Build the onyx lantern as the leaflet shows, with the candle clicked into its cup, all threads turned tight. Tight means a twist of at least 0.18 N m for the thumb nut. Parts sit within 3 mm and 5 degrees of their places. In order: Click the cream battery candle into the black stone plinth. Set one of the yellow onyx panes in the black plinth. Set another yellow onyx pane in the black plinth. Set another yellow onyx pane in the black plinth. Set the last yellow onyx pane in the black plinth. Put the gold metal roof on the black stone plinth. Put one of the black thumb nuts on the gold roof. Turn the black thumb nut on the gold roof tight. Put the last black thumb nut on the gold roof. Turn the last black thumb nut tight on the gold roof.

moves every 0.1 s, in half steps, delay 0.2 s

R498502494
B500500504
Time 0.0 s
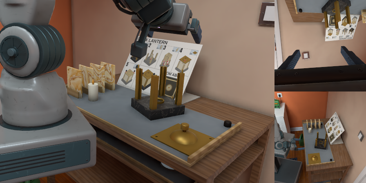C518 R520513405540541582411497545110e444429377

B500500514
B500500528
B500500543
R504504494 B500500554
R504504496 B500500564
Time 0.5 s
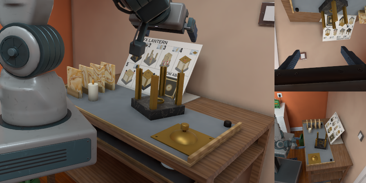C518 R519513410535541584408497540110e443429377

B498500572
B498500579
R496508536 B499500581
B501501579
B501500575
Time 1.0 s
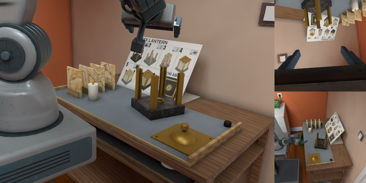C518 R508513426514540591401496516110e440429381

B501500568
R500500496 B501500560
B501500549
B500500537
R502502494 B500500523
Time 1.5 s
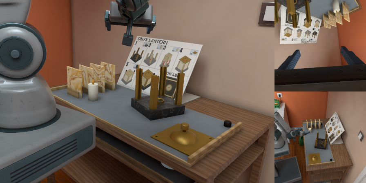C518 R491513449491542590400497491110e436429384

hold
R502504500 B505500491
B514500471
B524499452
R504504502 B531499439
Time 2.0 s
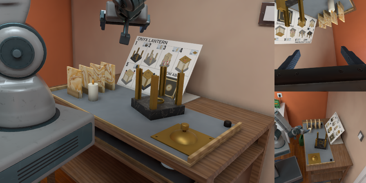C518 R488513452487541590401497487110e436429386

B534498434
B532498438
B527499448
B517499467
B507500486
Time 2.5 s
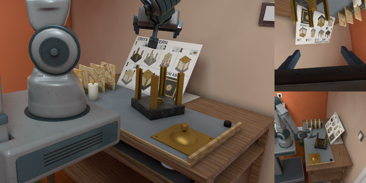C518 R517516456505543590400496508110e444429395

R484494480
hold
hold
hold
R494498492
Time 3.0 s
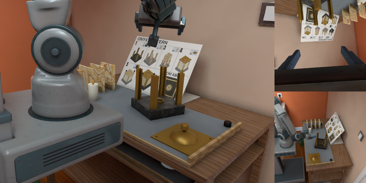C518 R517514451510541591401497512110e443429397

hold
hold
hold
hold
R496502500500500500460
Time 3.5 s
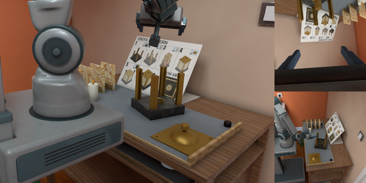C518 R517514451509541591401497512110e444429398

R496504506498500498460
R496508512496498496460
R496516522490496494486
R494524536486494492500
R489532550480492488500
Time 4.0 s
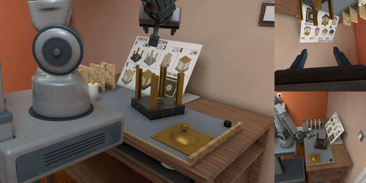C518 R517515454509543590401499511066e444429398

R481540562474490486500
R473546568470488482500
R465550570468486482500
R457550568468484482500
R453550567468482484500
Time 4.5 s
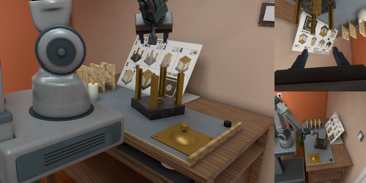C518 R512525469508561579401512500066e443429398

R447550563468482486500
R441550559468480486500
R437552553468480488500
R433552549468480490500
R434546545470480490500
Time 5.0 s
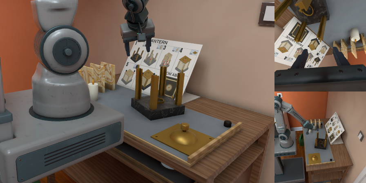C518 R499538486506581559405523478066e447429402

R434544541472480490500
R432546539472478494500
R428548537470478494500
R424548537470478494500
R418546537470476496500
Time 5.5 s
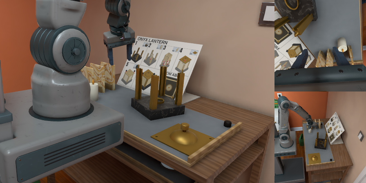C518 R482550498503593536414520454066e457430414

R420544535470476498500
R426542533472478498500
R434536529478482500500
R442530523480484502500
R458530516486486502500
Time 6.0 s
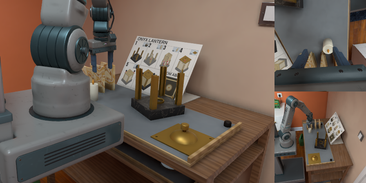C518 R463561508501599511426508434066e458436437

R470532512490490500500
R482528506494496500500
R490520500
R496512498
hold
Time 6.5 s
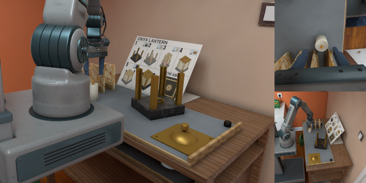C518 R455569512500600500432500427066e456442450

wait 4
R496502498
hold
hold
R496510496
R494520494
R494536492
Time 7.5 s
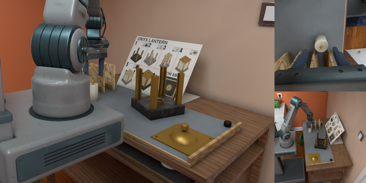C518 R455570511500600500432500427066e456443451

R496548492
R496554494
R496546498
R498534498
R498520498
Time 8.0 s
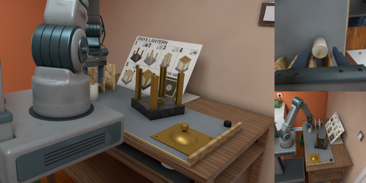C518 R454579510500600500432500427066e456447457

R498510498
hold
hold
R498502498500500500460
R496500498500500500460
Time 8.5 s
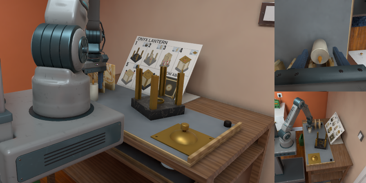C518 R455584510500600500432500427066e456450460

R496500498500500500460
R498500498500500500490
R498500498500500500490
R498502498500500500490
hold
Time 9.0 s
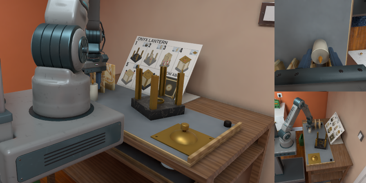C518 R454584510500600500432500427043e456450460

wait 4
R498492498
R498482498
R498464496
R498448498
R500426498500498498500
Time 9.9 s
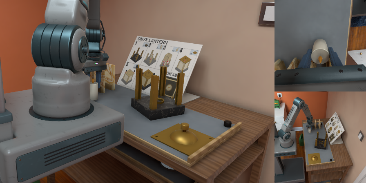C518 R454582510499600500432500427043e456449459

R506410496500496498500
R516400492500490500500
R528396488500484500500
R544402484500476500500
R558410479500470500500
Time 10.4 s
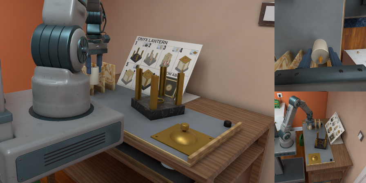C518 R456562510500600500434500425043e456439444

R572428475500464500500
R582442471500458500500
R588456469500454498500
R590466469500452498500
R592472469500452498500
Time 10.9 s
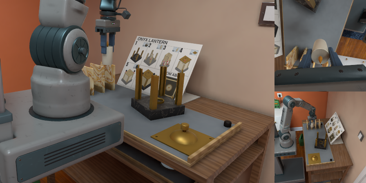C518 R473540505499600500459500409043e458433427

R594474467500452500500
R594472467500450500500
R592472467500450498500
R588472469500452498500
R584474471500456498500
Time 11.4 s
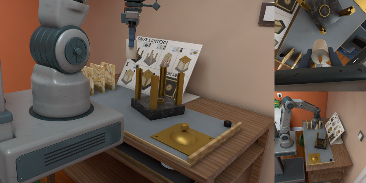C518 R497532497499600500501500400043e462432421

R578482473500460500500
R568494475500464500500
R552512479500472500500
R538530484500478498500
R522540490502486498500
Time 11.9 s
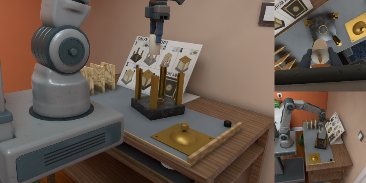C518 R519527490499600500539500408043e468432420

R510540494
R502528496500498500500
R498518498
hold
hold
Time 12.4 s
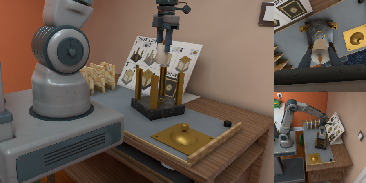C518 R525535488500600500549500413043e473434422

hold
hold
R494508498
R492520498
R492540498498500500500
R494558498
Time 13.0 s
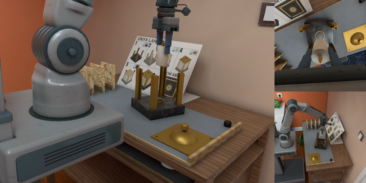C518 R525537488500600500549500413043e473434423

R496578498e567538553
R496588498e571544555
R498588498
R498582500
R498570498
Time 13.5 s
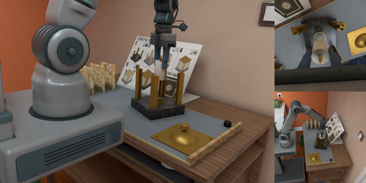C518 R524553488500600499549499413043e480438429

R498556496
R498538496
R498528498
R498522498
R498520498
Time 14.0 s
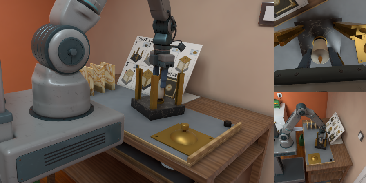C518 R524570488500600499549499413043e488444436

R498518498
R498518498
R498518498
R500522498
R500522498
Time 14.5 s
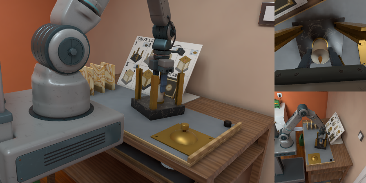C518 R524574488500600499549499413043e490446439

hold
hold
R500506496
R500494496
R500490496
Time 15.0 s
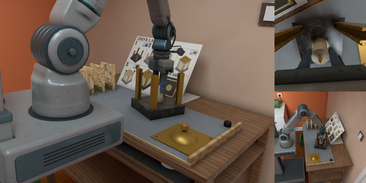C518 R524574488500600499549499413043e490446439

hold
hold
R500494496500500500517
R500496496
R500490498
R498484498
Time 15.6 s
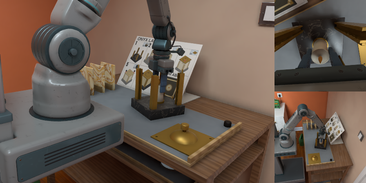C518 R524574488500600499549499413057e489446438

R498466498
R498446498500500500472
R496426500
R492412502502496498500
R484412510506490498500
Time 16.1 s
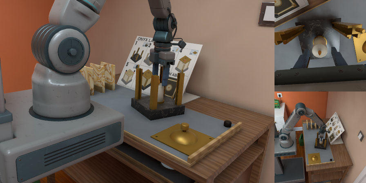C518 R524565488500600499549499413043e486443435

R476422518510482496500
R464446532514472494500
R452470543518464492500
R443490551520456488500
R437502557522452484500
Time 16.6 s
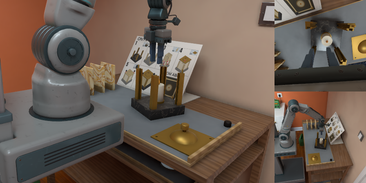C518 R518546494503600508562504422032e475435425

R433506559522452482500
R433508559522452480500
R433508559520452478500
R431510559516450478500
R427510559508450478500
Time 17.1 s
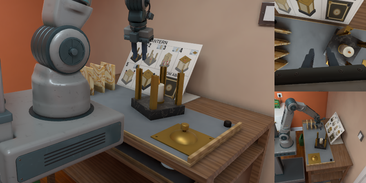C518 R502547509511595529590503456032e469434424

R425512559500448478500
R423512559492448480500
R425514555484450484500
R427514551478452490500e547546583
R429512547474452494500
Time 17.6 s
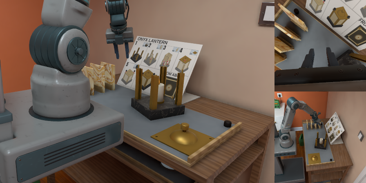C518 R483549525512593535599486502032e465435433

R430512545472452496500
R430512545472452498500
R434512541474454500500
R440510537478458502500
R450508531482464504500
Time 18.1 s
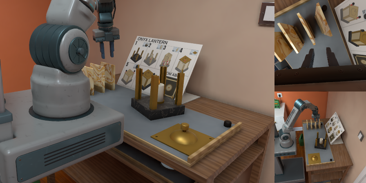C518 R465553538505599515587488548032e471445450

R456508526486470504500
R468514518490478504500
R476520512492484502500
R486522506
R492518500
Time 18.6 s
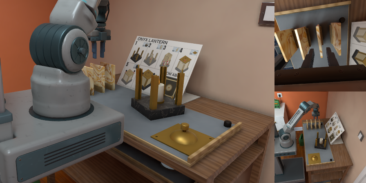C518 R454555545500600501570499571032e473456463

R498508498
hold
hold
R498502498500498500500
hold
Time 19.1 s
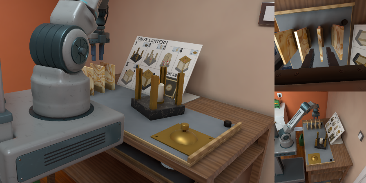C518 R453558546500600500569500573032e472459466

R498500496500500500500
R496502496
R496508498
R496518500
R496534500500498500500
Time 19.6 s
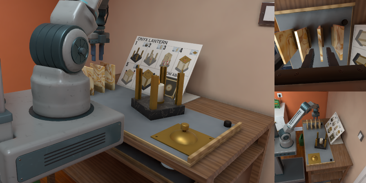C518 R453558546500600500568500573032e472459466

R496546500
R498550500
R498544498
R498530496
R498518496
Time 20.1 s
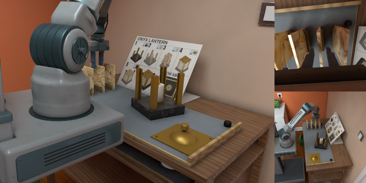C518 R453568546500600500568500574032e473463470

R498510498
hold
hold
R498500498502500500468
hold
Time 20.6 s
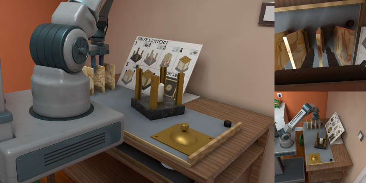C518 R453572546500600500568500574032e473465472

R498498496500500500500
hold
hold
hold
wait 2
R496496498
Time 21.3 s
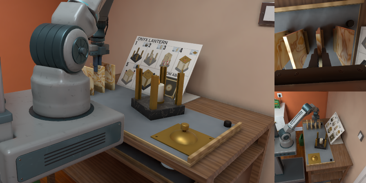C518 R453572546500600500568500574008e473464472

hold
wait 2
R498490496
R498478496
R498458496
R498438496
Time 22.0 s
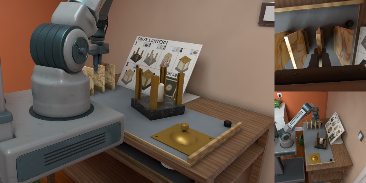C518 R453570546500600500568500574008e473464471

R502416490500504500500
R512404484500510500500
R530404470500520500500
R544414456500530500500
R557432441500542500500
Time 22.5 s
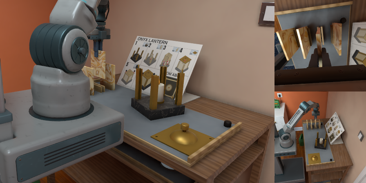C518 R455551544500600500571500570008e472456464

R567448433500548500500
R571458431500550500500
R573460429498550500500e524486460
R571460429498552500500e522488464
R573460429500552498500
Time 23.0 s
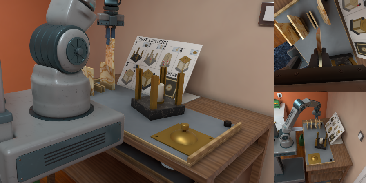C518 R472536529499600501593500536008e472442445

R573460429500552498500
R571460429498550500500
R573462429498550500500
R573462429500550500500
R571460427500552500500
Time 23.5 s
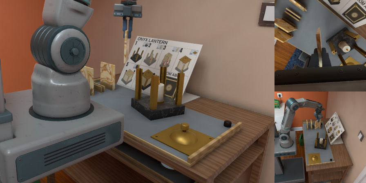C518 R491526511500600500599500489008e469434428

R573460429500552500500
R573460429500552500500
R573462429498550500500
R571462429498548500500
R567466433500548500500
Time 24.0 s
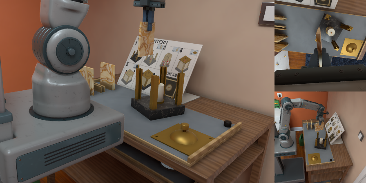C518 R511516493499600501583501445008e464431416

R559482439500544498500
R551500447500536498500
R540524460500528500500
R530544470500520500500
R516550482500512500500
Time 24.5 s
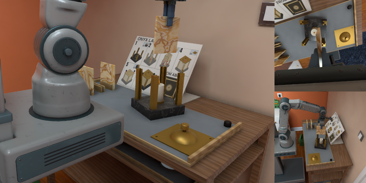C518 R528512478500600500556500417008e463430412

R506544490500506500500
R498532494
R498518496
R498506498
hold
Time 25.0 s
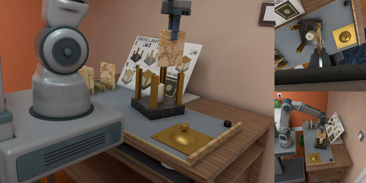C518 R531523475500600500549500413008e467431414

hold
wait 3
R498500498
hold
hold
hold
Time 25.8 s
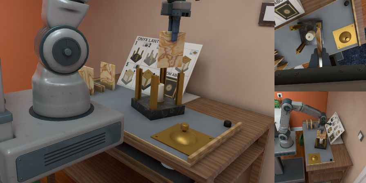C518 R531523475500600500549500413008e468431414

R496504496500500498500
R496512498
R494518498500500498500
R496522498500500498500
R496520496
R498518496
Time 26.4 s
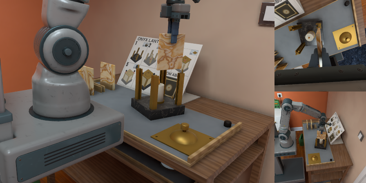C518 R531526475501600500549500413008e468431414

R498516496
R498514498
R498512498
R498510496
hold
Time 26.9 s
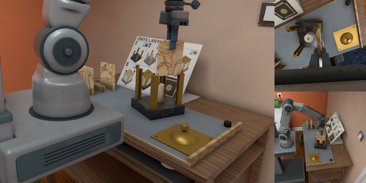C518 R531531475501600500549499413008e470432415

hold
hold
R498506498
R498518498
R498538496
R498554496
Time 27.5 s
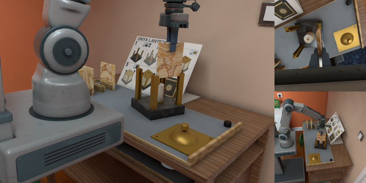C518 R531533475502600500549499413008e470432416

R498572496
R498582496
R498578496e577538547
R498566496e572540545
R498554496
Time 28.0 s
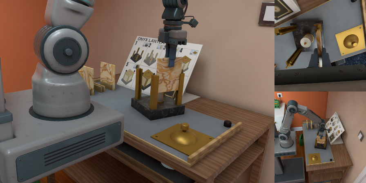C518 R531549475501600500549499413008e477435421

R498542496
R498528496
R498516496
R500508496
hold
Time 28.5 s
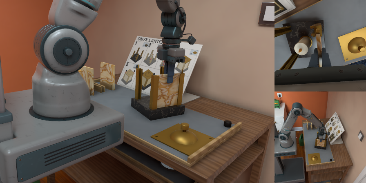C518 R531562475502600500549499413008e485439425

hold
R500506496500500500522
R500500496
R500492498
R498476498
R496460498
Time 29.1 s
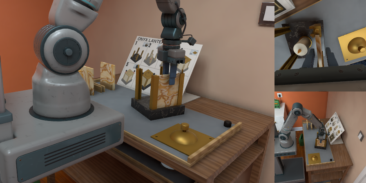C518 R531562475502600500549499413030e485439425

R496446498
R492440506502496498500
R486446516506490498503
R474466530510480496500
R466486542512472494500
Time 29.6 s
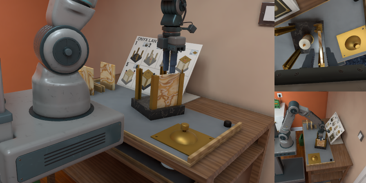C518 R530550476503600501551500414031e479436421

R455498558516464490500
R449502571518458488500
R443504575520456484500
R443506577520454482500
R441506577520454480500
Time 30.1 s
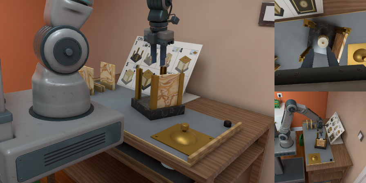C518 R520548491508598515574504433033e473434420

R441504579518454480500
R439504579514454478500
R437506579510452478500
R433508579502452480500
R433508579494452482500
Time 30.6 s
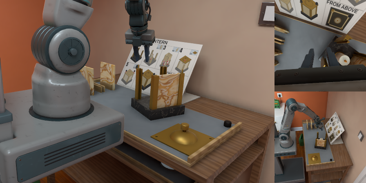C518 R505549511515593535595495470033e471434425

R433508577486452484500
R433510573482454488500
R435510569476454492500
R437510567474454496500
R439510565474454500500e557578597
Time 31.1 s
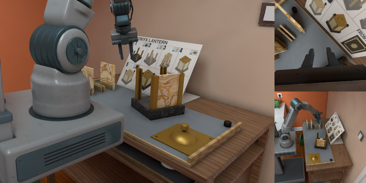C518 R488551532513594531597482515033e470439439

R439508563474456500500e551586599
R445508559476458502500e537590598
R445508555478460504497e525592594
R452506547482464504500
R460508538486470504500
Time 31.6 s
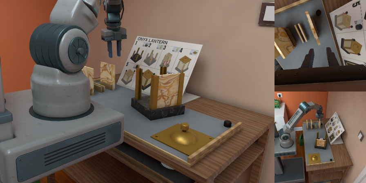C518 R473553549505599511582490556032e477453458

R470514526490478504500
R478520518494484504500
R488520508
R492516502500498500500
hold
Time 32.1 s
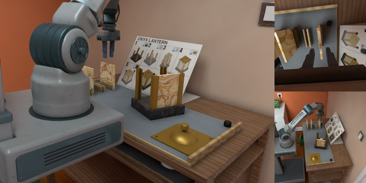C518 R464556558500600500568500573030e477466471

R498502498
hold
hold
R498508498
R498518498
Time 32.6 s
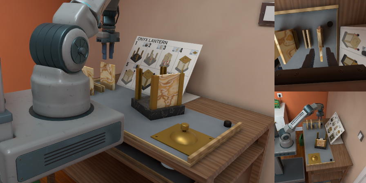C518 R464558558500600500568500573030e476467473

R498536498
R498548498
R498550498
R498544498
R496532496
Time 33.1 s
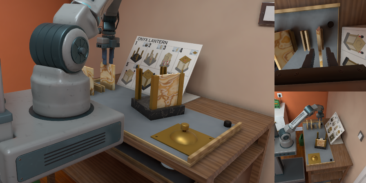C518 R464566558500600500568500573030e477470475

R496518496
R498508498
hold
hold
R498500496500498500470
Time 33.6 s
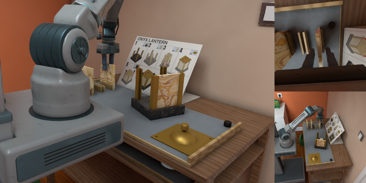C518 R464572558500600500568500573030e477473477

hold
R498498498500500500500
hold
hold
hold
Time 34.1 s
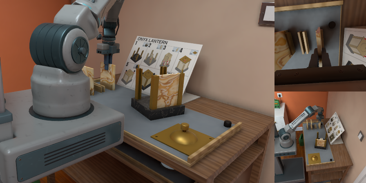C518 R464572558500600500568500574008e477473477

hold
hold
R496498498
hold
R496498496
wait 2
R498490498
R498478498
R498458496
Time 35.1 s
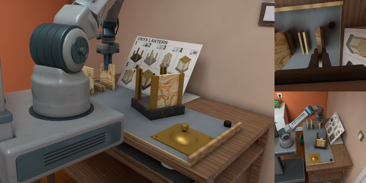C518 R464572558500600500568500574008e477473477

R500440494
R504418490
R512404484500502500500
R530402470500504500500
R548412453500506500500
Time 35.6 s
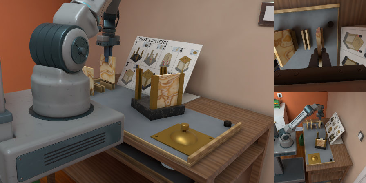C518 R465560558500600500568500574008e476467473

R565430437500508500500
R577442427500510500500e548482453
R581452423500510500500
R585456421500510500500
R583458421500510500500
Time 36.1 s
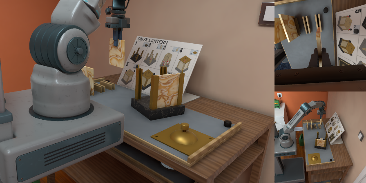C518 R478539546500600500572500569008e481453457

R585458421500510498500
R585456421500510498500
R583456421500512500500
R583458421500512500500
R583458421500510500500
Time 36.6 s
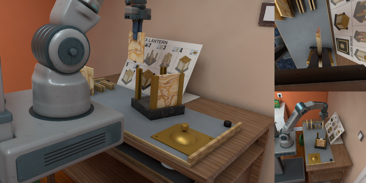C518 R502528526500600500579500562008e484443437

R581458423500510500500
R579460425500510500500
R571468433500508498500
R559478441500506498500
R547498451502506500500
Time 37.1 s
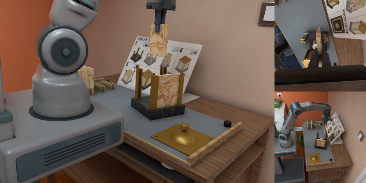C518 R524518506500600500585501553008e483438424

R538518462502506500500
R524534476
R510538486
R500530494
R498518496500500500500
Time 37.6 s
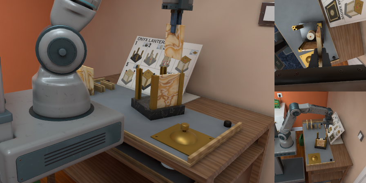C518 R536519496500600500587500549008e485437419

hold
hold
hold
R496506498
R496516500
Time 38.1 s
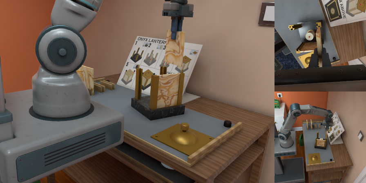C518 R537524495500600500587500549008e486438420

R498522500
R498520498
R498518496
R498518496
R498516498
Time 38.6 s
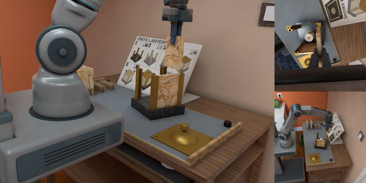C518 R537529496500600500587500549008e488439421

R496512498
hold
R498500496
hold
hold
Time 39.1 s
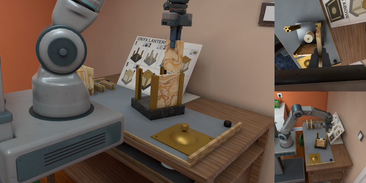C518 R536532496500600500587500549008e489440421

R496504496
R496516496e550534525
R498536498
R498554496
R498572498
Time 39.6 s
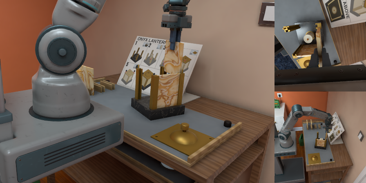C518 R536535496500600500587500549008e490440421

R498580498
R498578496
R498566496
R498552496
R498540496
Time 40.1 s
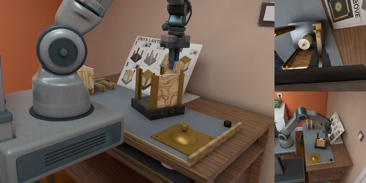C518 R537555495500600500587500549008e497445425

R498528496
R498516496
R498506496
hold
hold
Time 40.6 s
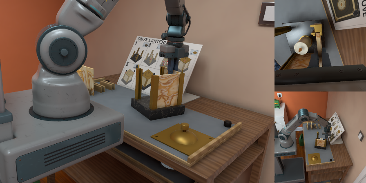C518 R537562495500600500587500549008e501449428

R498504498500500500522
R498500498
R498490498
R498478498
R498462496
R496448498
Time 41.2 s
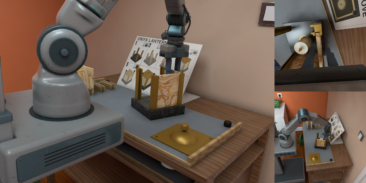C518 R537561495500600500587500549030e501449428

R490442502502498500500
R482446506504498498503
R466462512510496496500
R450480521514496494500
R432494531518494494500
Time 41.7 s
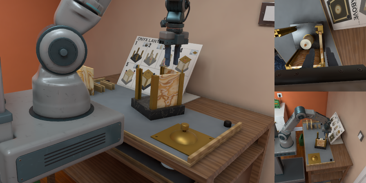C518 R534549496501600502587498550033e495444425

R420502541522492492500
R412506543526492490500
R406504543526492490500
R404504543526492490500
R402506545524490490500
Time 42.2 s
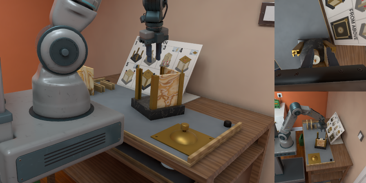C518 R516548506508597521583482553033e484438423

R398506545518490490500
R394508545510490492500
R390508543500490496500
R388510541492490500500
R392512537484492502500
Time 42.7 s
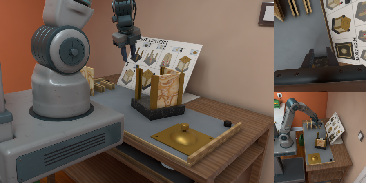C518 R490550518513592537576467556033e470435427

R396512533478492506500
R398512531474490508500e537548590
R402510529474490508500
R410510527476492508500
R416508525478492508500
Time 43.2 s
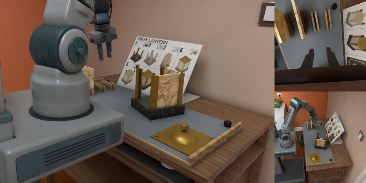C518 R463552527507598521572481567033e467439441

R428508521480494506500
R440508517484494506497
R454514512488496504500
R470520506492498504500
R482520502
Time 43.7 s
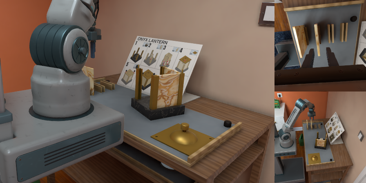C518 R445554534501600503568497573030e466448456

R492516500
hold
hold
hold
hold
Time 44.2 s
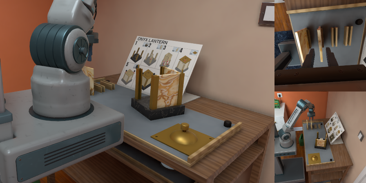C518 R442558534500600500568500573030e466452461

hold
R498502498
R498504498
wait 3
R498508498
R498520498
R498536498
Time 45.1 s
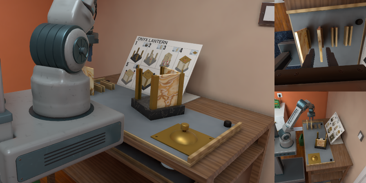C518 R442558535500600500568500573030e466452461

R498550498
R498552498
R498544498
R498532498
R498520496
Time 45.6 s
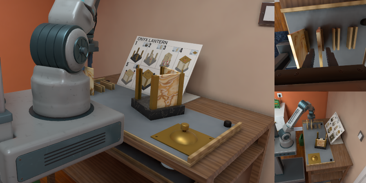C518 R442568535500600500568500573030e466455465

R498510498
R496504498
hold
R498500496500498500470
hold
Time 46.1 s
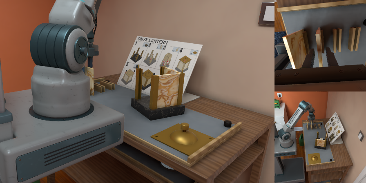C518 R442572535500600500568500573030e466457467

R498500498
hold
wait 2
R496492498
R496480498
R498460498
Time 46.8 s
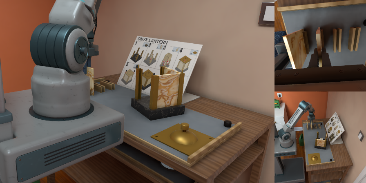C518 R442572534500600500567500574008e466457467

R500442496
R506424490500502500500
R518412482
R538416466500506498500
R557428451500508498500
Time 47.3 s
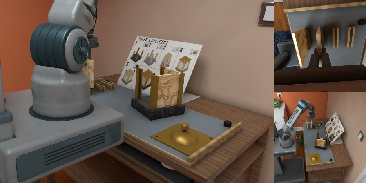C518 R442560534500600500568500574008e466452461

R573442437500510500500
R583450431500510500500
R587454427500512500500
R587456427500512500500
R587454427500510500500
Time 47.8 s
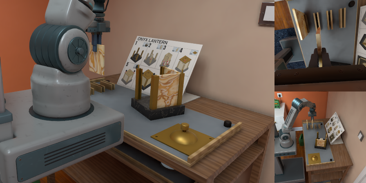C518 R459543522500600500573500568008e469440441

R587454427500510498500
R587454427500512498500
R587454427498512500500
R585454427498512500500
R583456429500510498500
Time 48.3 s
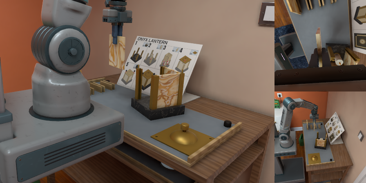C518 R482531503500600501580500560008e464432421

R575460435500510498500
R565466443500508500500
R553476453500506500500
R544488460500506500500
R530508470
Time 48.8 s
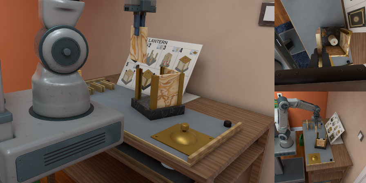C518 R503521487500600500585500552008e457429411

R518524482500502500500
R508524490
R500516494
hold
hold
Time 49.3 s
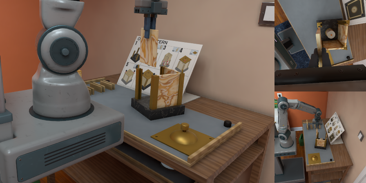C518 R511523481499600500587500549008e459429410

hold
R498506498500502498500
R496516500498502498500
R496520500
R496520500
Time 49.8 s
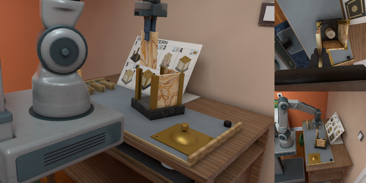C518 R511525481501600500587500549008e459429411

R498520498
R498518496
R498514496
R498514496
hold
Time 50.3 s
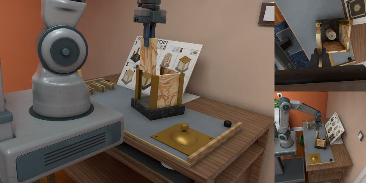C518 R510530481501600499587500549008e462430412

hold
hold
hold
R500506492
R500498492
R500490492
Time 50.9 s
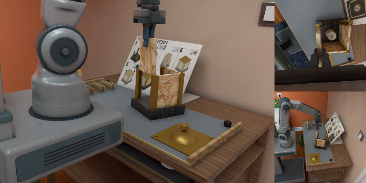C518 R510531482501600499587500549008e463430413

R498480494
R496478496
R498484496
R498492496
R498494498
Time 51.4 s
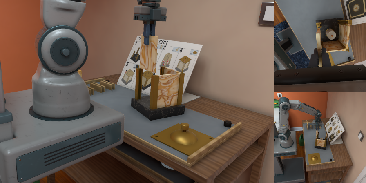C518 R510528481501600499587500549008e461430412

hold
hold
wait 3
R498498494
hold
hold
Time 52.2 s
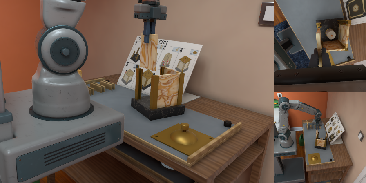C518 R510527481500600499587500549008e461430412

hold
R498504498
R496512500500500498500
R496516498
R496516498
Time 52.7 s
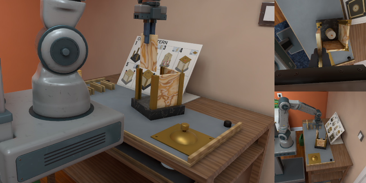C518 R510528481501600499587500549008e461430412

R498514496
R498512496
hold
hold
hold
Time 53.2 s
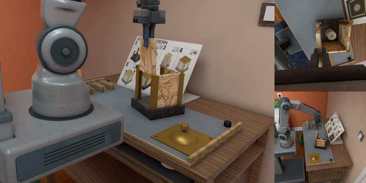C518 R510531482502600498587499549008e462430413

R500502494
R498496494
R498486494
R498478496
R498478498
R498484498
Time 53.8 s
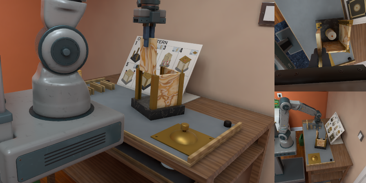C518 R510530481501600499587500549008e462430412

R498490496
hold
hold
R496498498
R496500498
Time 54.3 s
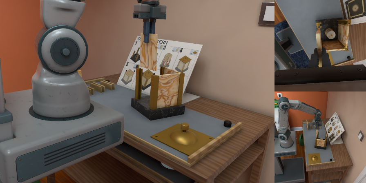C518 R510527481501600499587499548008e460430411

R496504498502500500500
R498512498502500502500
R498516498
R498516498
R496514496
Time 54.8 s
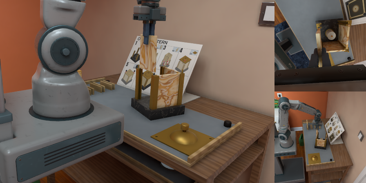C518 R510529482500600500588500548008e461430412

R496512496
hold
hold
hold
R498506496
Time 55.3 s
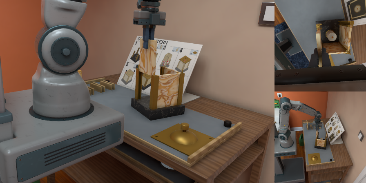C518 R510532482500600500587500549008e463430413

R498518496
R498536496
R498554496e578524539
R500572496
R500582496
R498582496
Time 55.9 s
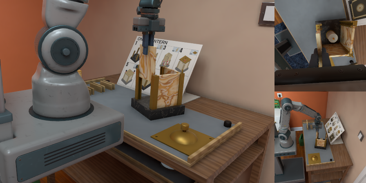C518 R510540482501600500587500549008e467431415

R498572498
R498556498
R496542498
R496528500
R496516500
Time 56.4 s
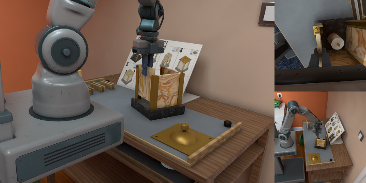C518 R510558481500600501587500549008e479436422

R496508500
hold
hold
R496502500498500498522
R496500500
R496492500
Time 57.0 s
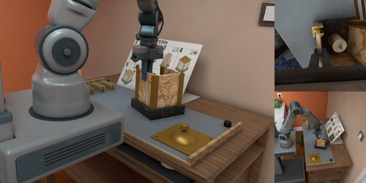C518 R510562481500600500587500549008e481437424

R498480498500500500500
R500464496
R498448498
R492434500502498500500
R484430504506498498503
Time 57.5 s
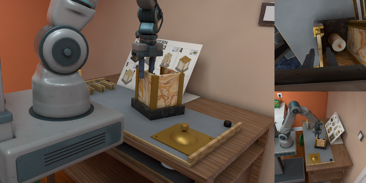C518 R510559481500600500587500548030e479436422

R472442514510496498500
R458462524514496498500
R440486533518494496500
R428502541524492494500
R419512547526490494500
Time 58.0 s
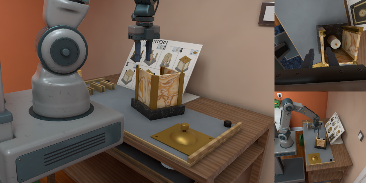C518 R505544485502600506586495550033e466431415

R415514549528490494500
R411516549526490494500
R407516549522490494500
R401518551514488494500
R399520553506488496500
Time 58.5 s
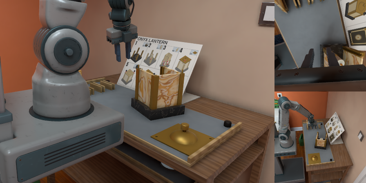C518 R485547497507596528581478554033e459430414

R397522549496490498500
R398524545486490500497
R400524541478490502500
R406522537474490504500
R414520533474490504500
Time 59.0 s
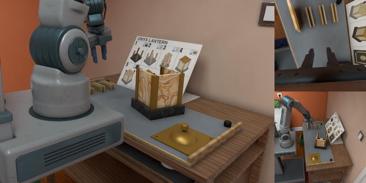C518 R460552510507595531575475562030e458433427

R424518529476492504500
R434516525480492504500
R444512521484494504500
R454510514486496504500e527544566
R464508510490496504500
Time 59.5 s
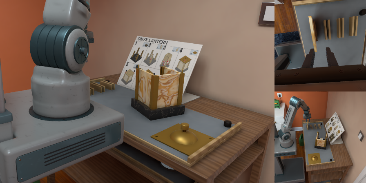C518 R439556519502600509570492571030e459441447

R476506508494496502500
R484504504496498500500
hold
R496502498
hold
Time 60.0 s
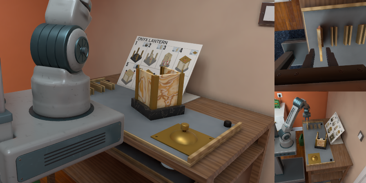C518 R431558522500600500568499574030e459446455

hold
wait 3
R498502500
hold
hold
hold
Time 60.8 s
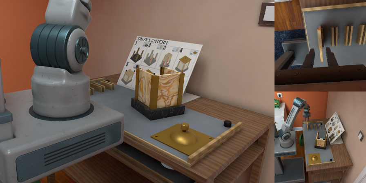C518 R431558522500600500568500574030e459446455

R496510498
R496520498
R498536498
R500548500500502500500
R498550500
R496544498
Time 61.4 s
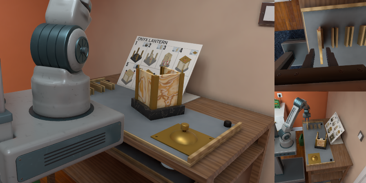C518 R431562523500600500568500574030e459448458

R498532498
R498520498
R498510498
hold
hold
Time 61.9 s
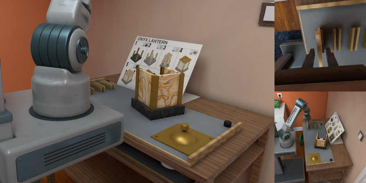C518 R431572523500600500568500573030e459452463

R498502498500500500470
R498500498
hold
hold
hold
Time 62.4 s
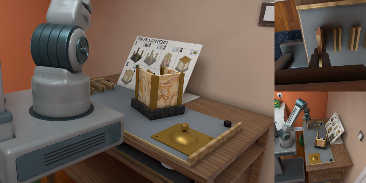C518 R431572523500600500568500573007e459452463

hold
hold
hold
R496498498
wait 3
R498492496
R498482496
R498464498
R498446498
R506432496500506500500
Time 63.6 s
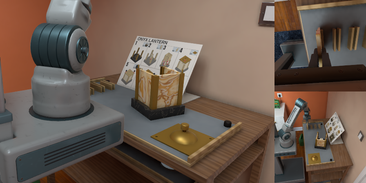C518 R431569523500600500568500573008e459451462

R518430492500512500500
R538442488500524500500
R558454483500536500500
R574460477500546500500
R582460475500552500500
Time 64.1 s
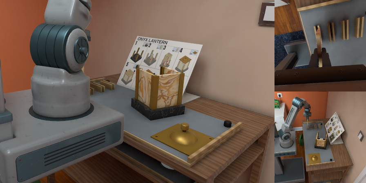C518 R437553521500600500577500564008e460444452

R584460475498556500500
R586460477498556500500
R584460477500554498500
R584458475500554498500
R586458473500554500500
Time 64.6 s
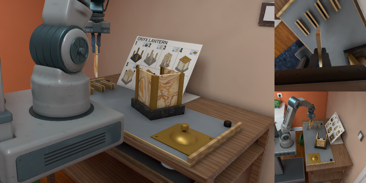C518 R459543516499600500598501520008e463437439

R588460475500556500500
R586460475500556500500
R584458477500554500500
R584458475498554500500
R586460475498554498500
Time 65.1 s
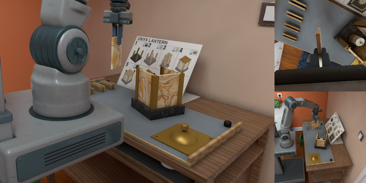C518 R482532510499600500595501470008e463434428

R584460475500554498500
R580462477500550500500
R570466477500546500500
R562472481500540500500
R550482483500534498500
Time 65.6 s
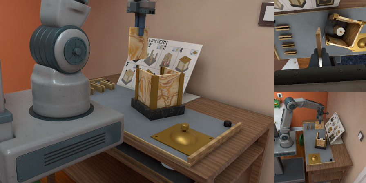C518 R504522504499600500571500429008e465433424

R542494486500528500500
R526512490500518500500
R516524494500510500500
R506524496
R500516498500502500500
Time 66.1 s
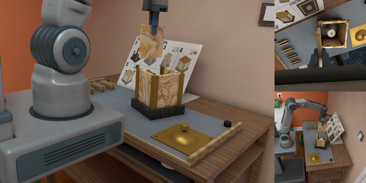C518 R515521501500600500550500414008e468433425

hold
R496500498
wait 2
R500506498502500498500
R500516498502502496500
R500522496
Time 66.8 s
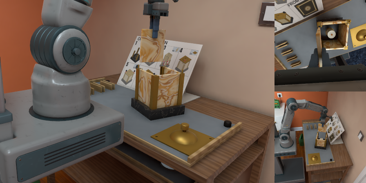C518 R516524502500600500549500413008e469434426

R498522496500500498500
R498520498
R498518498
R498516498
R498514496
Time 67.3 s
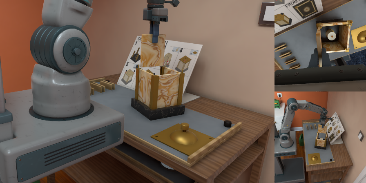C518 R517529502502600500548499413008e470434427

hold
hold
R496498498
hold
R498500498
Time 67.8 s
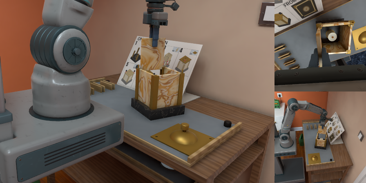C518 R517532501502600500549500413008e470435428

R498506498
R498518498
R498536498
R498554498
R498572496
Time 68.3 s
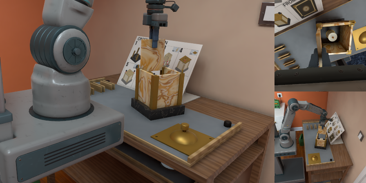C518 R516534502502600500548499413008e471435429

R498582496
R498578498
R498568498
R498552498
R498540496
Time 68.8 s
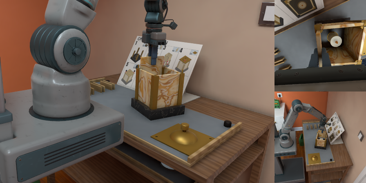C518 R517553502502600500549499413008e476440436

R498528496
R498518498
hold
hold
R498506498500502500522
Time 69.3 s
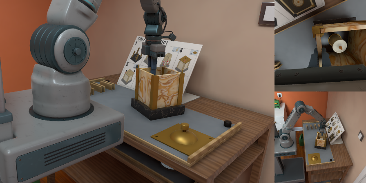C518 R517562502502600500549499413008e480443441

R498500496
R498490498
R498478496500500500518
R498462498
R498444498
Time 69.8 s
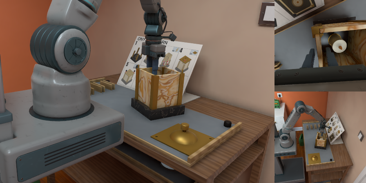C518 R517562501502600500548499412030e479443440

R500426492502504500500
R502420484504510500500
R508432472506520500500
R512454460510530502500
R517484446512540504500
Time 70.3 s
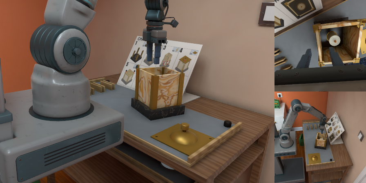C518 R517546500502600501545500411048e474437433

R523506434514550506500
R525520428516556508500
R527528422518560508500
R527530420518560510500
R527530420518560514500
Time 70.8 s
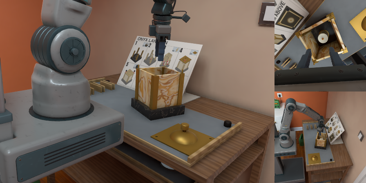C518 R522543486501599513508513401048e469433421

R527530422518558516500
R527530422516558516482
R527530420516556518500
R527530420518556522500
R527530420518556524500
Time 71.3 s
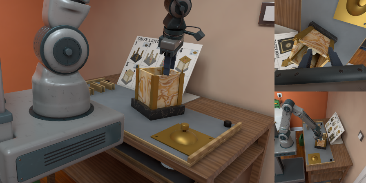C518 R530550466500596528453525415030e471432414

R527530420516556524500
R527532420516556526500
R527532420516554528500e582532485
R525530424516550528500
R521528430514544526500
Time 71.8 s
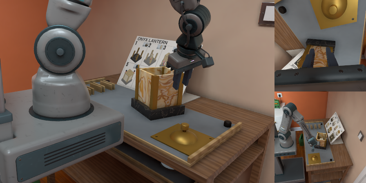C518 R537558446499590543414521454030e482434408

R517530442512536522500
R514534454508528518500
R510540468506520512500
R504540482504512506500
R500532492
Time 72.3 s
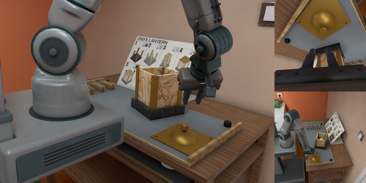C518 R543566430498584554400503491030e496441401

R498520496
R498510496
R498506496500500502500
hold
hold
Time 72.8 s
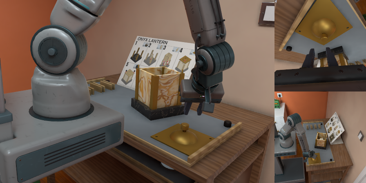C518 R544572428499583556400501497030e502445399

R498500498
hold
R496506498
R490514498
R484530500
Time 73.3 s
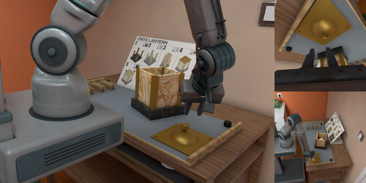C518 R544572428498583556400500497030e503445399

R478546504
R480554508
R488554510
R494544510
R496530508
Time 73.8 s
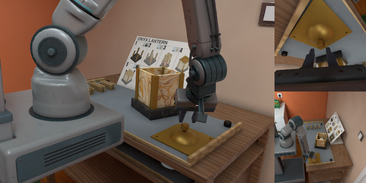C518 R541580430498583556400499497030e508449398

R496516502
R498508498
hold
R498502498
R498502498500500498470
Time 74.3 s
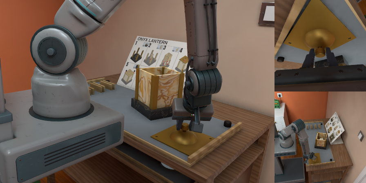C518 R540587431498583556400500497030e514454398

R498500498
R496500498500500500500
hold
hold
hold
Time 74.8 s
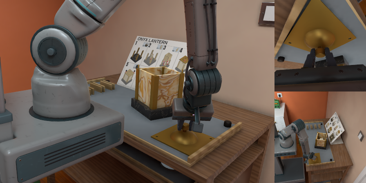C518 R540587432498583555400500497025e514454398

R498492496
R498482496
R498464496
R498444496
R496422496
R496406500
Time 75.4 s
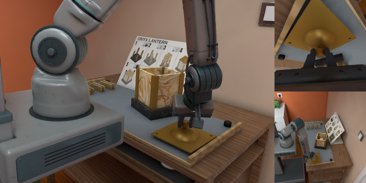C518 R540583432498583555400500497025e510451399

R496394508500502500500
R494388518500504500500
R490390536500506500500
R489398552500508500500
R487414572500512500500
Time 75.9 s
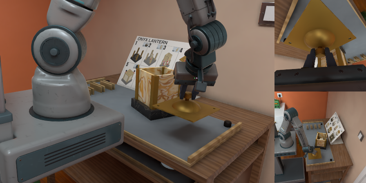C518 R539558434499583555400500499025e487436402

R483428584502516500500
R479446594502518500500
R479460598502518500500
R481472592502518500500
R483478580504516500500
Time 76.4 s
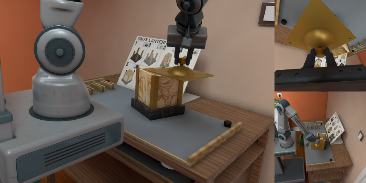C518 R536537453506583555401500511025e464430404

R485488566504512500500
R487500554502510500500
R492516536502508502500
R494526518
R496526504500502500500
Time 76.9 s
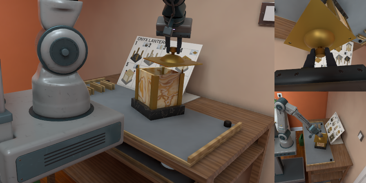C518 R532533474513583555403500523025e459429406

R496520498
hold
hold
hold
hold
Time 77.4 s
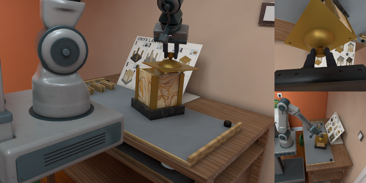C518 R531538477514583555403499526025e463430408

hold
hold
R500500496
hold
R500502496502500500500
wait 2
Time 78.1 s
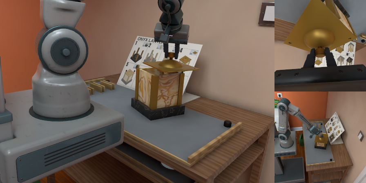C518 R532538477514583555403499526025e463430408

hold
R492500502
R486500510
R476502526
R470504536500500498500
R466506540
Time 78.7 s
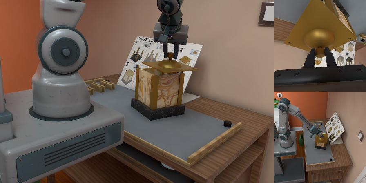C518 R531539479514582555403499526025e463430409

R468506538
R476510526
R484514514500500500500
R490518504
R496518498
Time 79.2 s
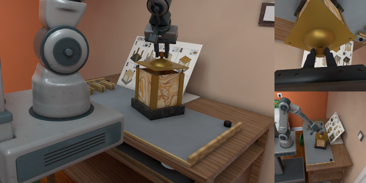C518 R524540489515582555403500526025e463430411

R498516494
R498520494
R498522496
hold
R498522496
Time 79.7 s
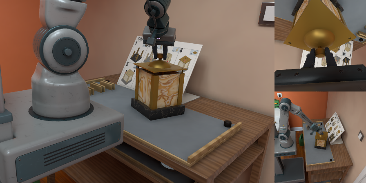C518 R523542490515582556403500526025e464430412

hold
R498520496
R498514496
R498506496
R500492496
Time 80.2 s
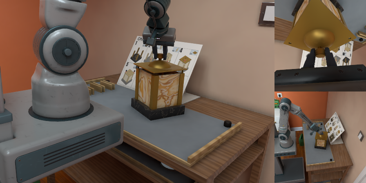C518 R523542490515582555403500526025e464430412

R500480494
R504476484
R510482474
R520492462
R524498454
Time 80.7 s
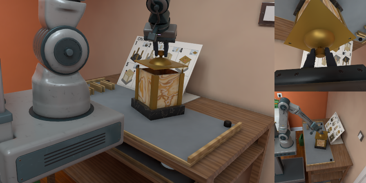C518 R524538488515583554403500526025e462430410

R522500454
R518500460
R510500472500500498500
R506502482
R502500490
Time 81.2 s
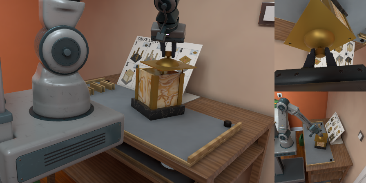C518 R530538479515583555403500526025e461430408

hold
hold
R496500496
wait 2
R494502502
R488504510
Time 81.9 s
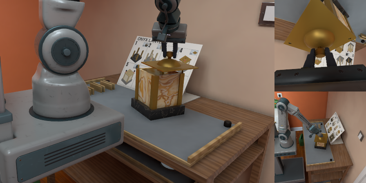C518 R530538477515583554403501526025e461430408

R480506526
R474506536500500502500
R472508542
R474508538
R480512526
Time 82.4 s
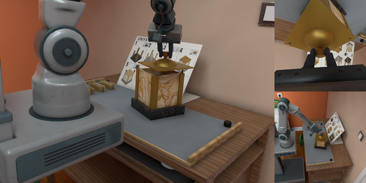C518 R526539484515583554403500526025e462430409

R486516514
R492518504
R496516498
R496514494
R496514494
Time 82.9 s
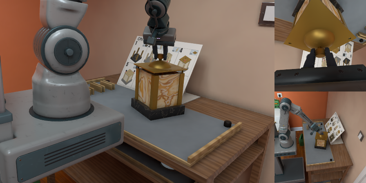C518 R523542490515583554403500526025e464430412

R496510494500500502500
hold
hold
R496506496
R496510496
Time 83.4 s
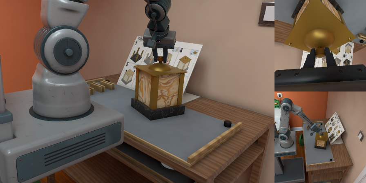C518 R523544490514583554403500526025e466431413

R496514496
R496514496
hold
hold
R496510496498500502519
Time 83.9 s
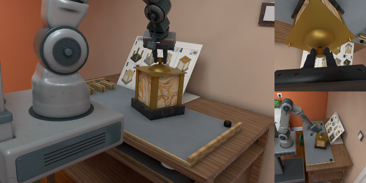C518 R523546490515583554403500526025e467431414

R496504496
R498494496500500500500
R498482496502500498494
R498464496
R500448496498498498500
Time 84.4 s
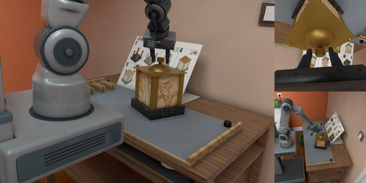C518 R523545490514583554403500526044e467431414

R504442492494488492500
R514448490492478482500
R524474484486466472500
R532498480480454464500
R540518478476444458500
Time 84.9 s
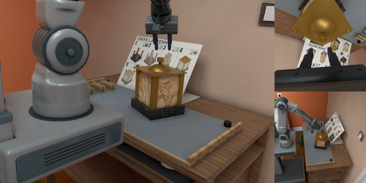C518 R526532489516584552402510515038e458429408

R546528476472436454500
R546534472468432454500
R546534472466430456506
R548532471466430456500
R548532473464428458500
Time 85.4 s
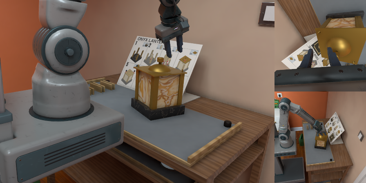C518 R537537483524588541421542456039e463430411

R548532471462428460500
R548532471460428464500e572526541
R546532472460428468500
R548532471458426470500
R548532471458424476500
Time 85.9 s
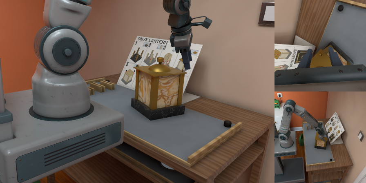C518 R550545477533590528484535408044e473433416

R546532472460424482500
R544532472462422488500
R542530474464422492500
R542530474466420496500
R542530474468420500500
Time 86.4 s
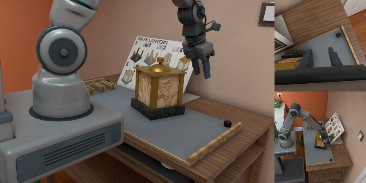C518 R562554471532593518554498416044e486438418

R542532474470420504500
R540532474474418506500
R540530474476418506500
R540530474478418506500
R540530476482416508500
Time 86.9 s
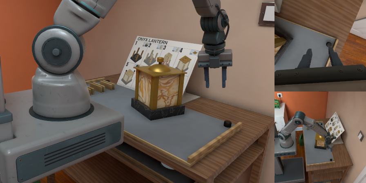C518 R573562465518598510596484477044e504447412

R540530474484416510500
R538534474486422510500e586594491
R532538478490430510500
R524548482494446508500
R516554488496462504500
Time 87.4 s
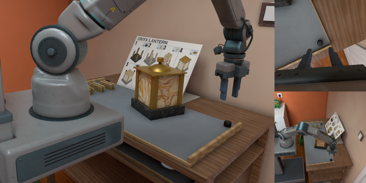C518 R584571459504600502586495550044e521461404

R508554494498478502500
R504546496500490500500
R500532496
R498518498500500500500
R498508500
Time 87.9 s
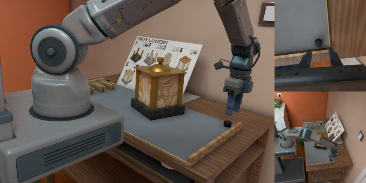C518 R588583457500600500571500570044e530473402

hold
hold
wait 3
R498500500
hold
hold
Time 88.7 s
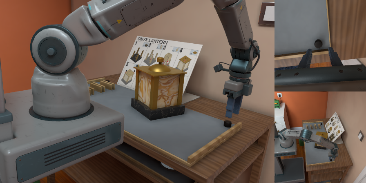C518 R588585457500600500571500570044e531475403

hold
R494504498
R490512500
R488526502
R486538502
R488540500
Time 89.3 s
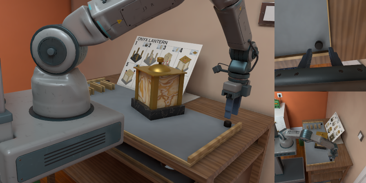C518 R587586457500600500571500570044e531475403

R494534498
R498524498
R498516498
R498508498
hold
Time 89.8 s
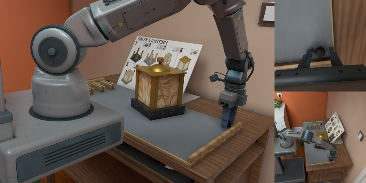C518 R585595458500600500571500570044e533479405

R498500498
R498500498500500500460
R498500498500500500460
R498500498500500500460
R498498498500500498490
R498498498500500498490
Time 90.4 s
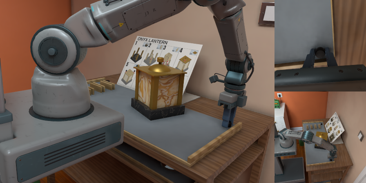C518 R585595458499600500571500570025e533479405

R498500498500500500490
hold
R498500498
hold
hold
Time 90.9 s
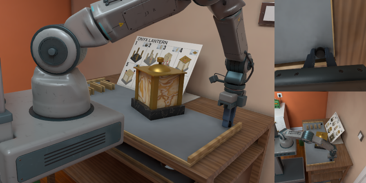C518 R585595458500600500571501570025e533479406

hold
R498492498
R498480498
R496462498502498500500
R494446500502494500500
R486428504500486500500
R474418510500474500500
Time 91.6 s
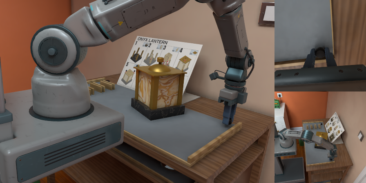C518 R585591458500600500571500571025e532477405

R458420518500458498500
R446428525500444498500
R440436529500436500500e496494508
R438440531502434500500e500500506
R436442529502434500500
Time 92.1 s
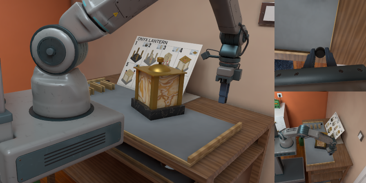C518 R577572462500600500547500588025e524464402

R434442529500432500500
R434442529500432500500
R436442529502434500500
R440442529502436500500
R442446527500438500500
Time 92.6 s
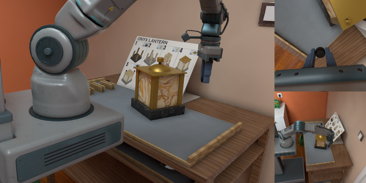C518 R561557470500600500487501599025e516456398

R448452525500444500500
R454460520502452500500
R460470516502460500500
R468482512502468500500
R476504508500476500500
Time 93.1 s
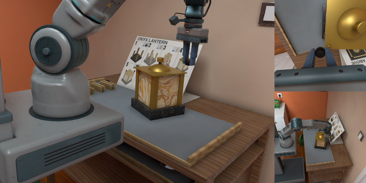C518 R547544477500600500439500579025e510451397

R484520504500486500500
R490524502502492500500
R496516498e544538526
R498508496
hold
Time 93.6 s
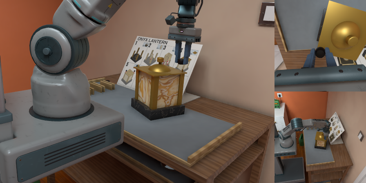C518 R541545480500600500424500566025e511451398

hold
hold
hold
hold
hold
R498496496
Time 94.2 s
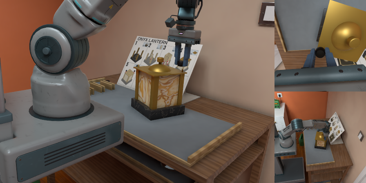C518 R541547480500600500424500565025e512452397

hold
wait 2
R504500504
R508504510
R510508512
R508512510
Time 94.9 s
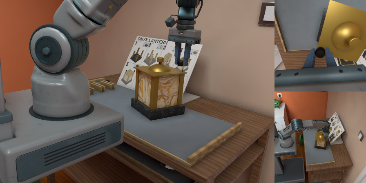C518 R542546480500600500424500565025e512452397

R504514504
R500516500
R498514498
R498514498
R498514498
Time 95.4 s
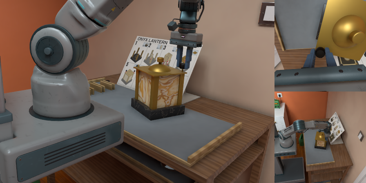C518 R544550483500600500424500565025e515455400

R498512498
hold
hold
R498508498500550502500
R498508498500598502500
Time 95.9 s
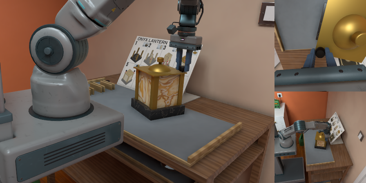C518 R544552483500600500424500565025e516456401

R498508498500620502500
R498508498500624502500
R498508498500624502500e503508554
R496508498500624502500e505512552
R496508498500624502500
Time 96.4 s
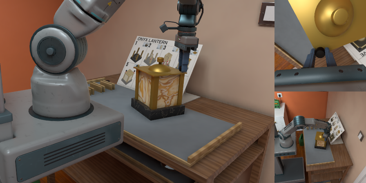C518 R544552483500600500492500600025e509450407

R496508498500624502500
R496508498500624502500
R496508498500624504500
R496508498500624504500
R496508498500624502500
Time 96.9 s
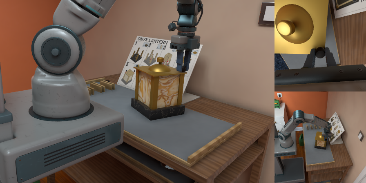C518 R544552483501600500586499551025e501445415

R496508498500624502500
R494508498500624502500e517522548
R494508498500624504500
R494508498500626504500
R494508498500624504500
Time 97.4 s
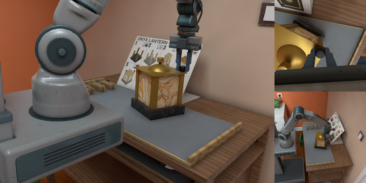C518 R544552482501600500583499444025e494442421

R494508498500624502500
R494508500500624502500
R494508500500624502500
R494508500500624502500
R494508500500624502500e519526548
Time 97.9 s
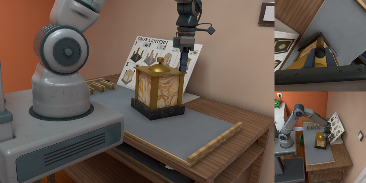C518 R544552482501600500486500401025e488441428

R494508500500624502500
R494508500500616502500
R494508500500576502500
hold
hold
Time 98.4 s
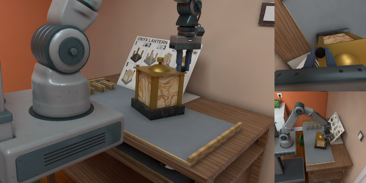C518 R544552482500600500405500467025e484441433

hold
R494508500500500500511
R494508500500492500500
R496506500502450500500
R500500498502406500500
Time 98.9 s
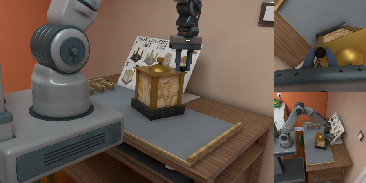C518 R544552482500600500402500479036e484441434

R500500496502382500500
R498500498500378500500
R498500498500378500500
R498500496502378498500
R498500496502378498500e554528497
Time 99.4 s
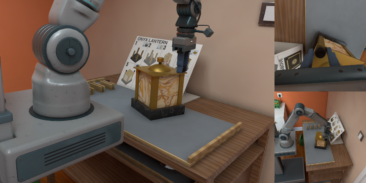C518 R544553483500600500455500410036e487441430

R498498498502378498500
R500498498500378500500
R498500498500378500500
R498500498502378500500
R498500496502378498500
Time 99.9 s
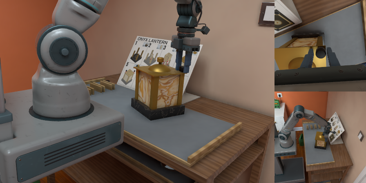C518 R544552483500600500561500421036e492442424

R498500496502378498500
R498500498500378498500
R498498498500378498500e564542491
R498498498502378498500
R500498496502378500500
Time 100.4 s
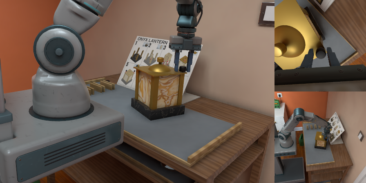C518 R544553483500600500598500519036e498444418

R498500496502378500500
R498500498502378498500
R498498496502378498500
R498498496502378498500
R500500496502378498500
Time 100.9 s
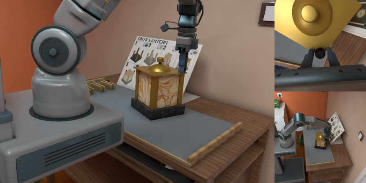C518 R544553483500600500526500597036e506448410

R500500496502378498500
R498498498502388498500e566562495
R498498498502428498500
R498500496500470500464
hold
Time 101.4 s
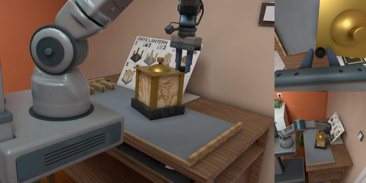C518 R544553483500600500429500570036e515455402

R496498500500498500500
hold
hold
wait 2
R500500498502550500500
R498500498500600502500
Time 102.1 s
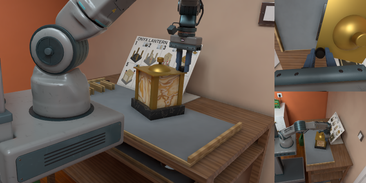C518 R544553482500600500424500565025e517456401

R498500498500622502500
R498500498500622502500
R498502498500622502500
R498502498500622502500
R498502498500624502500e507512550
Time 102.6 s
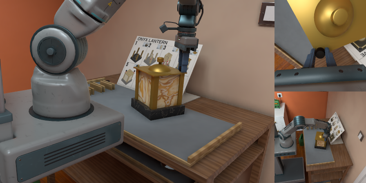C518 R544553483500600500493500600025e509450407

R498502498500624502500
R498502498500622502500
R498504496500622502500
R496504496500622502500
R496504496498622504500
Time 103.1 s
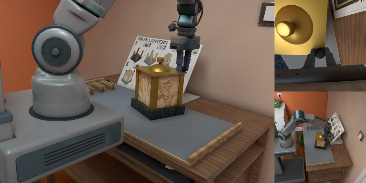C518 R544552483500600500587500550025e501445414

R496504496498622504500
R494504496500622504500
R494506498500622504500e516522546
R494506498500622504500
R494506498500622504500
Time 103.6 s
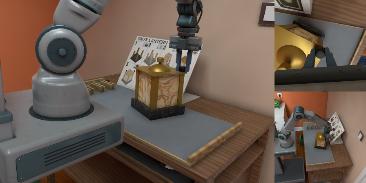C518 R544552483501600500582499443025e494442422

R494506498500622504500
R492506498500622504500
R492506500500622504500e518526546
R492506500500622504500
R492506500500622502500
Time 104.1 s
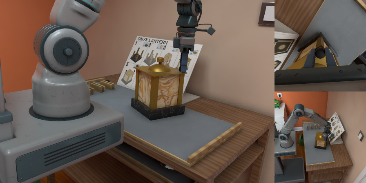C518 R545552482501600500485500401025e488441428

R492508502500622502500
R492508502500614502500
R492508502500572502500
R494508502500528502500
hold
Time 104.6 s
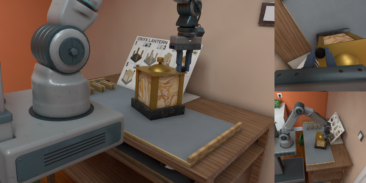C518 R544552482501600500405501468025e484441433

hold
R494508502500498502511
R494508502500488502500
R496504500500448500500
R498502496502404500500
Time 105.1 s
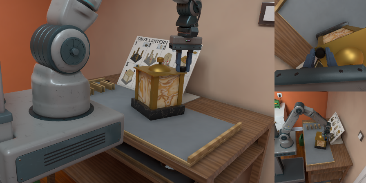C518 R544552482500600500402500481036e483441434

R500502494502382500500
R500500496500378500500e554526499
R500500498500378498500
R500502498502376498500
R498500498502376500500
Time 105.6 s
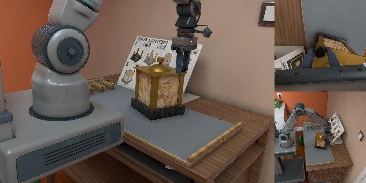C518 R544553483500600500446500416036e487441430

R498500496502378500500
R498500498502378500500
R498500498502378498500
R498498498502378498500
R498498496500378498500e560534495
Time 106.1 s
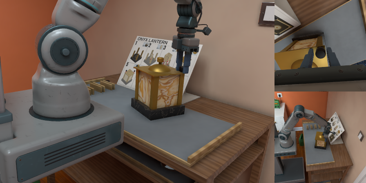C518 R544553483500600500552500414036e492442424

R498500496500378498500
R500500498502378498500
R498500498502378500500
R498498496502378498500
R498498496502378498500
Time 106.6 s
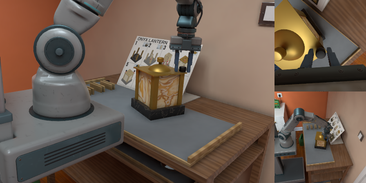C518 R544553483500600500600500509036e499444417

R498498498502378498500
R500498498500378498500
R500500496500378498500e568554491
R498498498502378498500
R498498496502380498500
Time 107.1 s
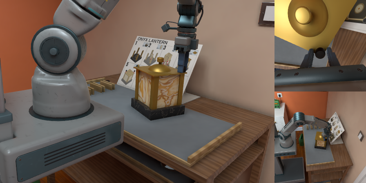C518 R544553483500600500536500593036e506448410

R498498496502380498500
R498500496502386500500
R500500496502426500500
R498500498500470500464
hold
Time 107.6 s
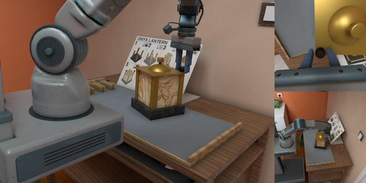C518 R544553482500600500434500575036e515455402

R498500498502498500500
hold
hold
hold
hold
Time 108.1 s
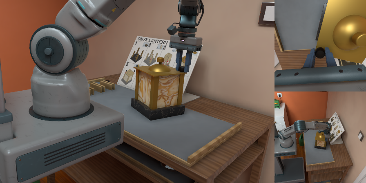C518 R544553483500600500424500565025e516456401

R498500498500550500500
R498500498500600502500e503506550
R498500498500622502500
R498500498500622502500
R498502498500622502500
R498502498500624502500
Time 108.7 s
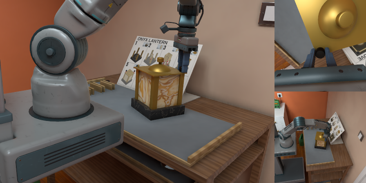C518 R544553483500600500482500598025e511452405

R498502498498624502500e507512552
R498502498498622502500
R498504498500622502500
R496504498500622502500
R496504498500622502500
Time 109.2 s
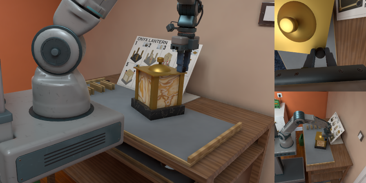C518 R544553483500600500581500559025e503446413

R496504498498622502500
R496504498498622504500
R496504498500622504500
R494506498500622502500
R494506498500622502500e516522546
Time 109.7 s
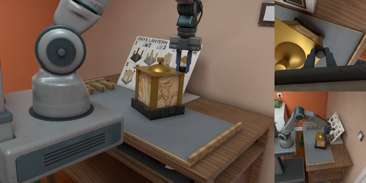C518 R544552483500600500588500453025e495443421

R494506498500622502500
R492506500500622504500
R492506500500622504500
R492506500500622504500
R492506500500622502500
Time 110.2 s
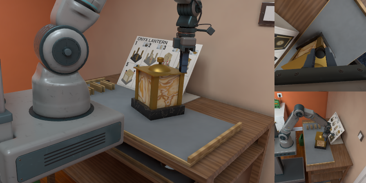C518 R544552482501600500496500400025e490441427

R492508500500622502500
R492508500500622502500e517528550
R492508502500614502500e519528548
R494508502500574502500
hold
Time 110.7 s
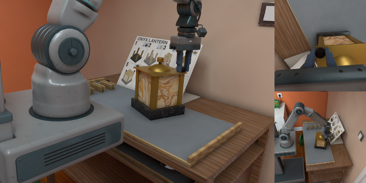C518 R544552482501600500409501459025e485441432

hold
hold
R494508502500498502511
R494508500500490502500
R496506500500448500500
R498504498500404500500
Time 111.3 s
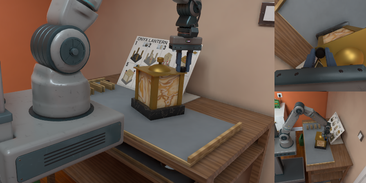C518 R544552482500600500402500481033e484441434

R500504496500380500500
R500502494502376500500
R500502494502376500500
R500502494502378498500
R500502498502378498500
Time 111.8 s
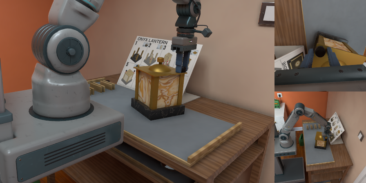C518 R544553483500600500446500416036e487441430

R500502498502378498500e556530497
R500502498502378498500
R500500498502378498500
R498500498500376498500
R498500498500376498500
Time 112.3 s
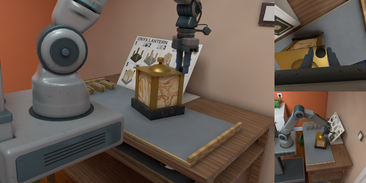C518 R544553482500600500551500414036e492442424

R498500500500378500500
R498500498502378500500
R498500498502378498500e564540491
R498498496502378498500
R498498498502378498500
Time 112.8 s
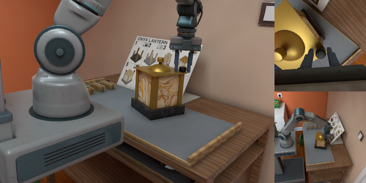C518 R544553483500600500600500509036e498444418

R498500498502378500500
R498498496502378498500
R500498496502378498500
R498498496502378498500
R500500496502380498500
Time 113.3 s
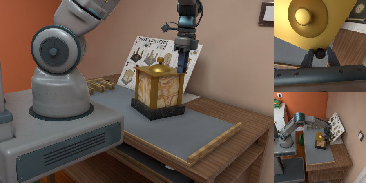C518 R544553483500600500536500593036e506448410

R500500496502380498500e570564493
R498498496500386498500
R498498498500426498500
R498500498502470500464
hold
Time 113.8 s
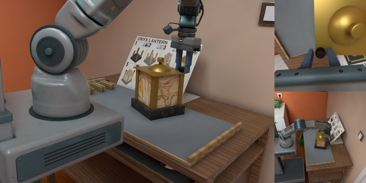C518 R544553482500600500434500575036e515455402

hold
R498500496500500500500
hold
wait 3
R498500498500550502500
R498500498500600502500
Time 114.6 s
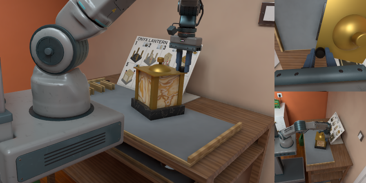C518 R544553483500600500424500565025e517456401

R498500498500622502500
R498502498500622502500
R498502498500622502500e501506552
R498502498500622502500
R498502498500622502500
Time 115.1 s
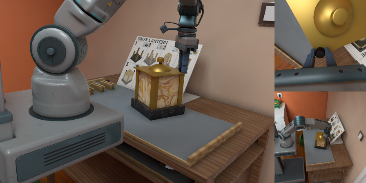C518 R544553483500600500493500600025e510450407

R496502498498622502500
R496504498498622502500
R496504498498622502500
R496504498500622502500e513518548
R496504498500622502500
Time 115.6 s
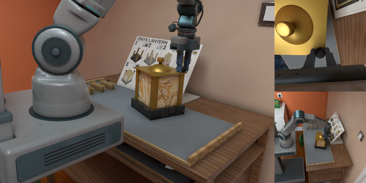C518 R544553483500600500587500550025e501445415

R494504498500622504500
R496506498500622504500
R494506498498622504500
R494506498498622504500
R494506498500622504500
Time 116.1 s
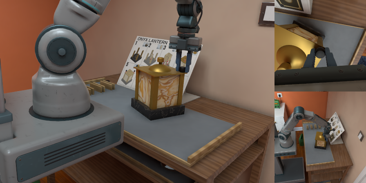C518 R544553482501600501583500444025e494442422

R494506498500622502500e516524546
R494506500500622502500
R494506500500622502500
R494506500500622502500
R494508500500622502500
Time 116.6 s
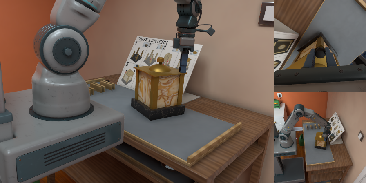C518 R544552482501600500485500401025e489441428

R494508500500622502500
R494508500500614502500
R494508500500574502500
R494508500500528502500
hold
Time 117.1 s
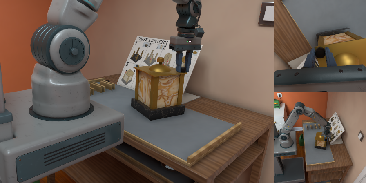C518 R544552482501600500405501468025e484441434

hold
R494508500500498502511
R494508500500488502500
R496506500500446500500e544528516
R498506498500404500500
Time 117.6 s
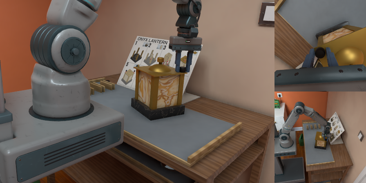C518 R544553482500600500402500480036e483441435

R498504498500382500500
R500504494500376500500
R500504496502376500500
R500504496502376500500
R502504496502378498500
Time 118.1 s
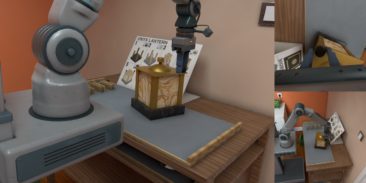C518 R543553483500600500455500411036e487441430

R502504498502378498500
R502504498502378498500e560532497
R504502498502376500500
R502502498502376500500
R498502498500378498500
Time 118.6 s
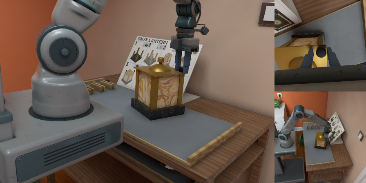C518 R544553483500600500560500420037e492442424

R496500498500378498500
R494500498502376500500
R496500500502376500500
R498500500502378498500
R498500498502378498500e566546491
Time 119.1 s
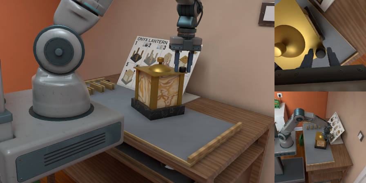C518 R544553482500600500598500520036e498444418

R498500496502378498500
R500500496502378498500
R500498496502378498500
R500498496502378498500
R500498496502378498500
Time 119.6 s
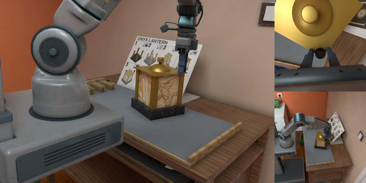C518 R544553483500600500525500597036e506448410

R498500498502378498500e568562493
R498500498502388498500
R498500496500428500500
R498498496500470500464
hold
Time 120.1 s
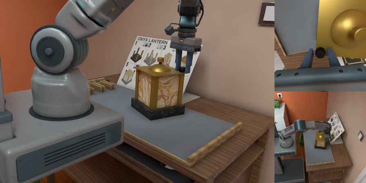C518 R544553483500600500429500570036e515455402

hold
R498500496502500500500
hold
hold
R498500496500500500500
hold
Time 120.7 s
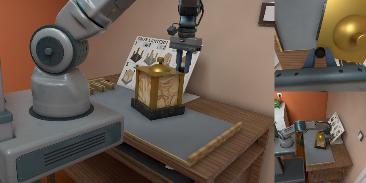C518 R544553483500600500424500565025e517456401

hold
R498500498500548500500
R498500498500598502500
R498500498500620502500
R498502498500620502500e501504552
R498502498500618502500
R496502498500618502500
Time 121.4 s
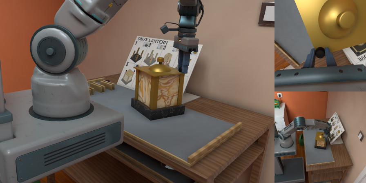C518 R544553483500600500481500598025e512452405

R496502498500620502500
R496502498498620502500
R496504498498618502500
R496504498500618502500
R496504498500620502500e513520548
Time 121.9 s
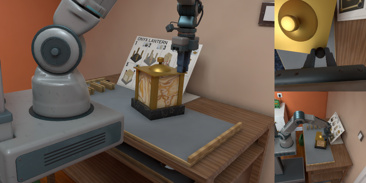C518 R544553483500600500578500562025e503446413

R496504498500620502500
R494504498500618504500
R496504498500618504500
R494506498498620504500
R494506498498620504500
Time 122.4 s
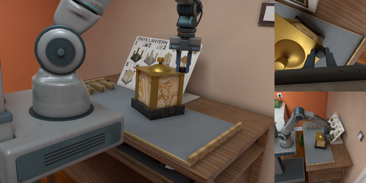C518 R544553482501600501592500460025e496443420

R494506498500620502500
R494506498500618502500
R494506500500618502500e518524546
R494506500500620502500
R494506500500620502500
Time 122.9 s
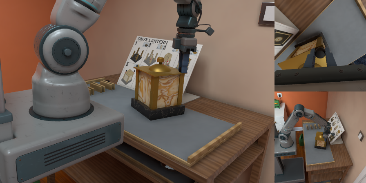C518 R544553482501600500507500400025e490442427

R496506500500622502500
R496506500500622502500
R496506498500614502500
R496506498500572500500
R496506496500528500500
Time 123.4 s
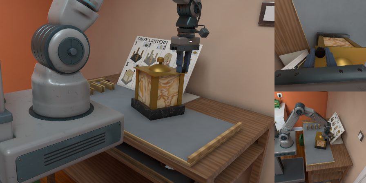C518 R544553483500600500415500448026e486441432

hold
hold
R496508496500516500500
R496508496500528500500
R496508496500522502500
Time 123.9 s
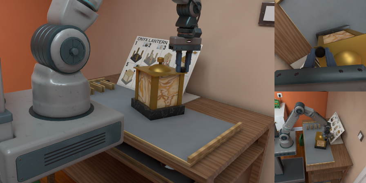C518 R544553483500600500405500468025e484441434

R494508498500510502500
hold
hold
R494506498500500500511
R496506498500490500500
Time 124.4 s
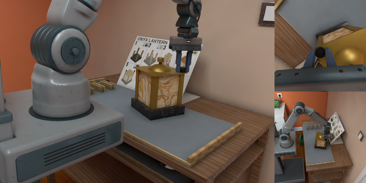C518 R544553483500600500402500480025e483441435

R494508498500448500500
R496506496500404500500
R500506494500382500500e554526499
R504506492502376500500
R504506494502376500500
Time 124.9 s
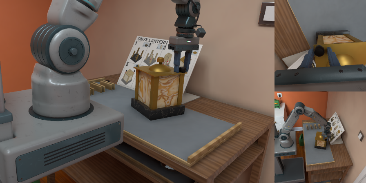C518 R543553483500600500421500439037e485441433

R500506496502376498500
R500506498502376498500
R502504498502376498500
R504504498502376498500
R502504498502376498500
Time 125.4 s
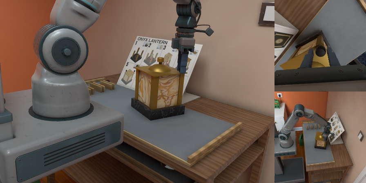C518 R543553483499600500520500402036e490442427

R498504498502378498500
R496502496502378498500e562536493
R494502496500376498500
R494502498500376500500
R496502502500376500500
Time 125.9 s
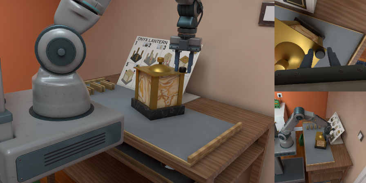C518 R544553482500600500597500475036e496443420

R500502500502378498500
R500502500502378498500
R500500496502378498500
R502500494502378498500e568550487
R500500494502378498500
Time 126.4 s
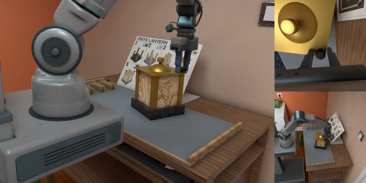C518 R543553483500600499565500576036e503446414

R500500496502378498500
R500500496502378500500
R500500498502378498500
R500498496502386498500
R498498498502426498500
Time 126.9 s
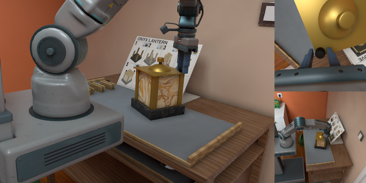C518 R544554482500600500460500592036e512452405

R498498498502472500464
R496500498500494500500
R498500496500498500500
hold
hold
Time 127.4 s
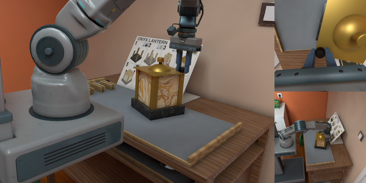C518 R544554483500600500424500565025e516456401

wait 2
R498500498500550502500
R498500498500598502500e504508546
R498500498500620500500
R498500498502622502500
R498500498502622502500
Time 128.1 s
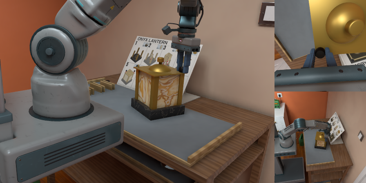C518 R544554483500600499459501591025e514454404

R498502498502622502500
R498502498502620502500
R494502498502622502500
R494502500500620500500e507512548
R496504498500620500500
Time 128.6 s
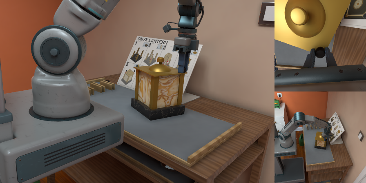C518 R544553482500600500562501578025e505447412

R498504496500622502500
R496504496500620502500
R496504498500622502500
R496506498500622502500
R494506498500620502500
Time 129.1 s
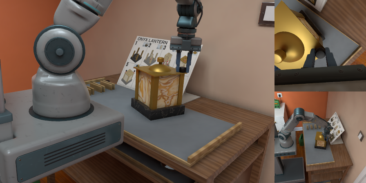C518 R544553482501600500598499481025e498444419

R494506498500620504500
R496506502500620504500
R498506500500622502500e518526546
R494506500502622502500
R496508500502622502500
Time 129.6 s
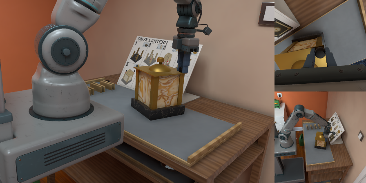C518 R544553482500600499528499404025e491442426

R494508500502620502500
R494508500502620502500
R494508500500622502500
R496508500500614500500
R496508498500574500500
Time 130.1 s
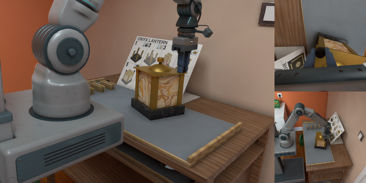C518 R544553482500600500428500431026e487442431

hold
hold
hold
R494508500500516500500
R494508500500528502500
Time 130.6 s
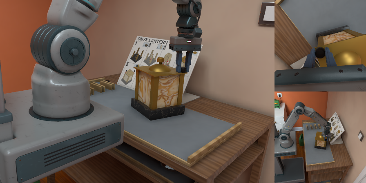C518 R544553482500600500406500467025e484442434

R494508500500522502500
R494508500500510500500
hold
hold
R494508500500500502513
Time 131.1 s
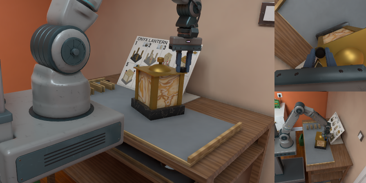C518 R544553482500600500402500480025e483442435

hold
hold
hold
R498506500
R498498500
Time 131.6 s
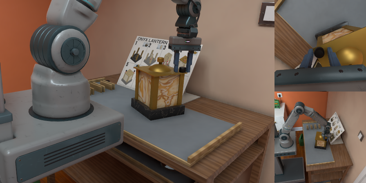C518 R544553482500600500402500481038e483442435

R500488500502498500500
R498464498
R496444498
R490426506502492498500
R484420514504486498500
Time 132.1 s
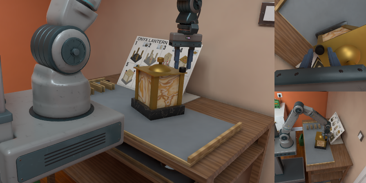C518 R544548483500600501402500480038e482441434

R474430526508478496500
R466454538510468494500
R455484552512458490500
R447508561516452488500
R443524567518448486500
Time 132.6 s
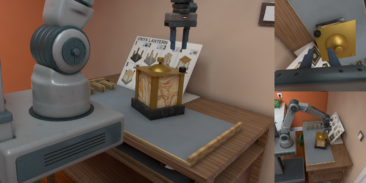C518 R538532490503600507408505462038e474436427

R443532569516448484500e528518536
R443534569516448482500
R443534567516448480500
R441534567514448478500
R439536569512448476500
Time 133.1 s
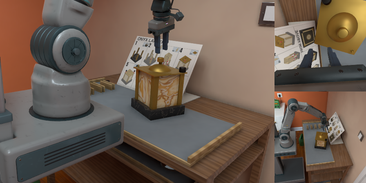C518 R524538508510597524437525426038e471435427

R439534569512450474500
R441534569510450474500
R437536569504448474500
R437540569496448474500
R435540567490448476500
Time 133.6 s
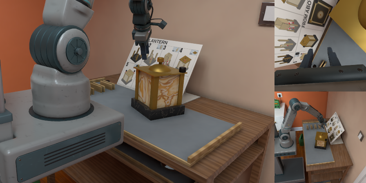C518 R509547526516591539485541410038e470437434

R435538565486448480500
R437538561480450484500
R437538561478450488500
R437540559476448490500
R439538557476448492500
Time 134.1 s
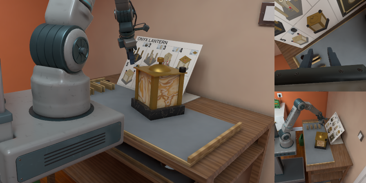C518 R492557544514593534535528410038e468445451

R439538557476448494500
R437538557476448496500
R439538557478448498500e531612588
R441536557480448500500
R445534553480450502500
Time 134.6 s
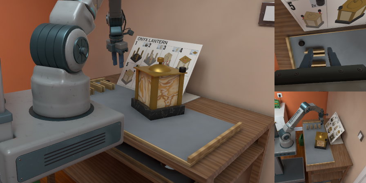C518 R476567560507598517575506434038e470460469

R447534547482454504500
R454536536486462504500
R464538526490470504500
R474540516494480502500
R486540506498488500500
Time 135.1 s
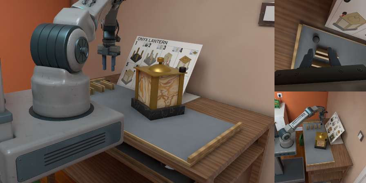C518 R463576573501600502595500469038e469483485

R492530500500494500500
R496518498
R498510496
hold
hold
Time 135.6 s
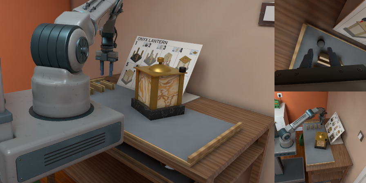C518 R460584575500600500597500477038e467493489

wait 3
R496500496
hold
R496502496
hold
hold
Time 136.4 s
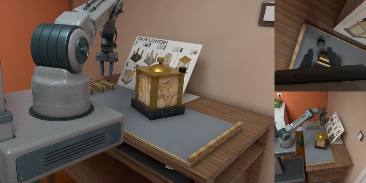C518 R460584575500600500597500477038e467493490

hold
R498506496
R500514500
R504528502
R506536504
R502540500
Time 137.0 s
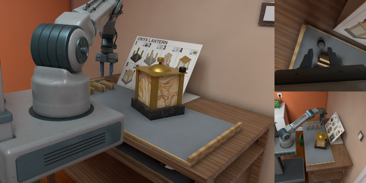C518 R460586576500600500597500477038e467495490

R498536498
R498526494
R498516494
hold
hold
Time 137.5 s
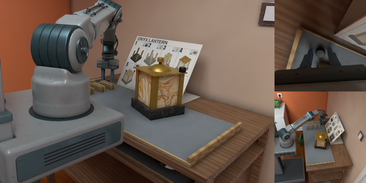C518 R461595577500600500597500477038e467502492

hold
R496500494500500500462
hold
hold
R498500494
hold
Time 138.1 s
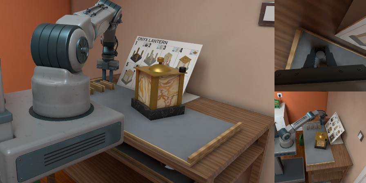C518 R461596577500600499597500477025e466503492

hold
R498492494
R498480494
R498462492502498500500
R500448488500494500500
R506444476500480500500
R512448464500466500500
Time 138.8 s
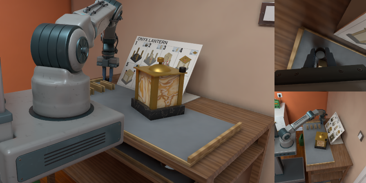C518 R462590577500600500597500478025e467500492

R519454450502450500500
R523460440502438500500e556474473
R525464432502432500500e562474467
R529464430500430500500e560476463
R527462430500428498500e558478461
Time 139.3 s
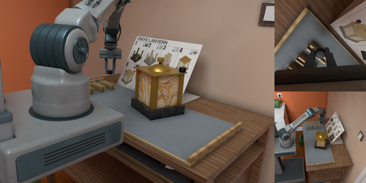C518 R467578566500600500598500519025e475483484

R527462430500428498500e556482461
R529464428500428500500
R529464428500428500500
R529462430502428500500
R527462430502428500500
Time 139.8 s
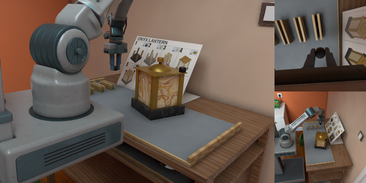C518 R475569548500600500567500575025e487469469

R529462430500428500500
R529464430500428498500
R529464430500428498500
R527462428502428500500
R529462428502428500500e551506445
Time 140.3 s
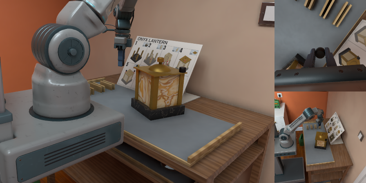C518 R483559529500600500507500600025e497458451

R529462428500428500500e551510447
R529462430500428498500e547510447
R529462430500428498500
R529464430502430500500
R527464432500432500500
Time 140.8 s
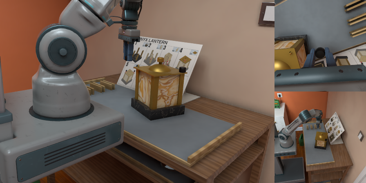C518 R491550511500600500444500583025e504452431

R525466438500438500500
R521472446500446500500
R520482454502454500500
R516494460502462500500
R508512472500474500500
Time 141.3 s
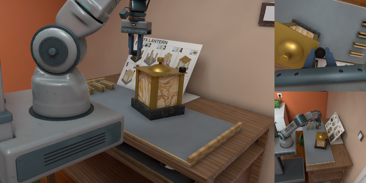C518 R499542496500600500409500540025e508450411

R504526484500484500500
R500526492
R498516496
R498506496
R498502498
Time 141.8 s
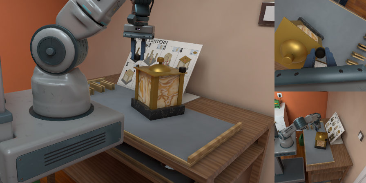C518 R501546491500600500403500524025e512452405

hold
R498498498
hold
hold
hold
R498496496
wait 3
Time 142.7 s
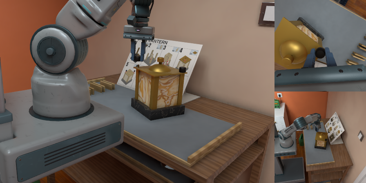C518 R501547491500600500403500524025e513453406

R502500506500496500500
R504504514500492500500
R504508516500492500500
R504512514502494500500
R502514508
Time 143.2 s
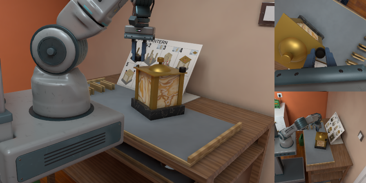C518 R502547493500600499402500520025e514454407

R500516502
R498514498
R496514498
R498514498
R498514498
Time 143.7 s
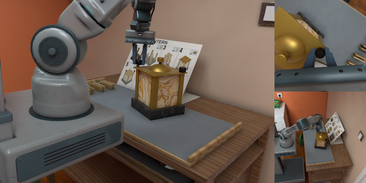C518 R502551495500600500402500519025e516456410

hold
R500504498500500500500
hold
hold
R498504498500548500500
R498504498500598502500
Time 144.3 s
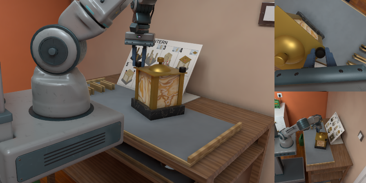C518 R502553495500600500402500519025e516456411

R498504498500622502500e476486540
R498506498498624502500
R498506498500624502500
R498506500500624502500
R496506500500624502500
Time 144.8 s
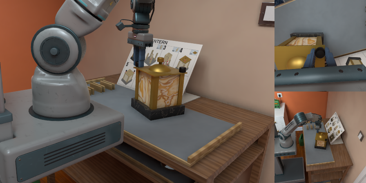C518 R502553494500600500453500588025e506448414

R496506500500624502500
R496506500500624502500
R496506500500624502500e498510542
R496506500500624502500
R496508500500624502500
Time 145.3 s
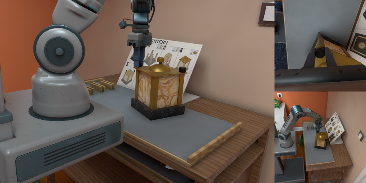C518 R502552494501600500559500581025e491440420

R494508500500624502500
R494508500500624502500
R496508500500624504500
R496508500500624504500
R496508500500624502500e514518540
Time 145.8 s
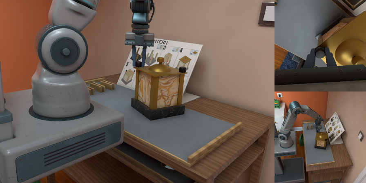C518 R502552494501600500598499482025e481437424

R496508500500624502500e516520540
R494508500500626502500e514518540
R494508500500626502500
R494508500500624502500
R494508500500624502500
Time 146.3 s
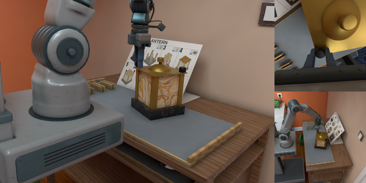C518 R503552494501600500526500404025e475436427

R494508500500624502500
R494508500500616502500
R494508500502574502500
R494508500502530502500
hold
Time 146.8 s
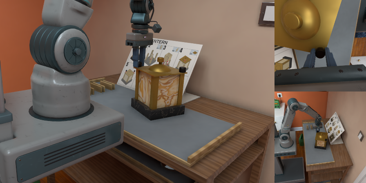C518 R503552494501600500429500430025e470435430

hold
R496508500500498502511
R496508500500490502500
R496508500500450500500
R496502498502406500500
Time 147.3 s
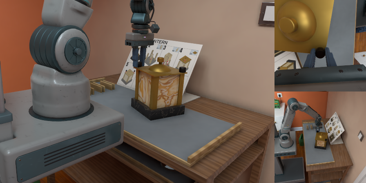C518 R502552494500600500426500433036e469435430

R496502498502382500500
R498502498502378500500e556522515
R500502498502378500500
R502502498502378500500
R500502498502376500500
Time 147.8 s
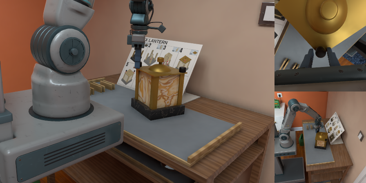C518 R502553495500600500506500400036e473436429

R500502498502376498500
R500500500502378498500
R498500500502378498500
R498500498500378500500e570530509
R498500498502378500500
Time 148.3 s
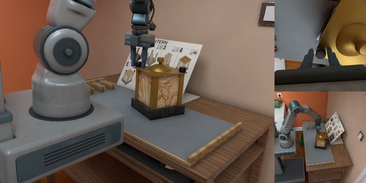C518 R502553495500600500592500461036e479437426

R500500498502378500500
R498498498502376498500
R496498498502378498500
R498498498502378500500e580542503
R498498498502378500500
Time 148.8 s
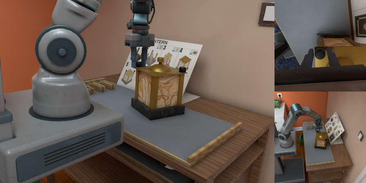C518 R502553495500600500575500566036e487439422

R500498498502378498500
R498498496502378498500e584554501
R498498496502378498500
R500500496502378500500
R498500498502380500500
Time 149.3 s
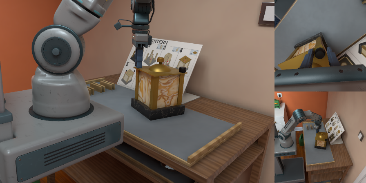C518 R502553495500600500473500596036e500444417

R498498498502380498500
R498498498502386498500
R498498496502426500500
R498500498500470500464
hold
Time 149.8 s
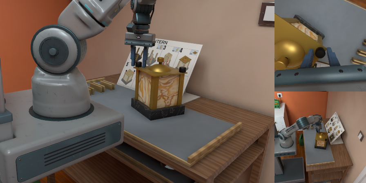C518 R502553495500600500403500524036e514455412

hold
R500500498502500500500
hold
hold
R498500498500550500500e504510528
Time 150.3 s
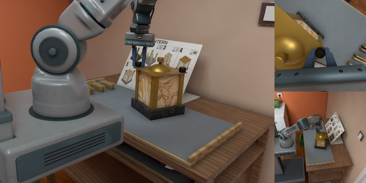C518 R502553495500600500402500518025e516456412

R498500498500600500500
R498500498500622502500
R498502498500622502500
R498502498500622502500
R496502500500624502500
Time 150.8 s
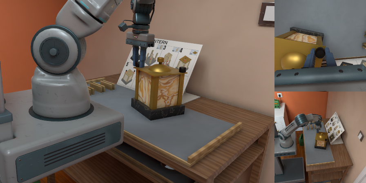C518 R502553494500600500435500576025e509450413

R496502500500624502500
R496502500500622502500e490504544
R496504500500622502500
R496504500500622502500
R496504500500622502500
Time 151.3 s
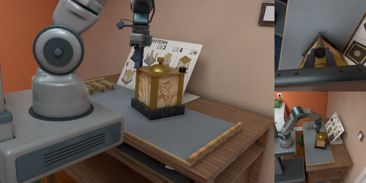C518 R502553494500600500540500592025e494442418

R494504500500622502500
R494504500500622502500
R494506500500622502500
R494506500500622502500e514518540
R494506500498624504500
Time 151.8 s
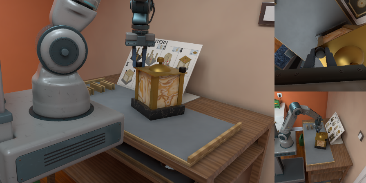C518 R502553494501600500600499504025e483437423

R494506500500624504500
R494506500500622502500
R496506500500622502500
R496506500500622502500
R496506500500622502500
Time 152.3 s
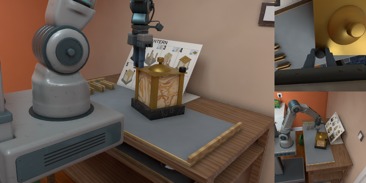C518 R502553494501600500547500412025e476436427

R494508500500624502500
R494508500500624502500
R494508500500614502500e516518542
R494508500500572500500e524520538
R496508500500528500500
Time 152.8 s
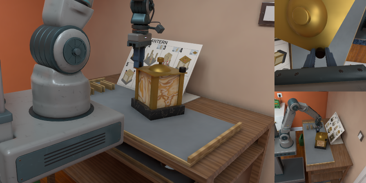C518 R502552494500600500441500419025e470435430

hold
hold
R496508498500498502511
R496506498500488502500
R496506500500448500500
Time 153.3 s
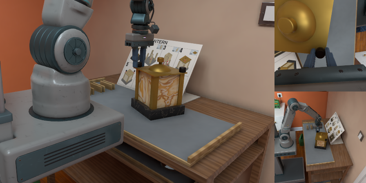C518 R502552494500600500425501434025e470435430

R496504500500404500500
R498504498500382500500
R500504496502376500500
R498504498502376500500
R500504498502376498500
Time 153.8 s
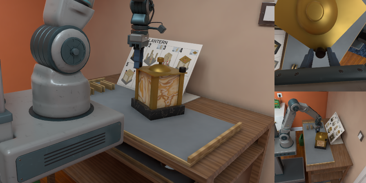C518 R502553495500600500484500401036e472436429

R502504500502378500500
R500502500502378500500
R500502500502376498500e564526511
R500502500504376498500
R500502498504378500500
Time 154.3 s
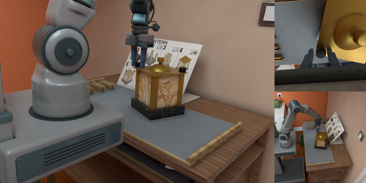C518 R502553494500600499581500442036e477436426

R500502500502378500500
R498500502502376500500
R496500500502376500500
R496500498502378498500e578540503
R498500498502378498500
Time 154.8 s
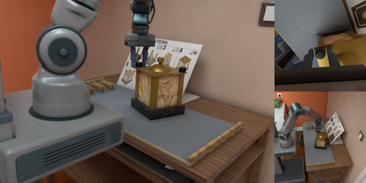C518 R502553495500600500588500548036e485438423

R498500498502378500500
R500498498502378500500
R500498496502378500500
R500498496502378498500
R498498498502378498500
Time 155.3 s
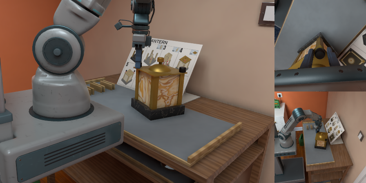C518 R502553495500600500496500600036e497443418

R498498498502378498500
R500500498502378500500
R500500496502388500500e578574507
R498500496502428500500
R496500498502470500464
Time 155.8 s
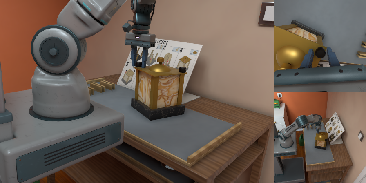C518 R502553495500600500408500540036e511452413

R496498498
R498498498500498500500
hold
hold
hold
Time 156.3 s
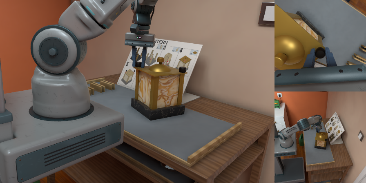C518 R502554495500600500402500518025e516457411

hold
R498500498500550500500
R498500498500600500500
R498500498498622502500
R498500498498624502500
R498500498500624502500e476490542
R496502498500622500500
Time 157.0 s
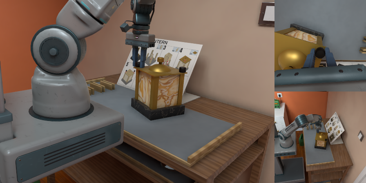C518 R502553495500600500427500568025e508450413

R496502498500622502500
R496502500500622502500
R496502500500622502500
R496502500498622502500
R494504500498622502500e500512542
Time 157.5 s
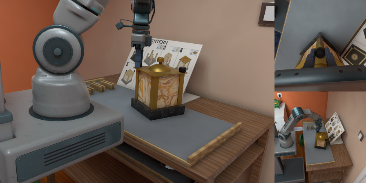C518 R502553494500600500530500595025e494441419

R494504500500622502500
R494504500500622502500
R494504500500622502500
R494504500498622502500
R494504500498622502500
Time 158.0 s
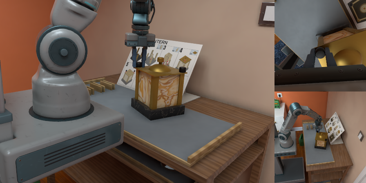C518 R502553494500600500599500515025e483438423

R494506500500622502500e516518540
R496506500500622502500
R496506500500622502500
R496506500500622502500
R496506500500622502500
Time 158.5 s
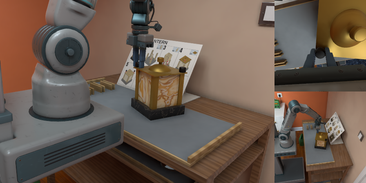C518 R502553494501600500556499417025e476436427

R494506500500622502500
R494506500500622502500
R494506500500614502500
R496506500500572500500
R496506500500528500500
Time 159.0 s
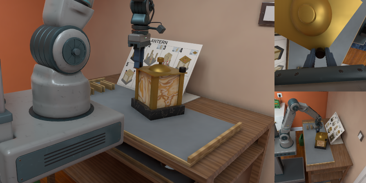C518 R502553494500600500450500413025e471436430

hold
hold
R496506500500496500511
R496506500500488500500
R494506498500448500500
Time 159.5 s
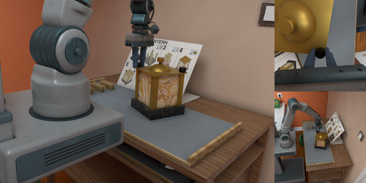C518 R502553494500600500425500434025e469435430

R494506496500404500500e550520521
R498506496500380500500
R502506496502376500500
R502506498502376500500
R502506498502376498500
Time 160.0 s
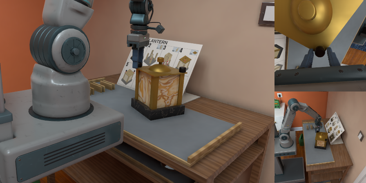C518 R501553495500600500472500404036e472436429

R502504500502376498500
R502504500502376498500
R502504500502376500500
R500504500502376500500e570530509
R500504500502376500500
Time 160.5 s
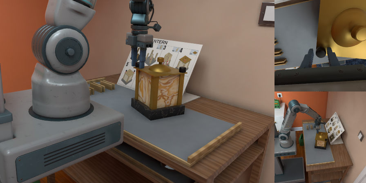C518 R502553494500600500574499433036e477436427

R498502502504376500500
R498502502502376500500
R496502500502376500500
R496502500502376500500
R496502500502378500500e582544503
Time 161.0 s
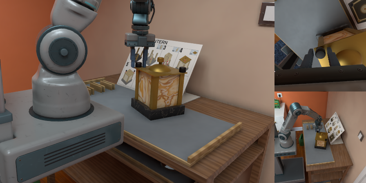C518 R502553494500600499593500537036e485438423

R498500500502378500500
R502500498502378500500
R502500496502378498500
R500500496504378498500
R500500496504378500500
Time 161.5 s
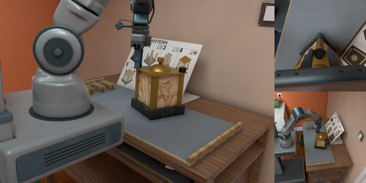C518 R502553495500600499507501600036e497443418

R502500496502378500500e588570503
R500498498502378498500
R498498498502386498500
R496500498502428498500
R498500498500472500464
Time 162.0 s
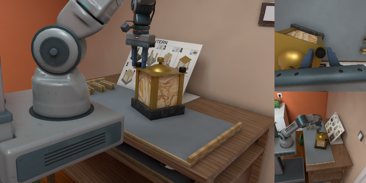C518 R502554495500600500413500550036e512453413

R496500498500494500500
R500498498500498500500
hold
hold
R498498498502550500500
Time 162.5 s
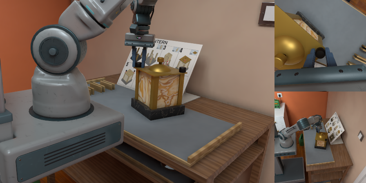C518 R502554495500600499402500518025e516457412

R498500498500600502500
R498500498500622502500e474484538
R498500498500624502500
R496500498500624502500
R496500498500624502500
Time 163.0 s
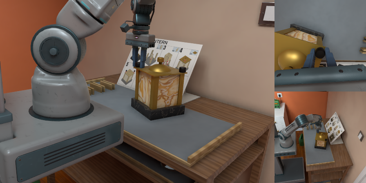C518 R502554495500600500427500568025e509450414

R496502498498622502500
R496502498498622502500
R494502500500622502500e492506542
R494502500500622502500
R494504500500622502500
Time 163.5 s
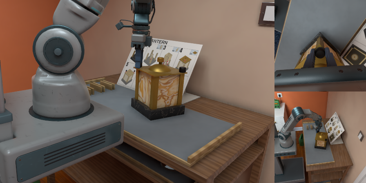C518 R502553494500600500530500595025e494441419

R494504500500622502500
R494504502500622502500
R494504502498622502500
R494506502498622502500e514518542
R494506502500622502500
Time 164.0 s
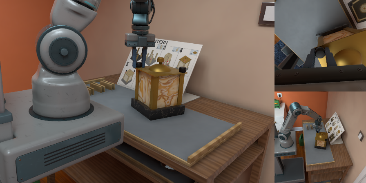C518 R502553494501600500599499515025e483437423

R494506502500622502500
R494506500500622502500
R496506500500622502500
R496506500500622502500
R496508500500624502500
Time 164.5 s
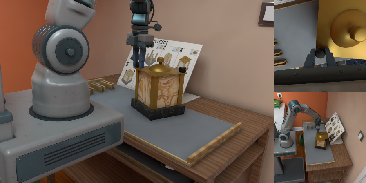C518 R502553494501600500557499418025e476436427

R494508500500624502500
R494508500500622502500e516518540
R494508500500614502500
R494508500500572502500
R494508500500528500500
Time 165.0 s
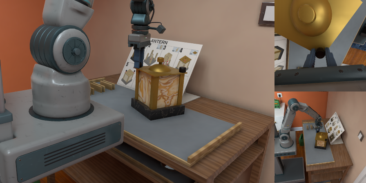C518 R503553494500600500450500413025e471436430

hold
hold
R494508500500498500511
R494508500500488500500
R494508498500448500500
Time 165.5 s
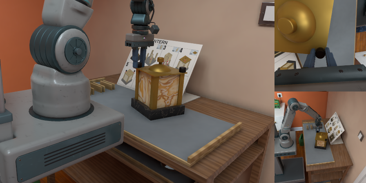C518 R503553494500600500425500434025e470435430

R494508498500404500500
R498508496500380500500
R502508496502376500500
R504506496502374500500
R504506498502374500500
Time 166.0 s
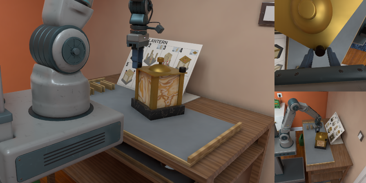C518 R501553495500600500472500404036e472436430

R504506500502374500500e564526515
R504506500502374498500
R502506500502376498500
R500506502502376500500
R498504500502376502500
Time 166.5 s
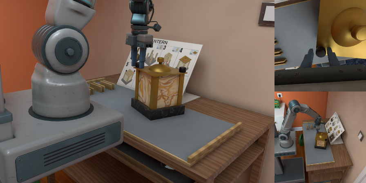C518 R502553494500600499574499433036e478436426

R500504500504376500500
R498504504504376500500e576536505
R496504504502376500500
R498504502502376500500
R496502500502376500500
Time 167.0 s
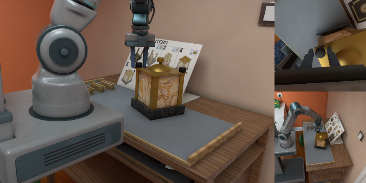C518 R502553494501600500593500537036e485438423

R496502498502378500500
R502502498502378500500
R504502496502378500500e590558499
R502502496504378500500
R502502496504378498500
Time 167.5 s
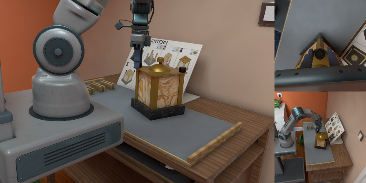C518 R502553495500600499507501600036e496443418

R500500498504378498500
R498500500502378498500
R500500498502386498500
R498500498502426500500
R498500498502470500464
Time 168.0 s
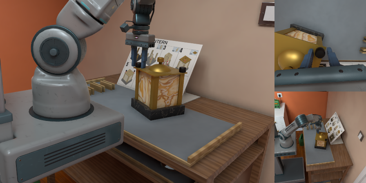C518 R502554495500600500414500550036e511453413

hold
R496500498500498500500
hold
hold
hold
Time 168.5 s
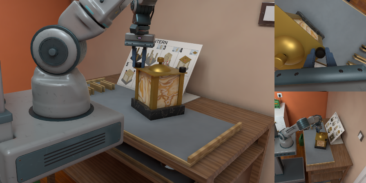C518 R502554495500600500402500518025e516456412

hold
R498500498500550500500e506510530
R498502498500598502500
R498502498500618502500
R498502498500620502500
R496502498500622502500
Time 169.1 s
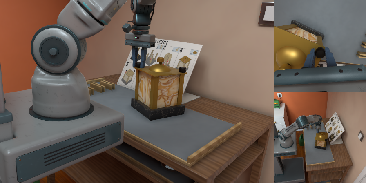C518 R502554495500600500419500558025e512453413

R496502498500622502500
R496504498500620502500
R496504498500620502500e490504542
R494504500500620504500
R494504500500620504500
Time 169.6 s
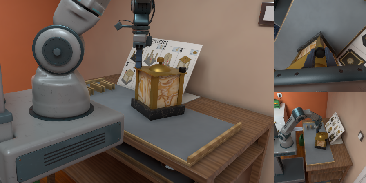C518 R503553494501600500514500599025e497443418

R494506500500622502500
R494506502500622502500
R494506502500620502500
R494506502500620502500
R494506502500620502500e512516540
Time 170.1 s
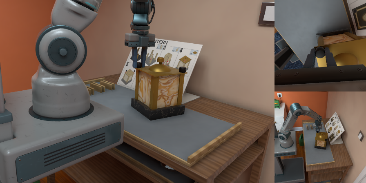C518 R503553494500600500595500532025e486438423

R494508502500620502500
R494508502500620502500
R496508500500620502500
R496508500500620504500
R496508500500620504500
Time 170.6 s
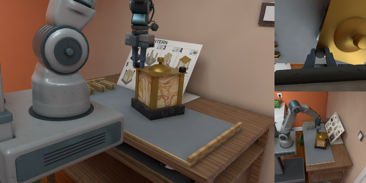C518 R502553494501600500572499431025e478436426

R496508500500622502500
R494510500500624502500
R492510500500624502500e516520540
R494510500500614502500
R494510500502576502500
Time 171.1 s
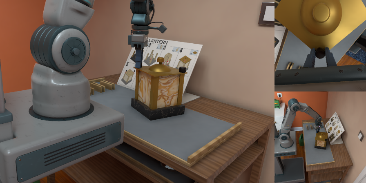C518 R503553494501600500473500404025e472436429

hold
hold
hold
R494510500500516500500
R494510500500528500500
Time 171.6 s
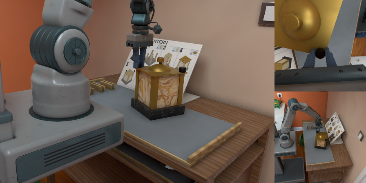C518 R503553494500600500435500424025e470436430

R494510500500524502500
hold
hold
R494510500500502500513
hold
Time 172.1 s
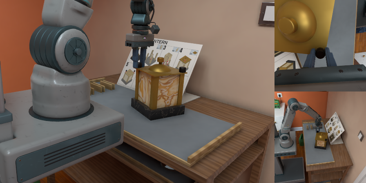C518 R503553494500600500426500433025e470436430

R494508500
R492508498
R494506498502500502500
R494500498
R494488498500500502512
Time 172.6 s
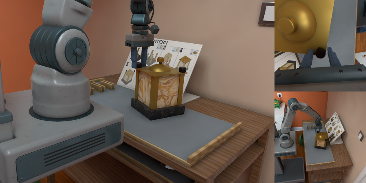C518 R503553494501600500425501434038e469436431

R496466498
R496446498502498498500
R494436494508492494500
R492432490516484490500
R490440484524476484500
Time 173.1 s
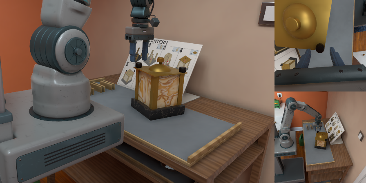C518 R502545495501600501426502433050e467434427

R490450480530470476500
R488456480532470474500
R488458480530472474500
R490462482526476474500
R490468486520480476500
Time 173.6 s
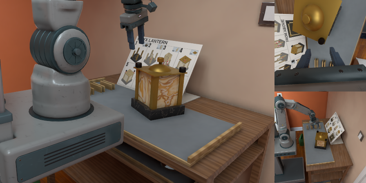C518 R500531491515595527446531422050e452429407

R490474488516484482500
R492480490512486486500
R496486492508492490500
R496492494506496494500
R496498496
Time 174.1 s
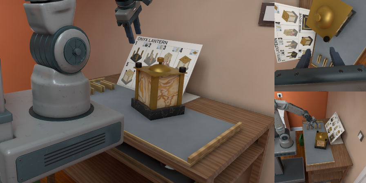C518 R498523488526586545466552421050e440429392

hold
hold
hold
hold
hold
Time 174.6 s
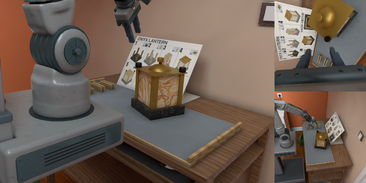C518 R498523487527584547467553422050e439430390

R496500498
hold
hold
hold
hold
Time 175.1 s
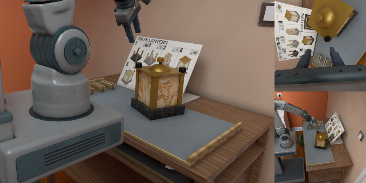C518 R498523487526584547467553422050e439430390

done
